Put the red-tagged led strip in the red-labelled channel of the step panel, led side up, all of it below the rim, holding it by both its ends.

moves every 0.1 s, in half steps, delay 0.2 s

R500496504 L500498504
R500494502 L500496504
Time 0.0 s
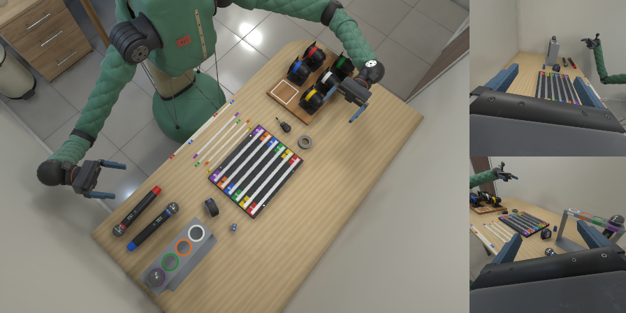C571 R420745310599507490494463407110e334839387 L608736376433507426427507568110e633777534

R500490502e500492496 L500490502e499498490
R500484504e500484498 L500484502e499490490
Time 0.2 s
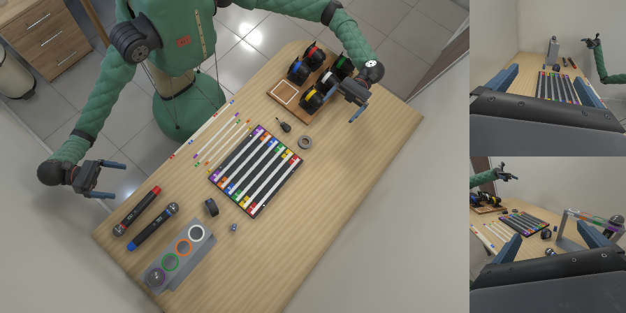C571 R420745310599507490494463407110e334839387 L608736376433507426427507568110e633777534

R500476504e502478498 L500478504e500482492
R500470504e502472498 L500472504e500478492
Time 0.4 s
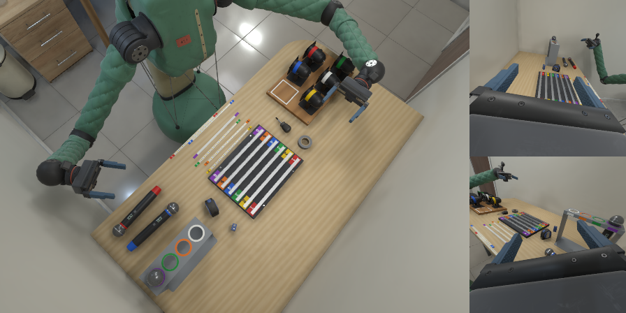C571 R420744310599507490494463407110e334838387 L608735376433507426427507568110e633777534

R500466502e500466498 L500466504e500472492
R500460502e500460498 L500460504e499466490
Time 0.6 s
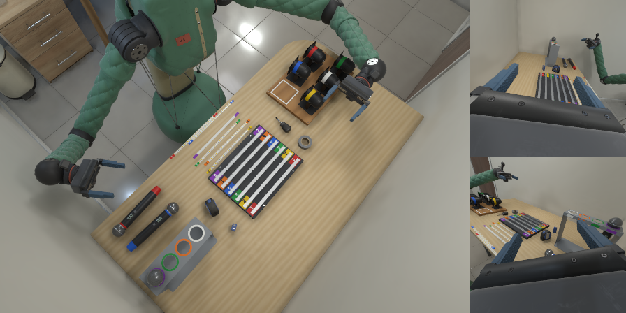C571 R420741310599507490494463407110e334836387 L608732376433507426427507568110e633774534

R500452504e500456496 L500454504e499462490
R500448504e500452492 L500448502e499460488
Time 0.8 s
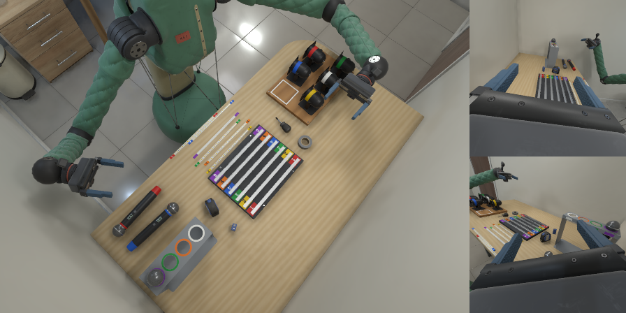C571 R420737310599507490494463407110e334832387 L608729376433507426427507568110e633771534

R500446502e497450490 L500446502e499458488
R500452502e500454494 L500452504e499460490
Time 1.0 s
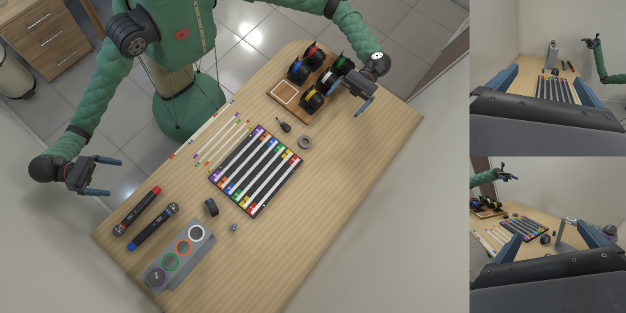C571 R420732310599507490494463407110e334828387 L608723376433507426427507568110e633766534

R498454504e502458496 L500456504e500462492
R500456504e502460496 L500458504e499464490
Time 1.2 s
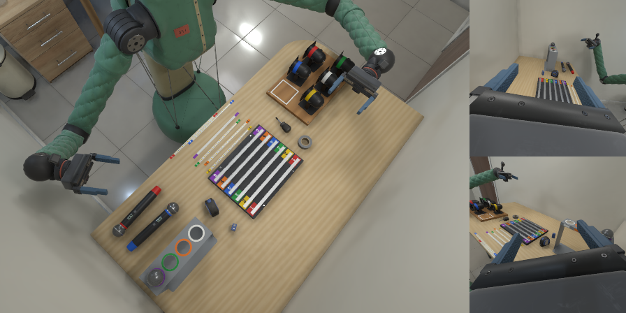C571 R420727310599507490494463407110e334822386 L608718376433507426427507568110e633761533

R500460504e500460498 L500460504e499466490
R500458504e500458498 L500458504e499464490
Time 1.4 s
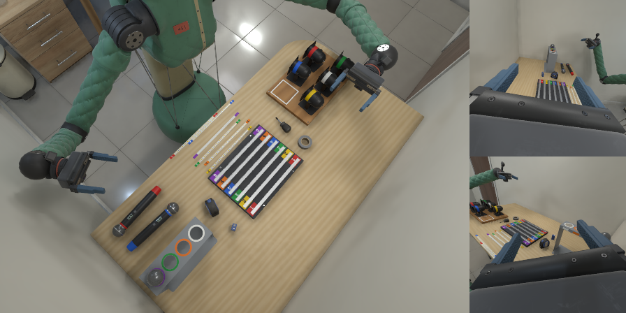C571 R420722310599507490494463407110e334818386 L608713376433507426427507568110e633757533

R500456504e502458496 L500456504e499464490
R500458504e502458496 L500458504e499464490
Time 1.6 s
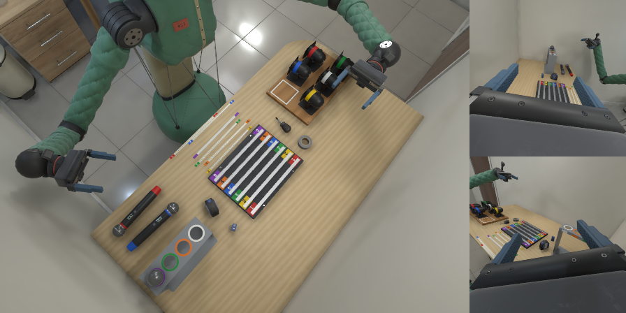C571 R420718310599507490494463407110e334814386 L608709376433507426427507568110e633752533

R500460502e502458498 L500460502e499464490
R500458502e500458498 L500458502e499464490
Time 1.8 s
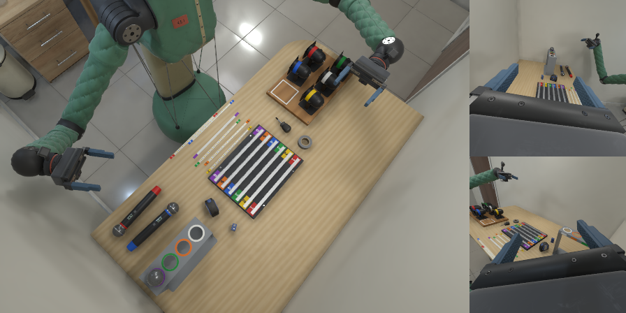C571 R420713310599507490494463407110e334809386 L608705376433507426427507568110e633748534

R500456504e500456496 L500456504e499464490
R500456504e502458496 L500458504e499464490
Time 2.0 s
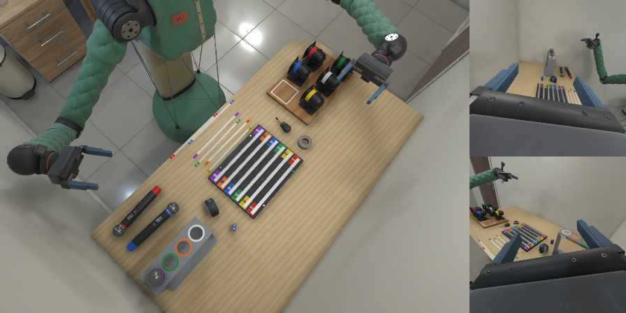C571 R420709310599507490494463407110e334805386 L608700376433507426427507568110e633744534

R500454504e502456494 L500456504e499464490
R500454504e500456496 L500454504e499462490
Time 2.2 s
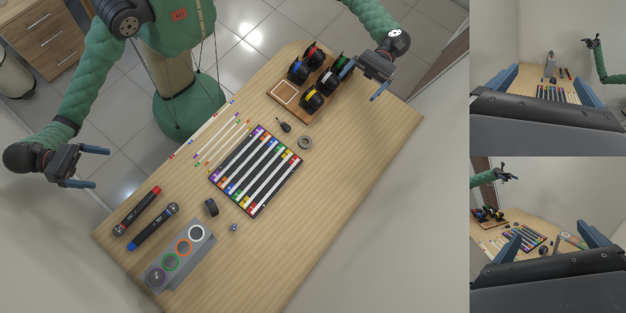C571 R420704310599507490494463407110e334798386 L608695376433507426427507568110e633737534

R498456504e500458496 L500458504e499464490
R498458504e502460496 L500460504e499466490
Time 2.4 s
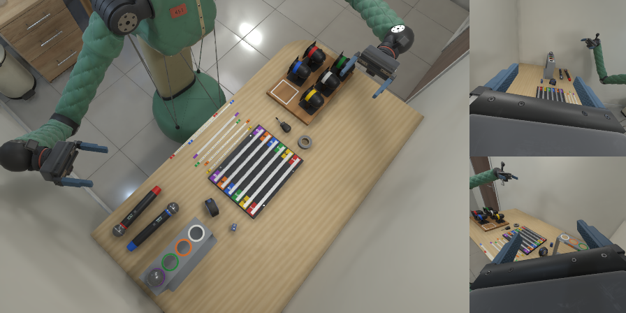C571 R420700310599507490494463407110e334796386 L608691376433507426427507568110e633735534

R500458504e502458496 L500458504e499464490
R502458504e502458496 L500458504e499464490
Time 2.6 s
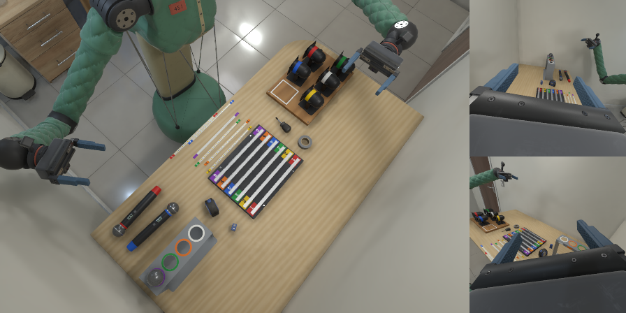C571 R420696310599507490494463407110e334792386 L608687376433507426427507568110e633730534

R500458504e500458496 L500460504e499466490
R500458502e500458496 L500460504e499466488
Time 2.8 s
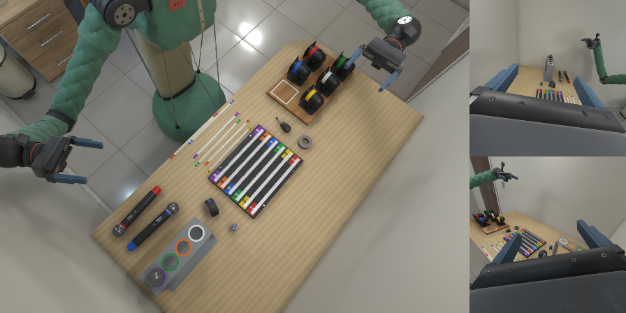C571 R420691310599507490494463407110e334787386 L608682376433507426427507568110e633726534

R500458502e502458496 L500458504e499464488
R500458504e502458498 L500458504e499464488
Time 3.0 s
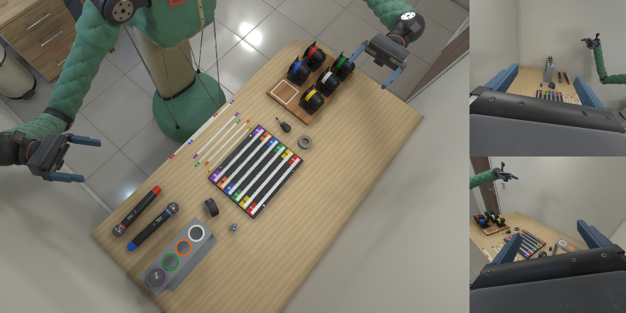C571 R420687310599507490494463407110e334783386 L608678376433507426427507568110e633722534

R500456504e500456496 L500456504e499464488
R500456504e500456496 L500456504e499462488
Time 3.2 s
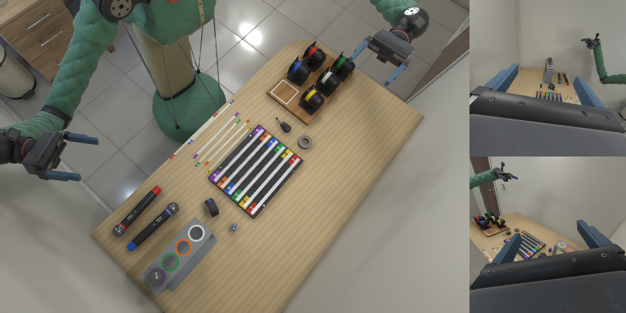C571 R420683310599507490494463407110e334779386 L608674376433507426427507568110e633717534

R498456504e502458496 L500458504e499464488
R500454504e502456494 L500456504e499462488
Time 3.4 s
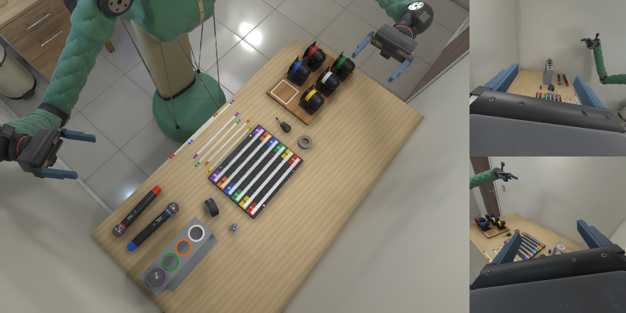C571 R420678310599507490494463407110e334774386 L608669376433507426427507568110e633713534

R500454504e500456494 L500456504e499462488
R500460504e500458496 L500460504e499464488
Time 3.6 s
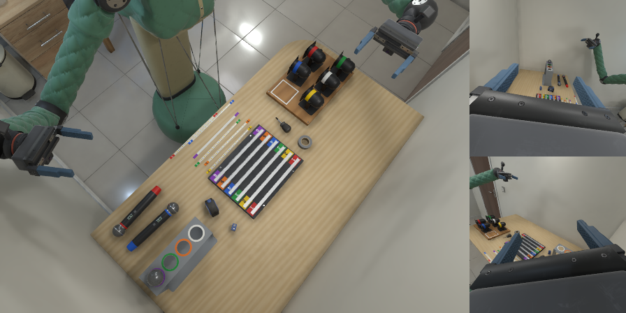C571 R420674310599507490494463407110e334770386 L608665376433507426427507568110e633708534

R500460504e502460496 L500460504e499466488
R500456504e502458494 L500456504e499464488
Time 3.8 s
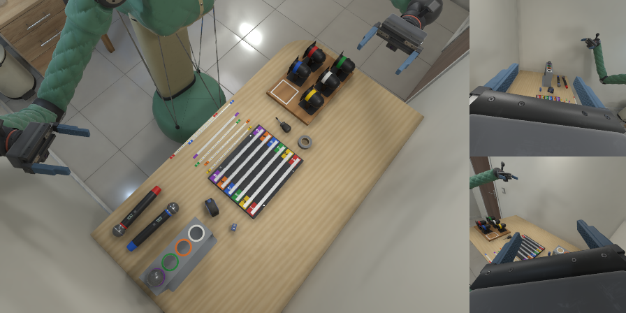C571 R420669310599507490494463407110e334765386 L608661376433507426427507568110e633704534

R500456504e502458496 L498458504e499464488
R500456504e500456496 L498456504e499464488
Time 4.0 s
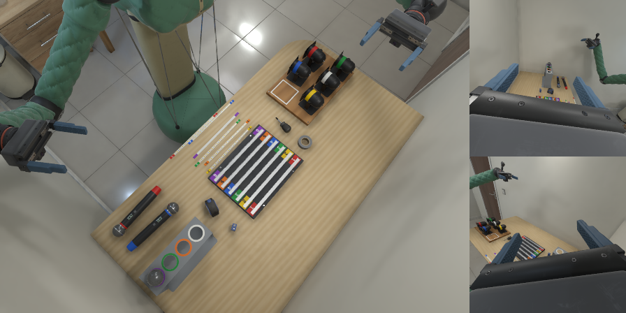C571 R420665310599507490494463407110e334761386 L608656376433507426427507568110e633700534

R500456504e500456496 L500458504e499464488
R500454504e502454494 L500456504e499462488
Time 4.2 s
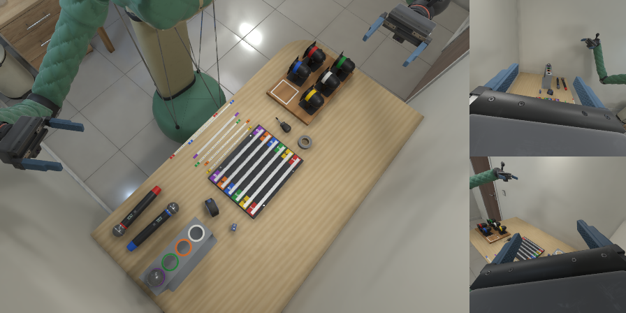C571 R420661310599507490494463407110e334757386 L608652376433507426427507568110e633695534

R500456504e502456496 L500458504e499462488
R500456504e502456496 L500456504e499462488
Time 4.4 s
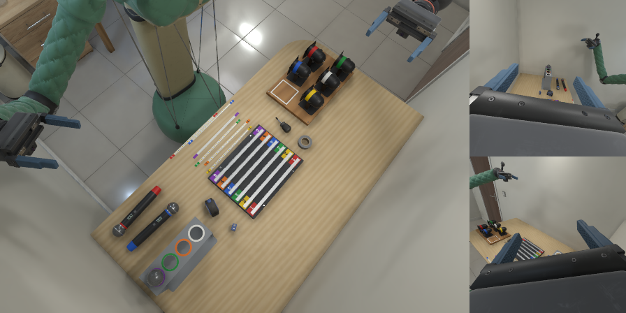C571 R420655310599507490494463407110e334750386 L608646376433507426427507568110e633688534

R498462504e502460498 L500462504e499466488
R498466504e502464500 L500466504e497468490
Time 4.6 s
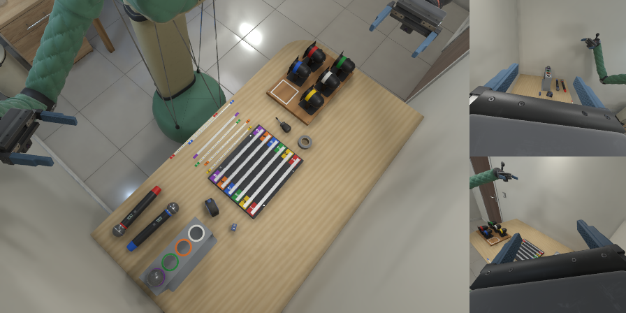C571 R420652310599507490494463407110e334747386 L608643376433507426427507568110e633686534

R500472504e502470500 L500474506e497476490
R500480506e502478496 L500480506e499486488
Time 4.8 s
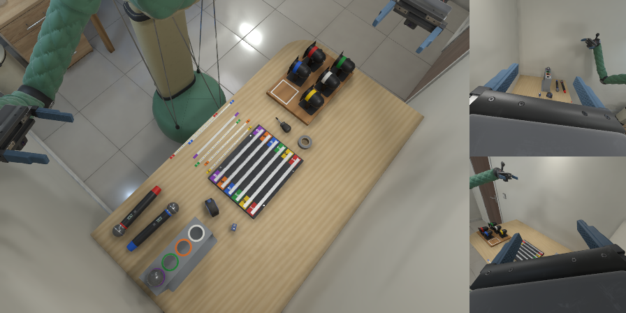C571 R420648310599507490494463407110e334743387 L608639376433507426427507568110e633682534

R500486504e502486494 L500488504e499494486
hold
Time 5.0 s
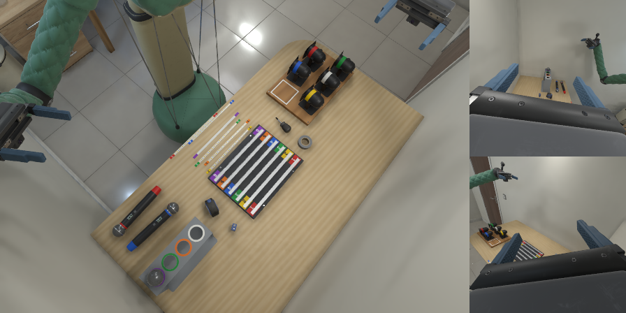C571 R420646310599507490494463407110e334740387 L608637376433507426427507568110e633678534

hold
L500496504
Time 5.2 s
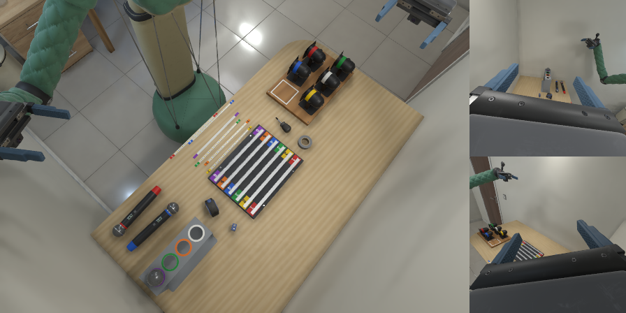C571 R420645310599507490494463407110e334739387 L608636376433507426427507568110e633677534

R500494506
hold
R502498508500500500460 L496498504500500498460
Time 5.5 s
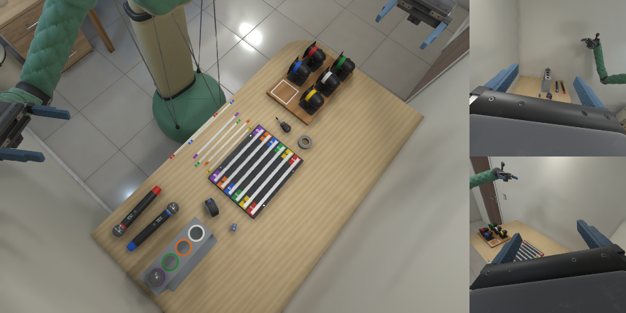C571 R420645309599507490494464407110e334739387 L608636376433507426427507568110e633677534

R511510517498498504460 L484506497500502496460
R522526531499494510460 L469518490501504490460
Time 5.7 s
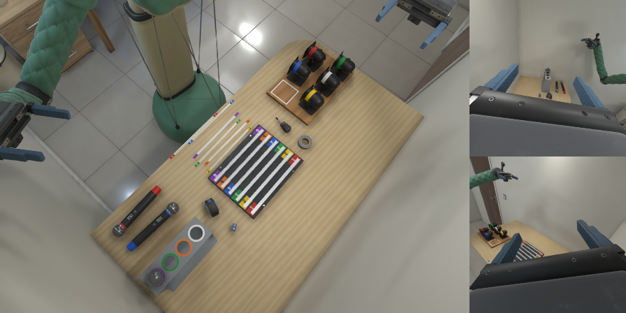C571 R420645310599507490494463407110e334739387 L608636376433507426427507568110e633677534

R530546542499492514460 L451532485503506484460
R535560548499492516460 L439540483503508482460
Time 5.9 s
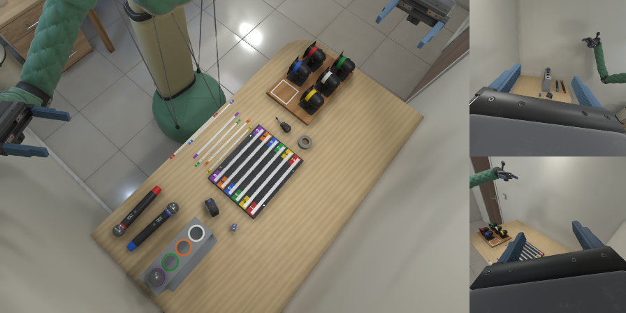C571 R421646311599508491495463407082e334740388 L606637375432508427427508568091e633677534

R539576554499490520474 L429552486505508478466
R537582552497488520500 L425558492505508476500e501490476
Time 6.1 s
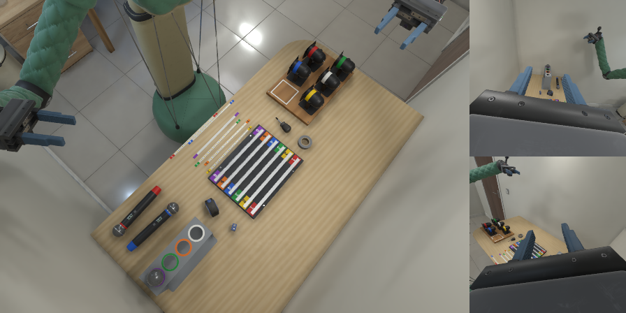C571 R425651315599513494499463407043e333740390 L601641373431513428429511570051e633677531

R535586550497488520500 L424566498505508476500
R531588546499488522500 L424572502505506476500
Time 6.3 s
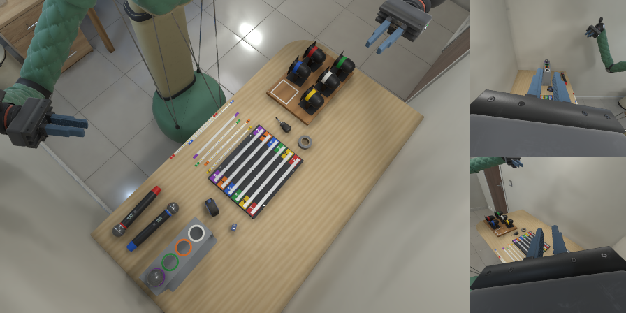C571 R429660320598521497505463407017e331742394 L593647371430520431433516572017e633677529

R526590541499488522500 L426574506507506478500
R522586535499488518500 L430574510507504480500
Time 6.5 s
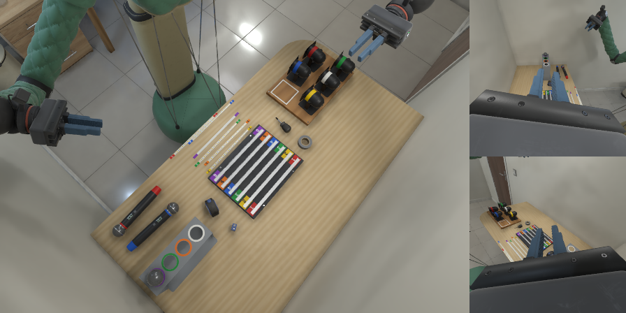C571 R433670325596528501512462408017e330743399 L585654370431527433437520575017e633676528

R520586533497488518500e491502519 L431578514505504480500
R518582529497490518500e491498513 L435578518505504482500
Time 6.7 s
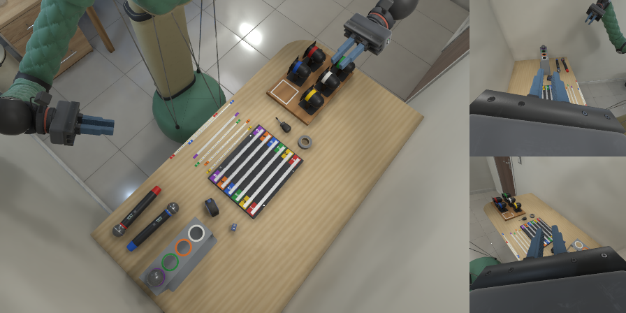C571 R436680330593535505519463409017e328744403 L577663370432535436440524576017e633675527

R515580525499492518500e487494511 L437578519505502484500
R513580523499492518500e486492507 L437580519507500486500
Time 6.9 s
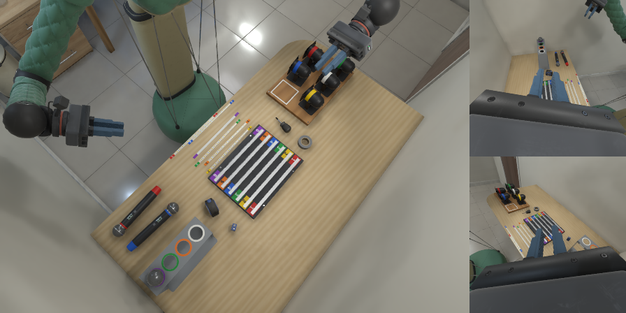C571 R438690333590542509526464410017e327745406 L569672371434541437443527578017e633676526

R511578523499490518500e488492503 L437582521507500486500e499502486
R511576521499490518500e490490501 L441582523507500488500e497506484
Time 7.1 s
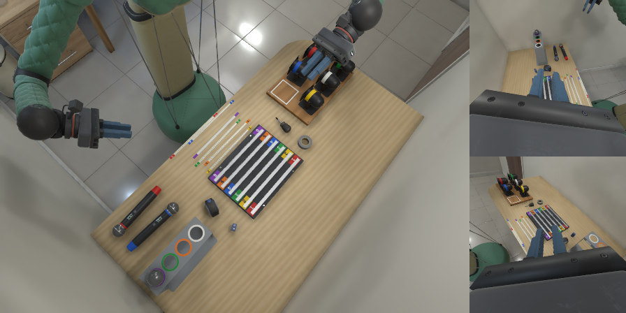C571 R440700335587548512531466411017e325745409 L562681373436547439446529579017e633676526

R511576519497492516500 L441582525507500490500e495512482
R509576518497492516500 L443582525507500490500e495516480
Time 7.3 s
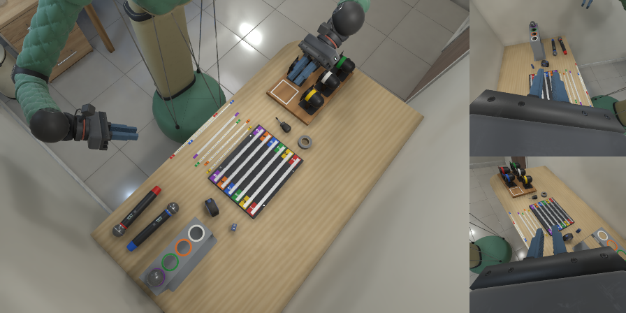C571 R442711338582555516538468413017e323744411 L553693375440553440448530580017e633676525

R507574518499492516500 L445582525507498490500e495520480
R505572516499492516500 L445584527508496492500e493524480
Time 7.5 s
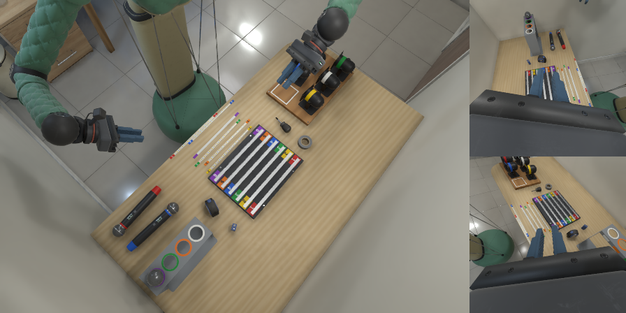C571 R443718339579558517541469414017e322743412 L548700377441556441448530580017e633677524

R505572516499492516500 L445586529510494493500e491530478
R505570514499492516500 L447586529510494493500e489536479
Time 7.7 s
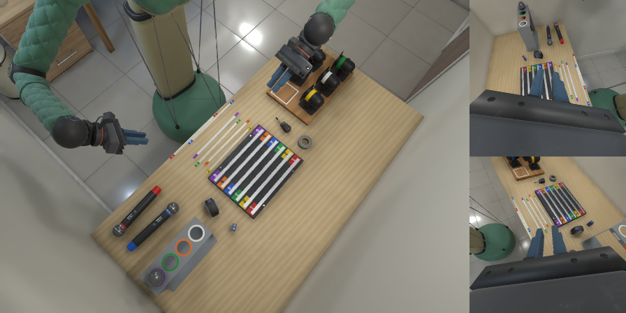C571 R444726341575563520546472416017e321743412 L542709380444559443449530581017e632679523

R505570514499492516500 L447584527510494495500e487540477
R505572514499490514500 L449588529512494495500
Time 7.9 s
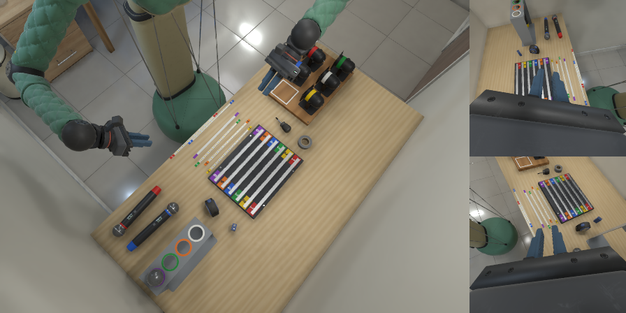C571 R444735342570568522550474417017e320742412 L536719382447563443448528581017e631682521

R505570512499492514500 L453586529512492495500
R503572510497492516500 L450588531514492495500e479556477
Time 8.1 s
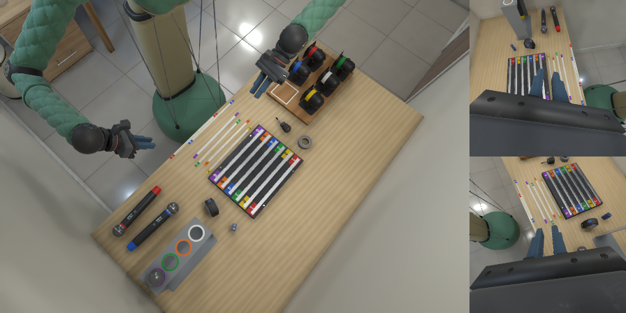C571 R445743344565572524554477419017e319741412 L530729385449566445447526580017e630686519

R503566510497492514500 L454586531514490497500e477552477
R501566510499492514500 L456586530514490497500
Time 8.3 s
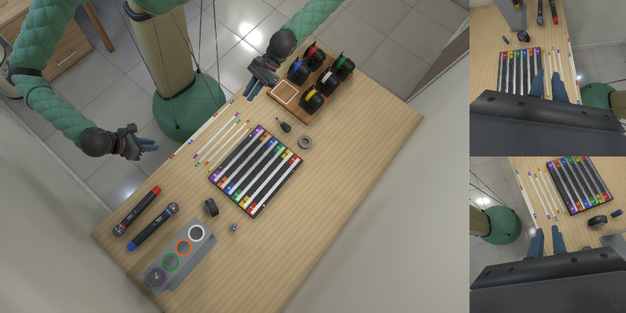C571 R445752345561575526558480421017e319740411 L525739388452569446445523580017e628692517

R501562510499494514500 L462580530514490497500e467570490
R500554508499494512500 L465568526512490497500e456594506
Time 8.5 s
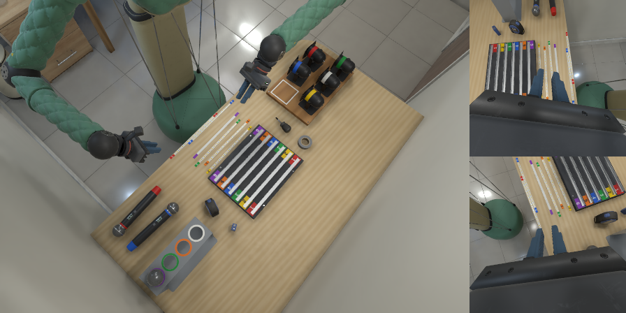C571 R446760345556579527562483423017e319739409 L520749391454573449442520579017e625698515

R500554508499494512500 L465570528514490497500e439620519
R501554510499494512500 L467572528514490495500e427626528
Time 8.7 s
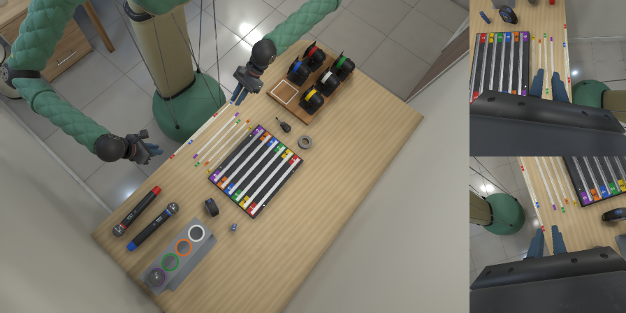C571 R446769346550582529565487425017e320739407 L514760394458576451439515577017e620711516

R500554508499494510500 L467572526514490495500e423616528
R500556506499494512500 L467576528516490495500e416612531
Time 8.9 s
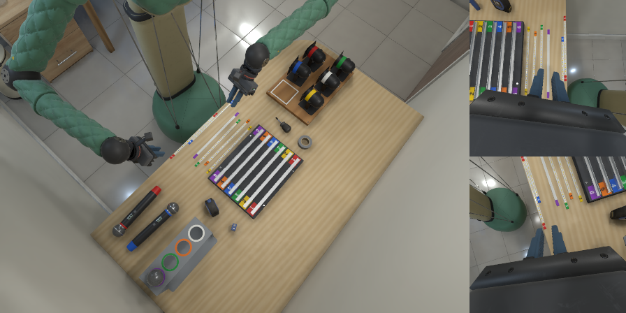C571 R446774347546584529567489427017e320739407 L511766397460579454437512576017e616719518

R500562506497492514500 L466582532518488495500e408612533
R500560506497492512500 L468580532516486495500e406600533
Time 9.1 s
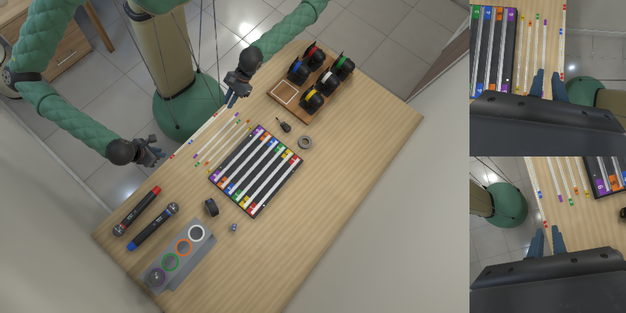C571 R446780347542586530569491428017e321739406 L508774399462582457434509575017e608732521

R500554506499494512500 L472574530516488495500e411584529
R500544506499496510500 L475562525514490495500e425564522
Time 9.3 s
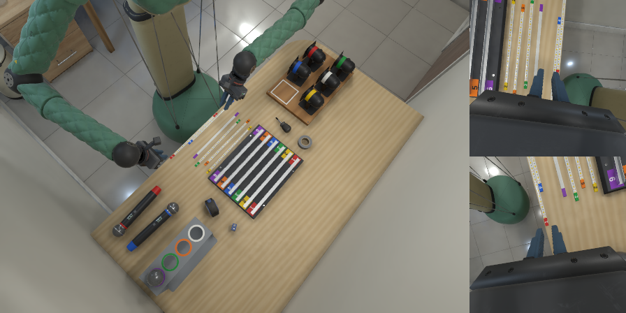C571 R446787348536588531572495431017e323740404 L504784403466585461431505572017e597744525

R500532502498496506500 L483544519510492495500e443544513
R500516502498498504500 L493522510506496496500e468524504
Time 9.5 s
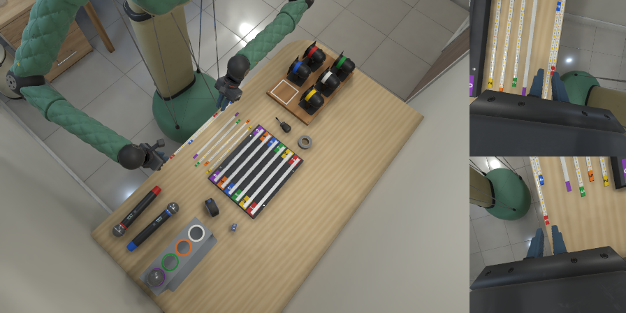C571 R446795348531590531574498433017e325741402 L500794406469589466427501569017e584757531

hold
hold
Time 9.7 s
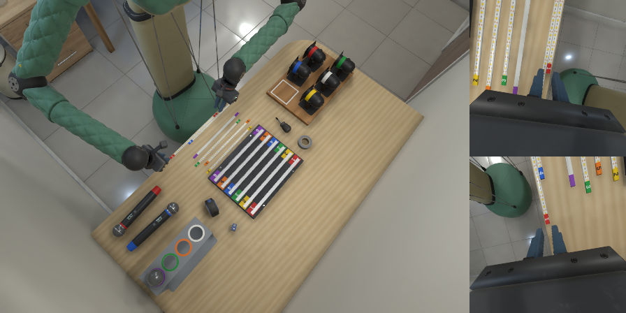C571 R446798348529590531575499433017e326742402 L499798407471590468426500567017e581758532

hold
hold
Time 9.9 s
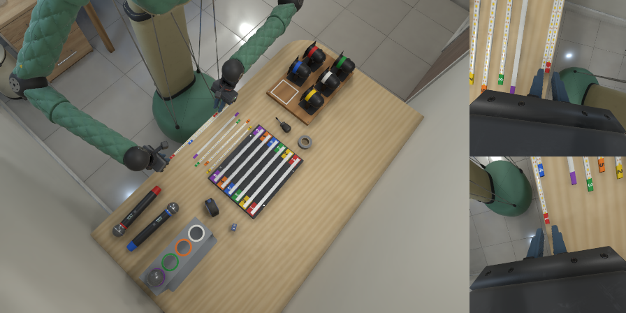C571 R446799348528591531575500434017e326742402 L498799408472591468425500567017e580760532

hold
R498496504 L498496504
R498494504
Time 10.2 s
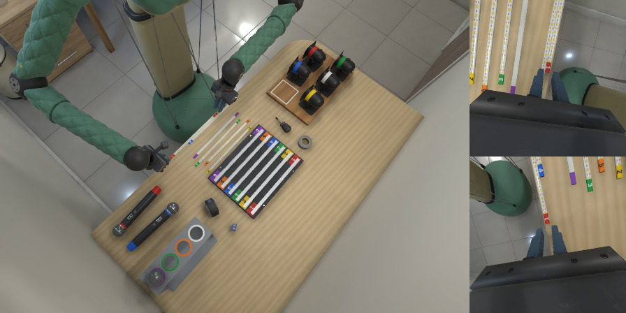C571 R446799348528591531575500434017e326742402 L498799408472591468425500567017e580760532

L500496504
R500496504
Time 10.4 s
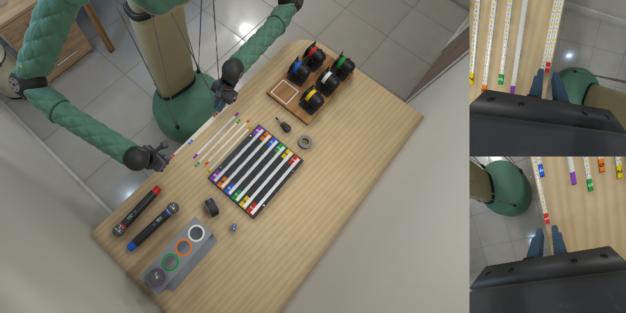C571 R446799348528591531575500434017e326742402 L498798408472591468425500567017e580760532

R500496504
hold
R502496504498500502500 L498498504502498500500
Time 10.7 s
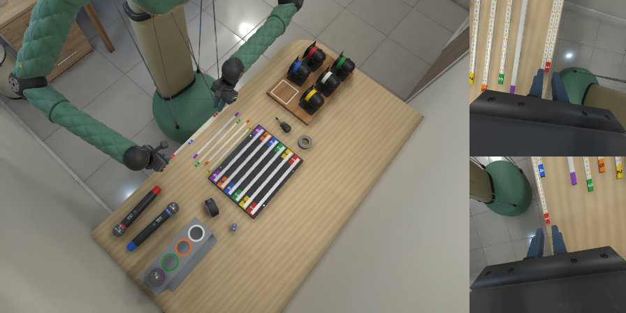C571 R446798349528591531575500434017e326742402 L498798408472591468425500567017e580760532

R506500508492498506500 L499500510508498494500e474518491
R511502513485496513500 L497504516515498487500e453532488
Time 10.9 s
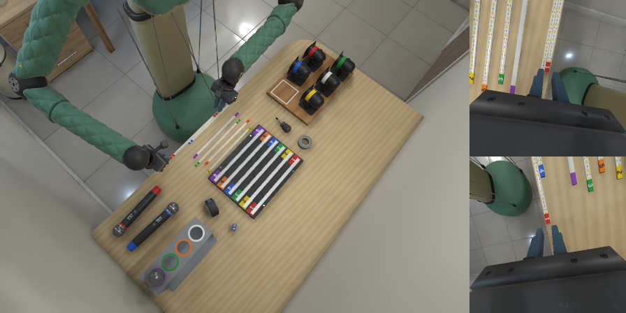C571 R446798349528591531575500433017e326742402 L498798408472591469425500566017e580760532

R513504517479496517500 L497508518519496483500e443536481
R515508517477496519500 L497510518523496481500e438536473
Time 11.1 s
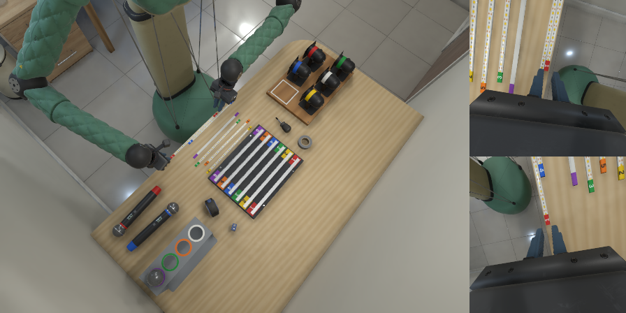C571 R447799349525593528575500434017e326742401 L498799409475593472425500566017e578761532

R515510517475496519500 L497514518525496479500e438534467
R513512515475496519500 L499516514525496479500e444528463
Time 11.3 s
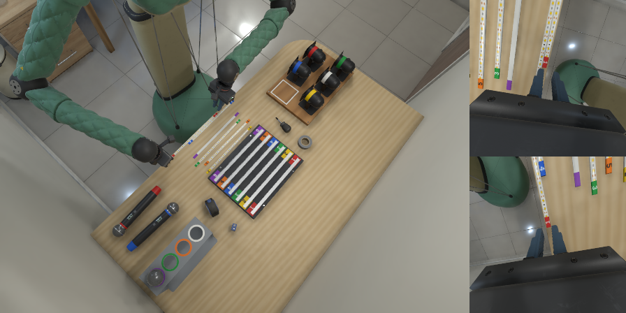C571 R448800351517596520576500436017e327742400 L498800411482596479424500565017e572765531

R511516511477496519500 L499518510523494479500e448522461
R506518508481496517500 L498518506519496483500e454518466
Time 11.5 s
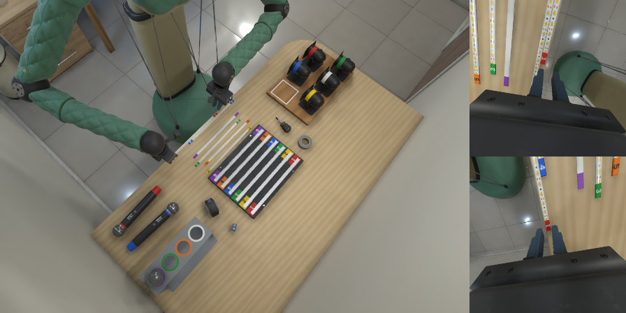C571 R450801353510599511577499437017e329742398 L497802412490599488423500564017e565769528

R502516504488498509500 L500516504511498489500e463516482
R500514504 L500512502e470514498
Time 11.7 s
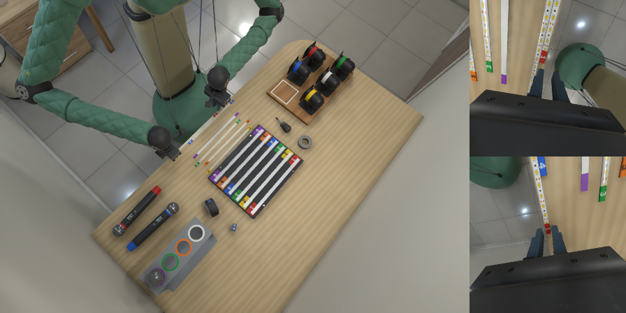C571 R451804354502600503579500438017e331744397 L497804413497600496421500562017e559771525

R500506504 L500506504e472512505
R500502504500502500500 L502504504500502500500e478508503
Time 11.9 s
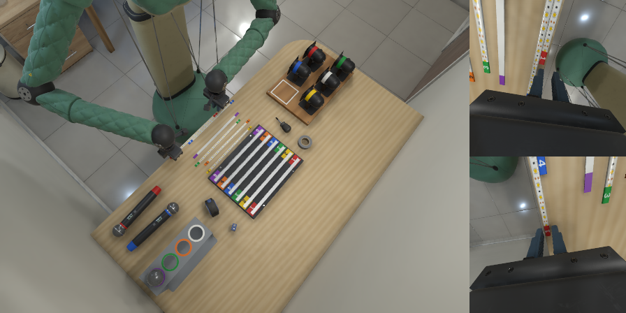C571 R451806354500600500579500438017e333744397 L497806413500600500421500561017e555773523

R500500502500508500500 L504500498500508500500
R502498502500512500500 L508498494500512500500
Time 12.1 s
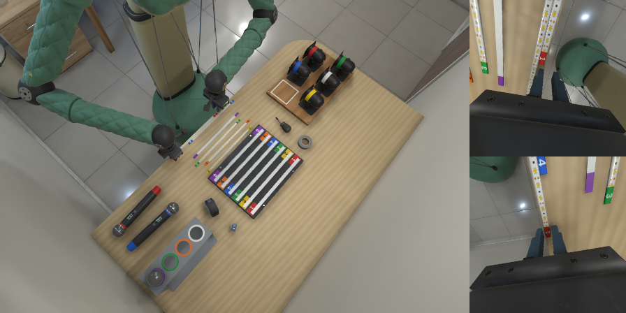C571 R451807354500600500578500438017e333745397 L497807413500600500421500562017e551775525

R502498500 L512498491
L512498491
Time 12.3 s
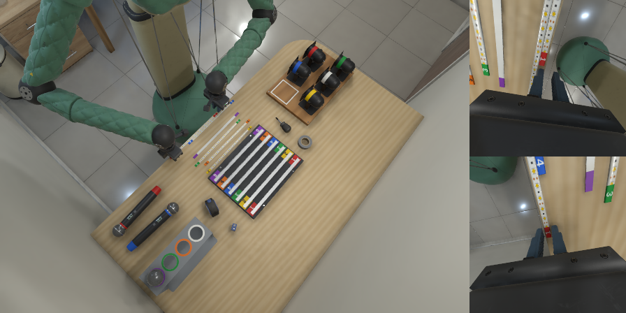C571 R451807354500600500576500435017e333745398 L498807413500600500424500565017e552775525

L512498493
R500496502 L510496493
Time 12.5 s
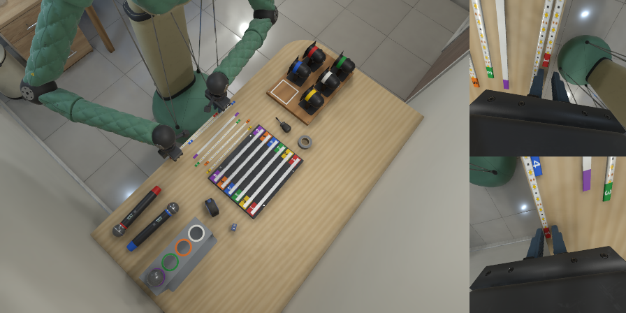C571 R451807354500600500575500434017e334746398 L499807412500600500425500566017e553774524

L506496496
L500498496
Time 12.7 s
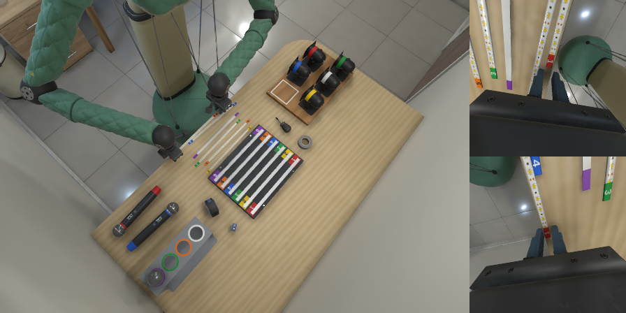C571 R451807353500600500575500434017e334746398 L500807411500600500425500566017e553774523

L494498496
L488496495
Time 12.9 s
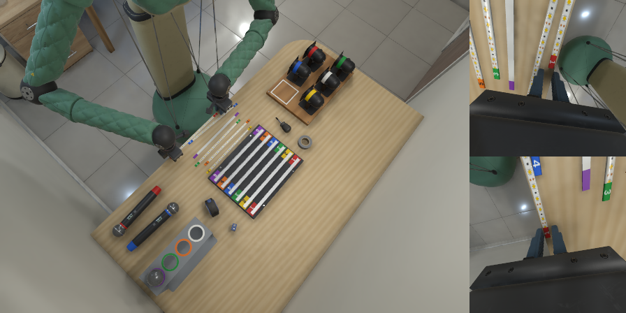C571 R451807353500600500575500434017e334746398 L501807410500600500425500566017e553774522

L485496491
L485498489
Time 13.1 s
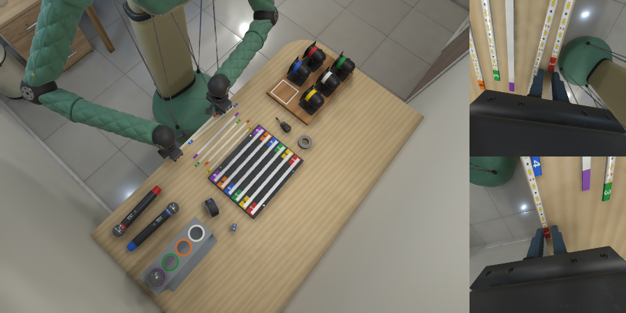C571 R451807353500600500575500434017e334746398 L500807409500600500425500566017e553774522

L489498489
L491498488e497498478
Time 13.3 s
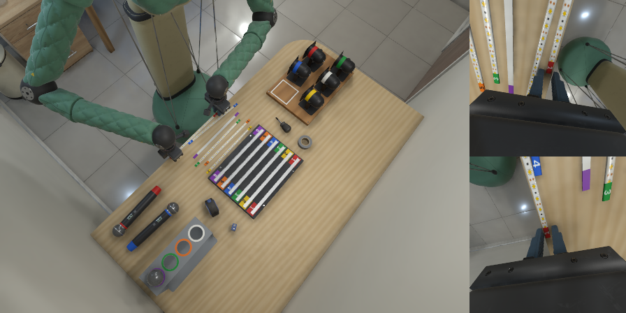C571 R451807353500600500575500434017e334746398 L498807408500600500425500566017e551774520

R502498502 L491498490
L494498492
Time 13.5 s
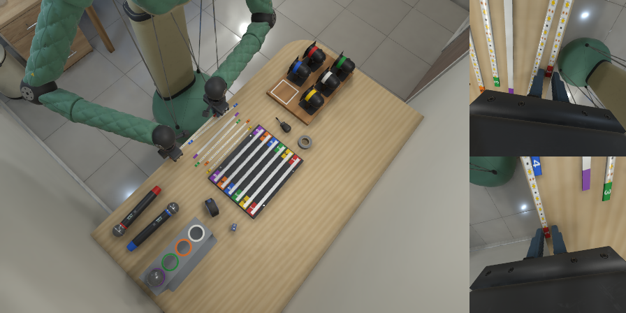C571 R451807353500600500575500434017e334746398 L497807406500600500425500566017e550775519

R500500502 L496500496
hold
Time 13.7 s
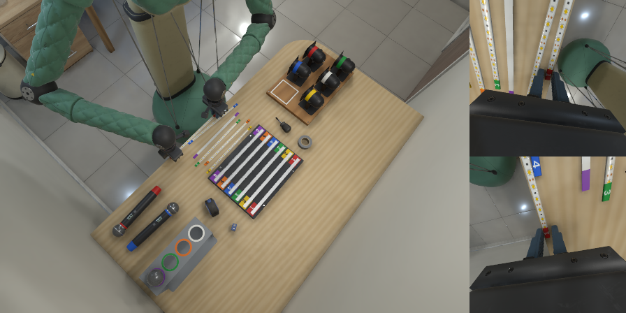C571 R452807353500600500575500434017e334746398 L496807405500600500425500566017e550774517

L500500502
R500498504500500500494 L500500502498500500494
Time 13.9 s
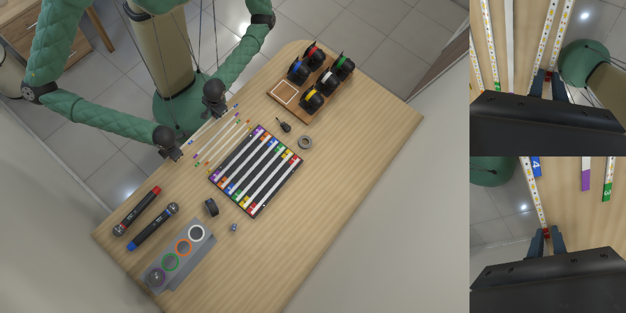C571 R451807353500600500575500434017e334746398 L496807404500600500425500566017e550774516

hold
R500498502 L502500502500500500496
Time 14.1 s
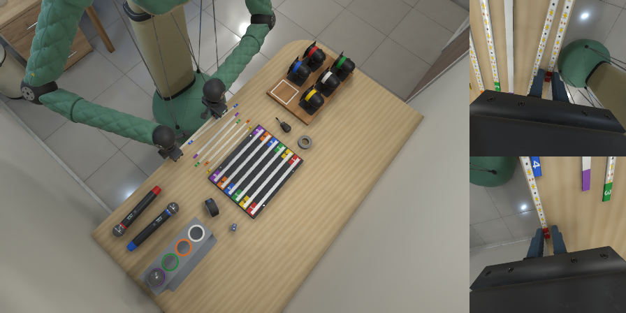C571 R451807353500600500575500434017e334746398 L496807404500600500425500566017e549774516

R500498500500500500497 L502500502
L502500502500500500497
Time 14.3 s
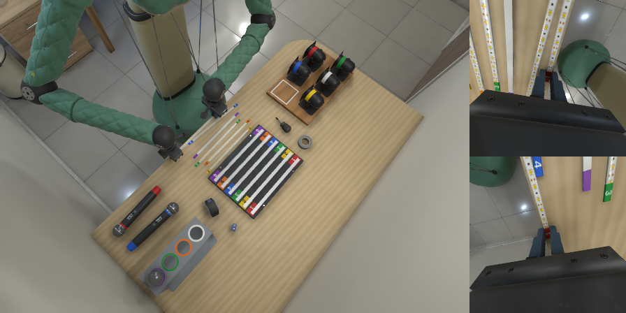C571 R451807354500600500575500434011e334746398 L496807404500600500425500566010e549774516

R500498502498500500497
hold
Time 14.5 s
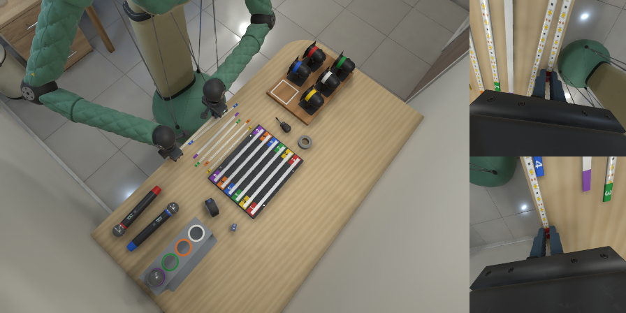C571 R451807354500600500575500434010e334746398 L496807404500600500425500566009e549774516

hold
hold
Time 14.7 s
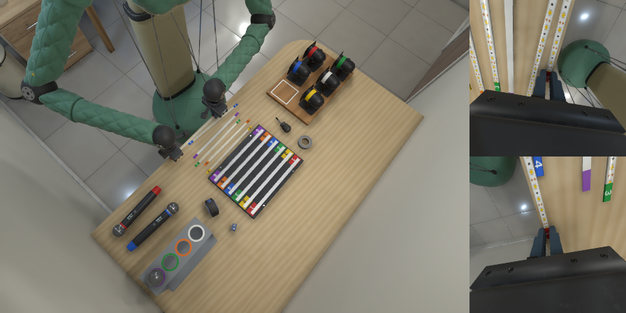C571 R451807354500600500575500434009e334746398 L496807404500600500425500566009e549774516

hold
R500486502
R502472504496500502500
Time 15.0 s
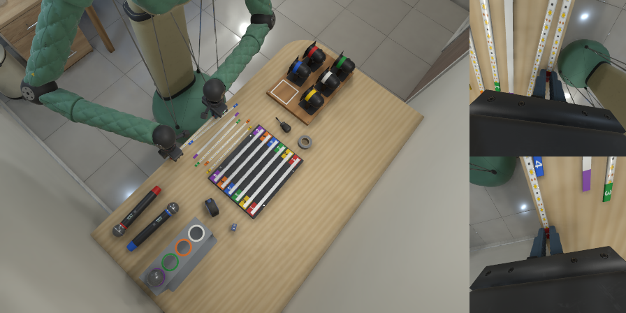C571 R451807354500600500575500434009e334746398 L496807404500600500425500566009e549775516

R506454508494500504500
R511438513492500506500
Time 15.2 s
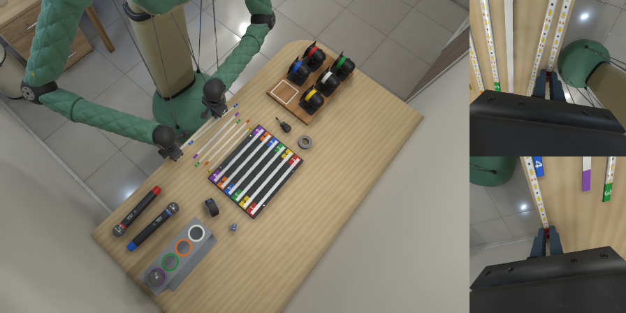C571 R451807354500600500575500434009e334746398 L496807404500600500425500566009e549775516

R515422521492500508500
R519412527492500508500
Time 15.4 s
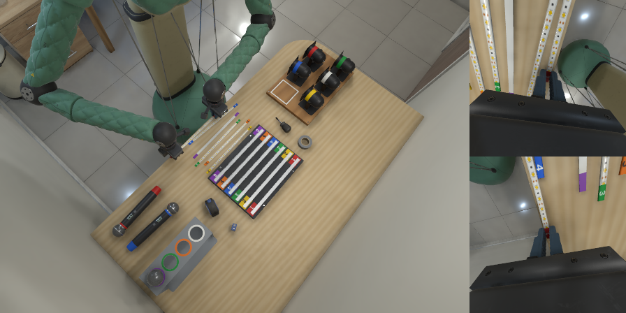C571 R452800354498600497575500434009e335746396 L496807404500600500425500566009e549774516

R524414529494500504500e526498467
R528418531e521472439
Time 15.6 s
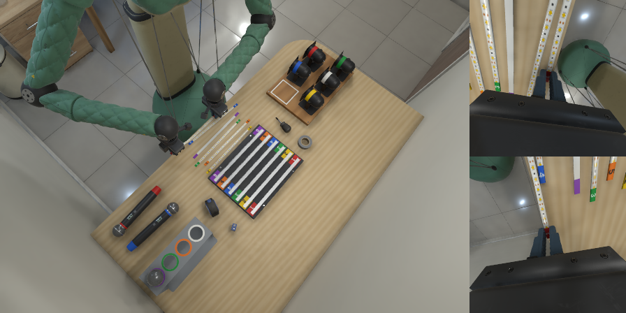C571 R454794356495600494575500434009e336746395 L496807404500600500425500566009e549774516

R526426531e516452421 L500498504
R524436529e516448421 L500492502
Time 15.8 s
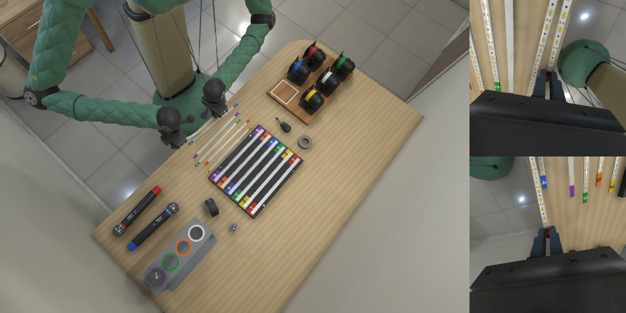C571 R456785359494599492575499434009e338746392 L496807404500600500425500566009e549775516

R519438515e516444423 L506470500
R520436499e520444427 L516448493
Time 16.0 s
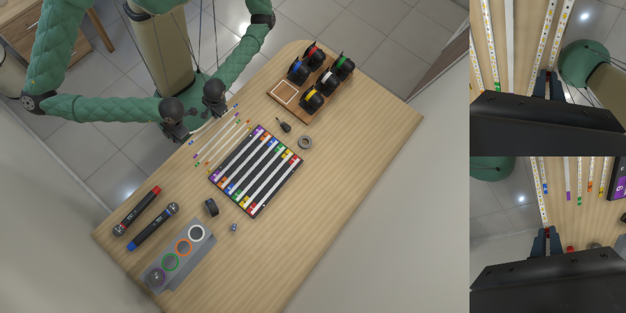C571 R459776362493599491575499434009e340740383 L496807404500600500425500566009e549775516

R535446482e543474444 L535446480
R558456467e570508460 L558454465
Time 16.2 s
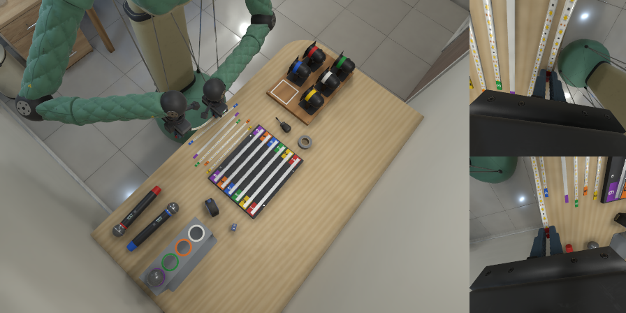C571 R461770364493599491575499434009e341734375 L496805404500600500425500566009e550774516

R574470456 L574470456
R582478452 L581480450e536474460
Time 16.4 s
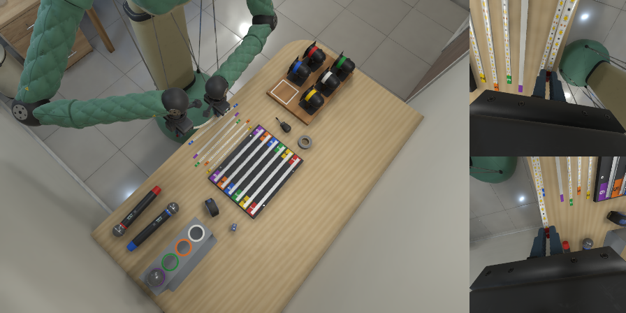C571 R466763361493599491575499434009e350732367 L501798401500600500425500566009e554772511

R585486449e596520467 L583486449e538474460
R583490449e585484447 L583488449e534474462
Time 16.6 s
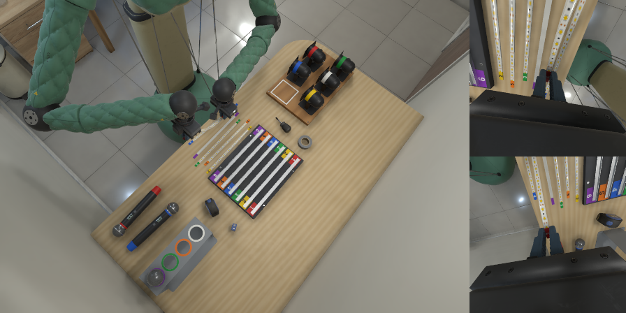C571 R473761356493599492575500434009e354734365 L508796396500600500425500566009e555771510

R581490450e574450428 L583490449e532472462
R583490447e574434424 L585492447e532470460
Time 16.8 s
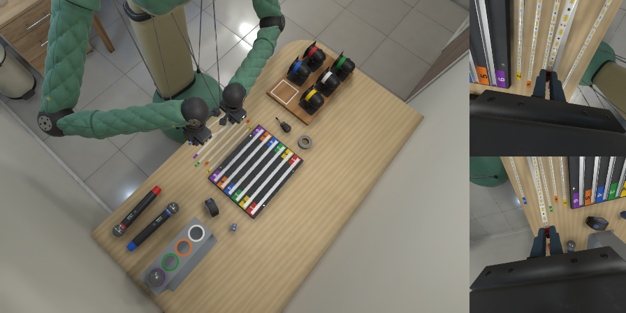C571 R482759350493599492575500434009e365736362 L517795390500600500425500566009e560768506

R583494449e575438434 L583496449e528470460
R585496449e584462453 L585496449e528470458
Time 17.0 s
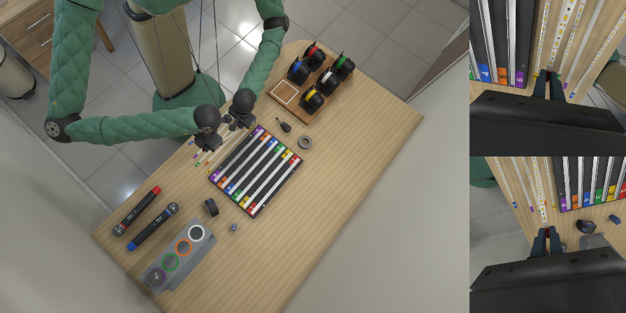C571 R494759343493599492575500434009e377727350 L529794383500600500425500566009e565764501

R583498449e587492477 L585498449e524470457
R581498450e590504489 L583498449e522468455
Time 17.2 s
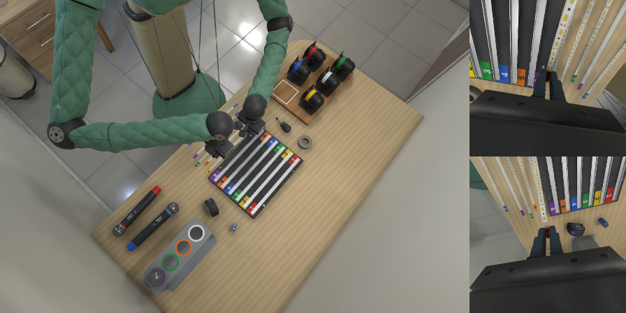C571 R501759338493599492575500434009e381724346 L536794378500600500425500566009e567762499

R583498449e594502491 L583498447e522466453
R585500449e596500493 L585500447e519464449
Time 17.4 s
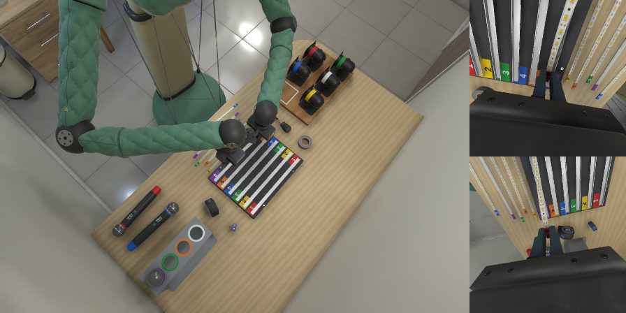C571 R510759332493599492575500434009e390722344 L546794372500600500425500566009e570759495

R582500452e596498495 L582500452e517464449
R583502449e598494497 L583500449e515462445
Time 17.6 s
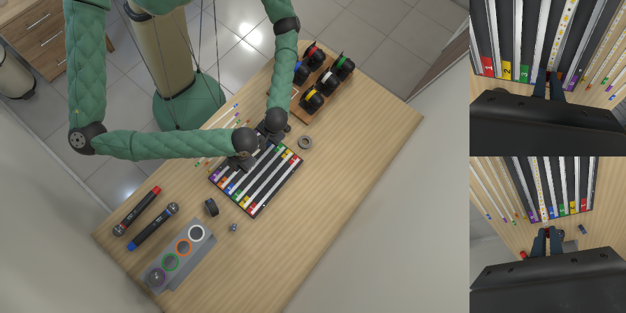C571 R522759325493599492575500434009e404722342 L557794364500600500425500566009e573754488

R578504454e592490499 L576502454e509464445
R568502460 L568502458e507466448
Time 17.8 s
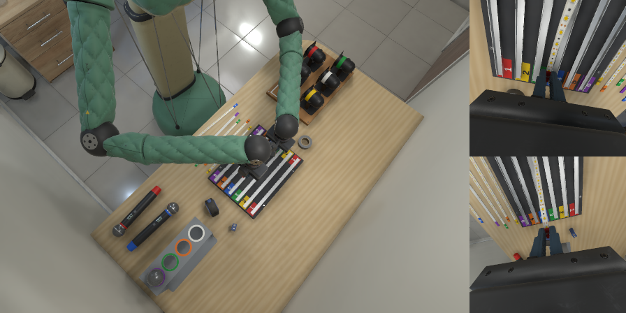C571 R529759320493599493575500434009e409722342 L564795360500600500425500566009e575752486

R554502467 L556502467
R543502474 L545502476
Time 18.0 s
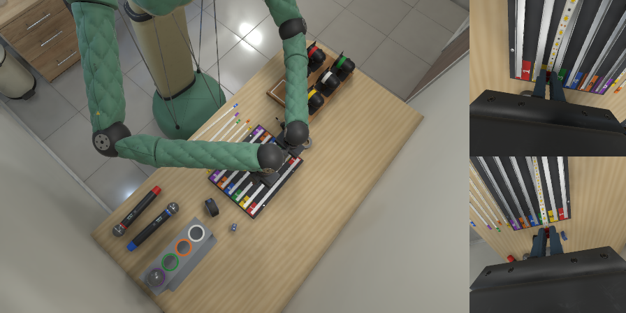C571 R538760314493599493575500434009e418721341 L573795354499600500425499566009e576748481

R531502482 L531502482
R522502491 L519500489
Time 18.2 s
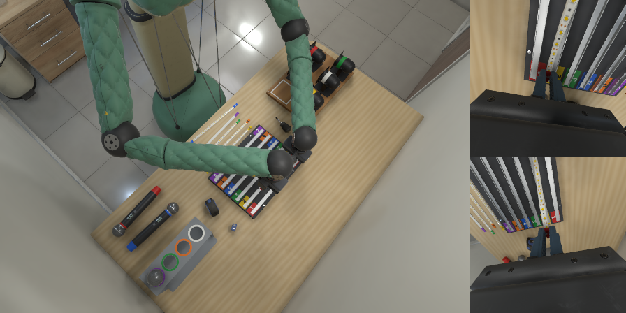C571 R544761310493599493575500434009e424720341 L580796350500600500425500566009e577745477

R510500497 L508498496
hold
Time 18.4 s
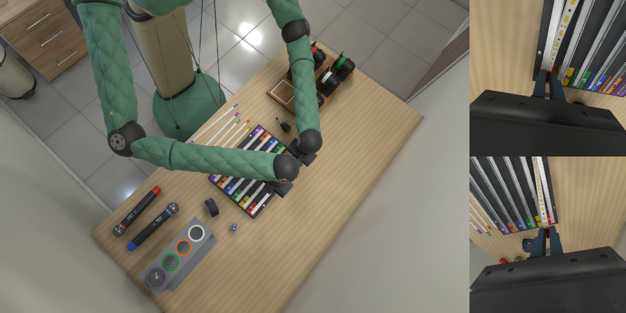C571 R548761308493599492575500434009e429719342 L583797348500600500425500566009e577744475

hold
hold
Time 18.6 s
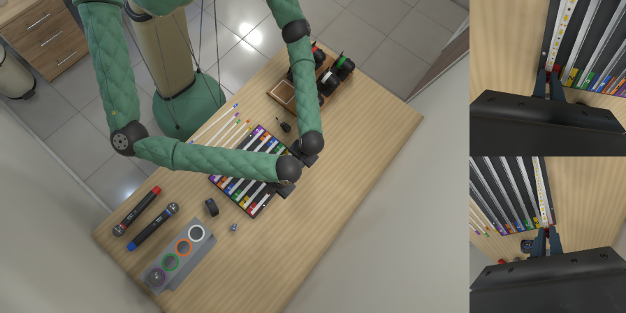C571 R549762307493599492575500434009e430719342 L584797347500600500425500566009e577743474

R500506502 L500506504
R500514502 L500514504
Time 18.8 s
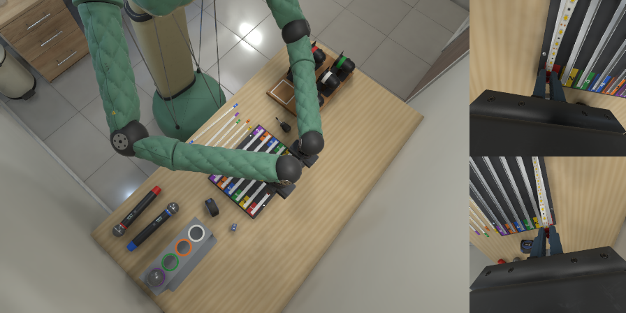C571 R549762307493599492575500434009e430719342 L584797347500600500425500566009e577743474

R502522504504500498500 L500516504504500496500
R502526504508500494500 L500512504509500489500
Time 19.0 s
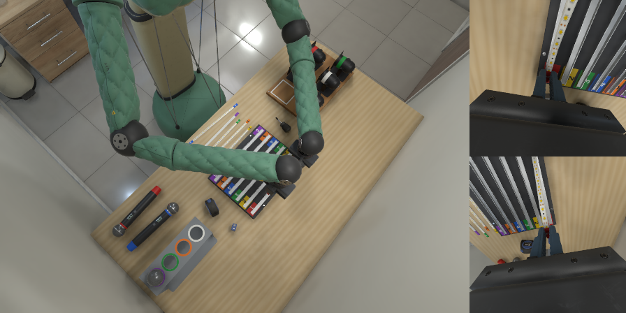C571 R549762307493599492575500434009e430719342 L584798347500600500425500566009e577743474

R500528504511500489500 L500504504517500483500
R500526504513500487500 L500496502523500481500
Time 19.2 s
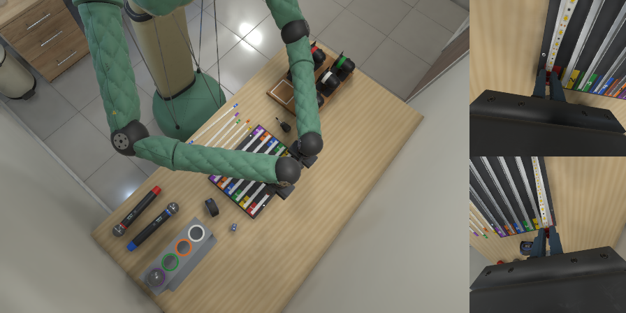C571 R549765307494600493575500434009e430720343 L584800347501600501425500566009e576743474

R496532500511500489500e505512510 L498496502521498481500
R492538494506500494500 L500496502517498485500
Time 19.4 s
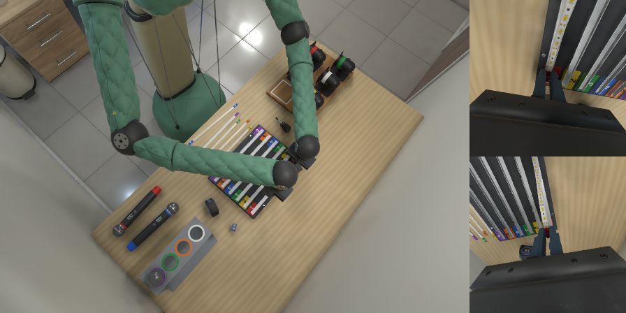C571 R550769307498600497575500434009e429723344 L585801347507599507425501566009e576742471

R487544487500500500500 L500496504512500491500
R481550481496500504500
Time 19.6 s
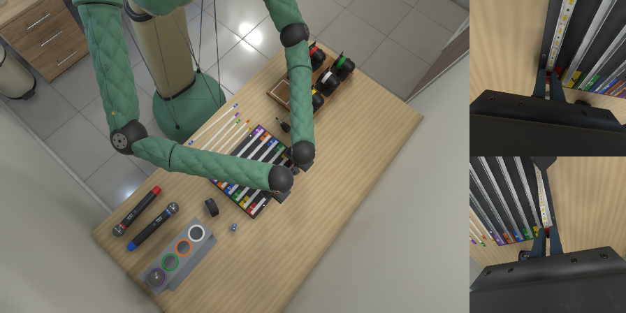C571 R549772307502600502575500434009e427724345 L584800347514598515425501566009e574739466

R479552479492500504500
R479552477492500504500 L500498504
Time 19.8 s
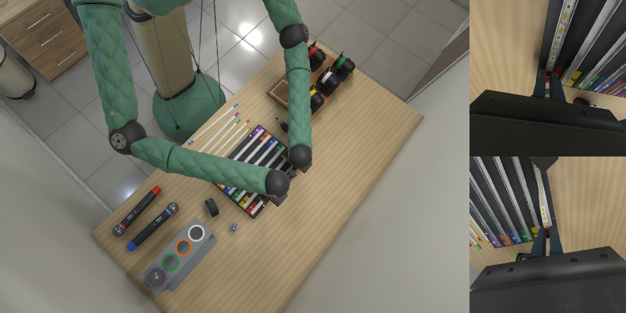C571 R548778305502600503575500434009e427725345 L584800347518596520425500566009e573738463

R479552479492500506500 L500498504496500502500
R479552481492500506500 L500498502494500504500
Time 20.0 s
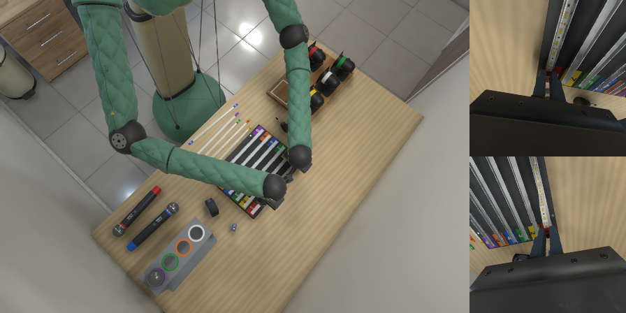C571 R546784302500600500575500434009e426727346 L585800347518596521425500566009e573738463

R485544487492500506500e522502505 L500498502492500506500
R491534490492500504500 L500498502492500506500e502494494
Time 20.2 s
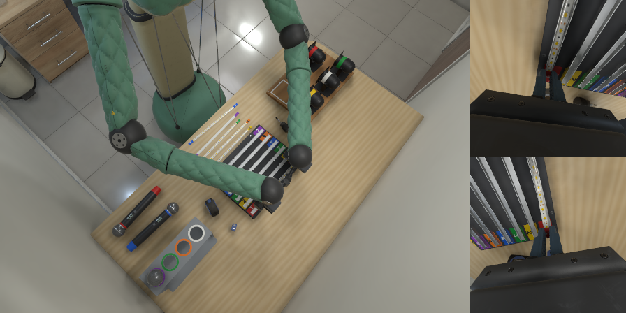C571 R543790299498600498575500434009e426728347 L585800347517596520425500566009e574738464

R496522496492500504500
R496514500494500504497 L500498502496500502500
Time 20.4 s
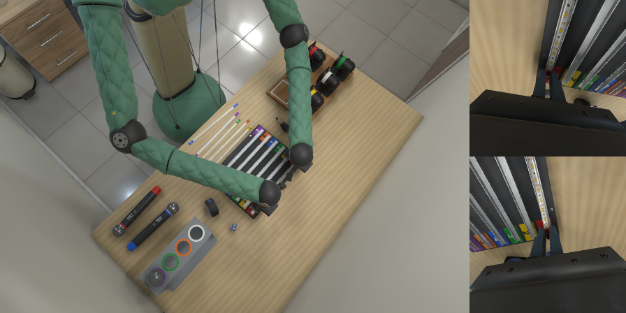C571 R541796298495600495575500434009e426728347 L584800347515597517425500566009e574739465

R498506502496500502497 L498498502498500502497
hold
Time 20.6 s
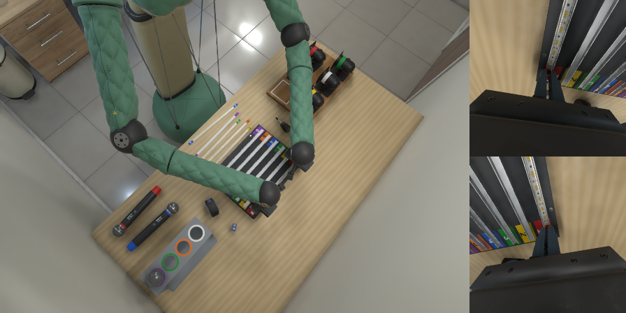C571 R541799297494600492575500434003e426728348 L585800347514598516425500566003e575739466

R500498502
L498498502
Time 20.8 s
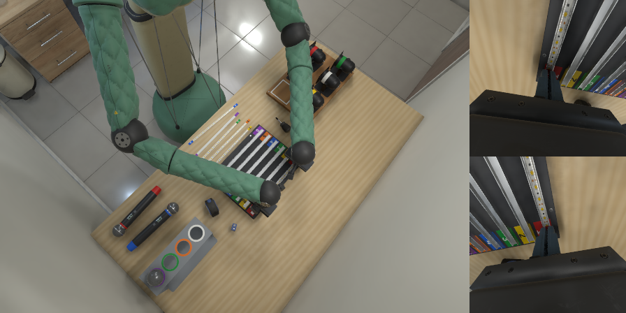C571 R540800297493599491575500434002e427729348 L585800347513598515425500566003e575739466

R500496504500500500519 L500496504500500500519
hold
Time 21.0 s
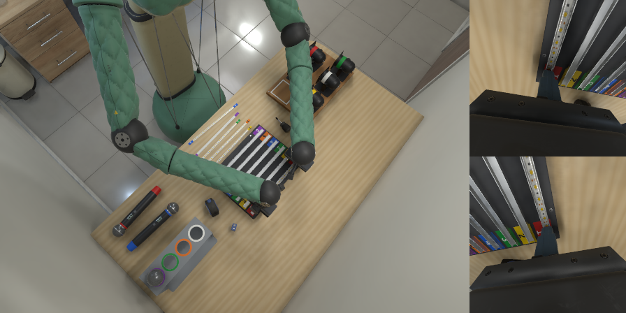C571 R540800296493599491575499434000e427729348 L585800347513598515425500566000e575739466

hold
hold
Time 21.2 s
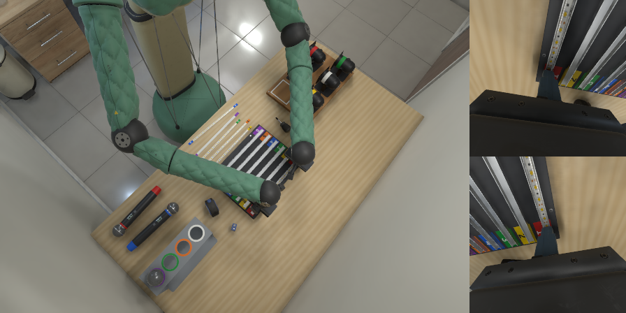C571 R541800297493599491575500434000e427729348 L585800347513598515425500566000e575739466

R498494502
R498482502498500498500 L500484502496500498500
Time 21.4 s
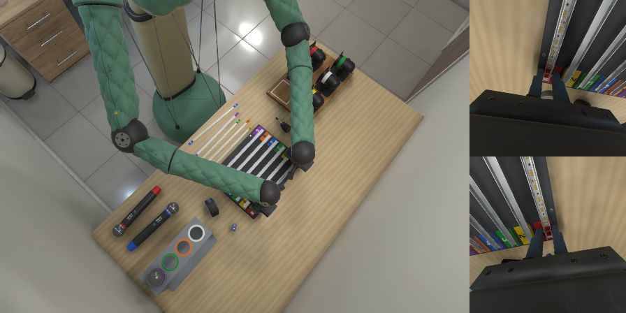C571 R540800297493599491575500434019e427729348 L585800347513598515425500566019e575739466

R500468504496500492521 L500468502492500496521
R498452504491498484500 L498450506483502491500
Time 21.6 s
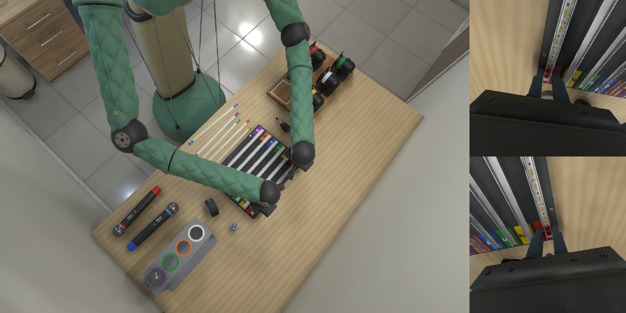C571 R540800297493599491575499434019e426729348 L585800347513598515425500566019e575739466

R494438504485498475500 L496438508475504483500
R492432506482498469500 L495434510469504482500e526506543
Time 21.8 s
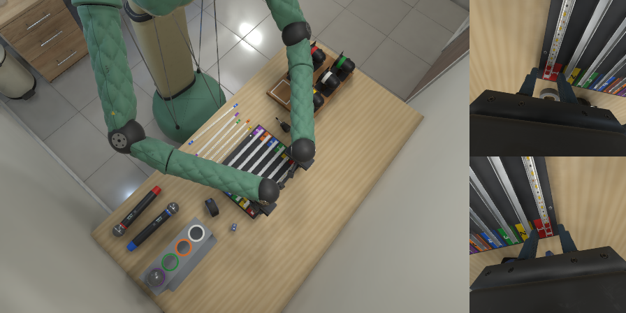C571 R541796297497599488575495434040e424728347 L585796347515598510425505566040e576739468

R486434509482498469500 L493434514469502482500e527506547
R478438509482498469500 L489438521469502480500e523510551
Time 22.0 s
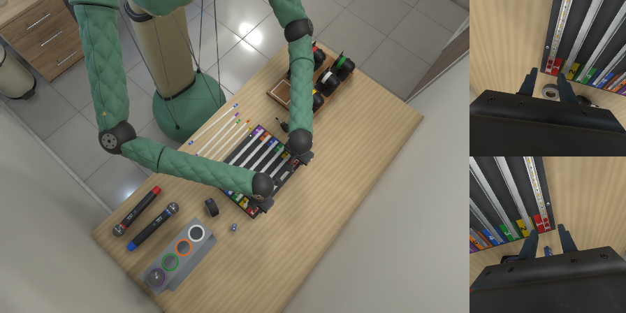C571 R540789297508598482574482436040e417729347 L584789348522597500427517566040e579741474

R473442513482498469500 L483444527469504480500e519512555
R469450516482498471500 L482452533471504482500e517514555
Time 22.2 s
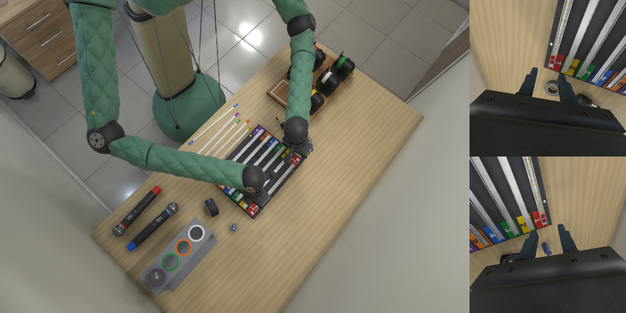C571 R538782298519595475572469438040e408729346 L583782349529595487429530563040e583742480

R467460518485498475500 L482460533473504483500e513512549
R471470514489498479500 L484472529479502487500
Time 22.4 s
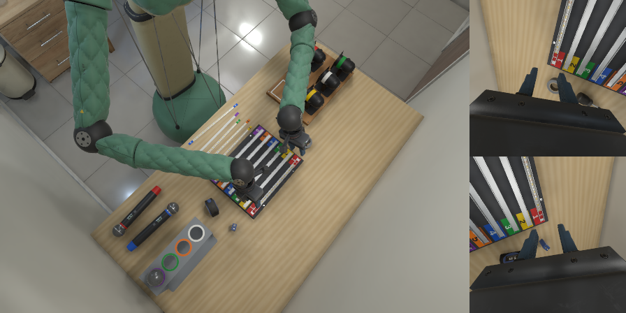C571 R535776299530590469568457441040e397729347 L581776352536590476433543560040e586743487

R479478511491498484500 L489478523485502491500
R488488509496500492500 L493490514492502496500
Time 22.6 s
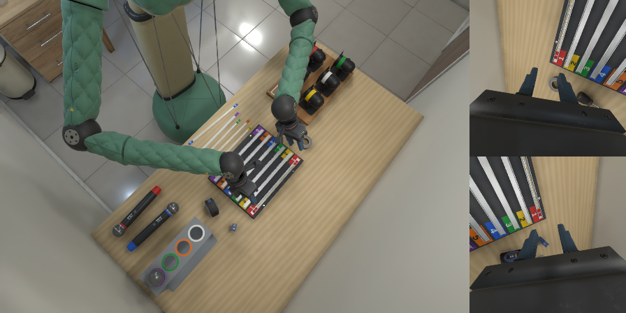C571 R531772301538585465564448444040e388729348 L579772356541585467436552557040e588745494

Re502498498
L502498502
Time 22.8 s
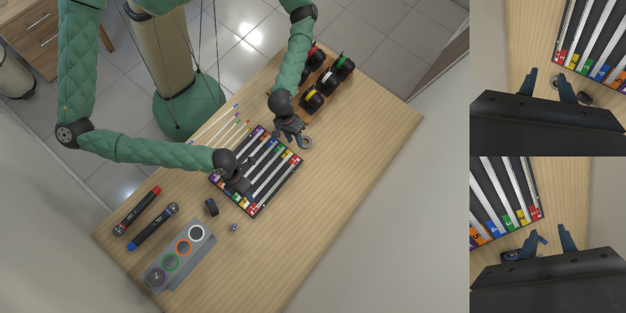C571 R529770302543582463562443446040e383728350 L578770358543582463438557555040e588746498

hold
hold
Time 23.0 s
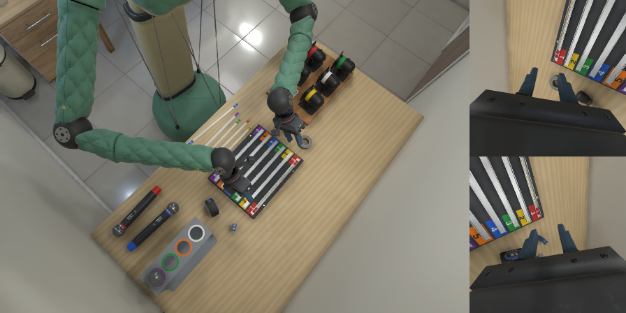C571 R529770302543582462562443446040e381728349 L578770358543582462438557554040e588746499

L498496504
hold
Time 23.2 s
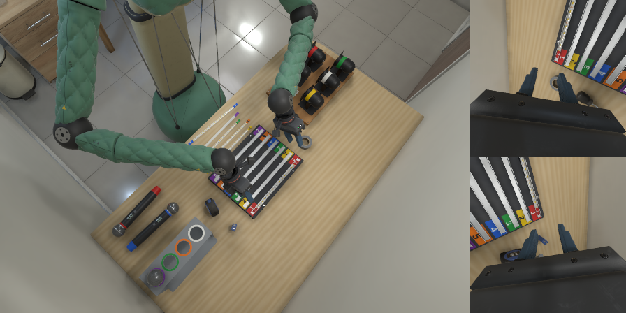C571 R529770302543582462562443446040e381728349 L578770358543582462438557554040e588746499

hold
hold
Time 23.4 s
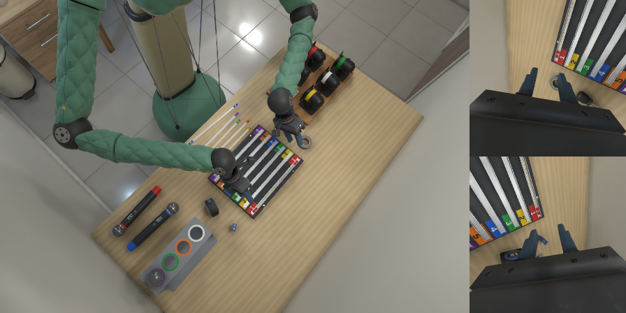C571 R529770302543582462562443446040e381728349 L578770358543582462438557554040e588746499

hold
hold
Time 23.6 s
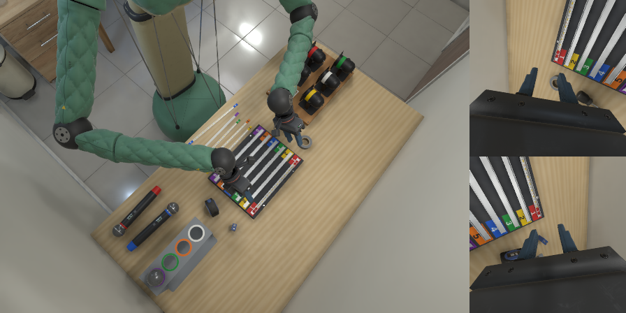C571 R529770302543582462562443446040e381728349 L578770358543582462438557554040e588746499

hold
hold
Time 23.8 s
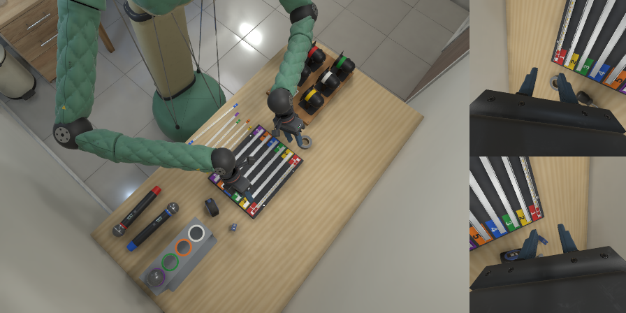C571 R529770302543582462562443446040e381728349 L578770358543582462438557554040e588746499

hold
hold
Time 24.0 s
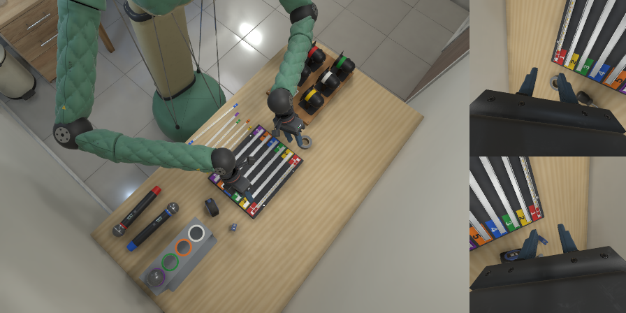C571 R529770302543582462562443446040e381728349 L578770358543582462438557554040e588746499

hold
hold
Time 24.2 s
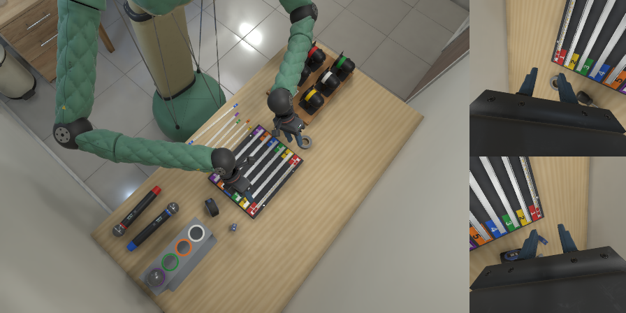C571 R529770302543582462562443446040e381728349 L578770358543582462438557554040e588746499

done
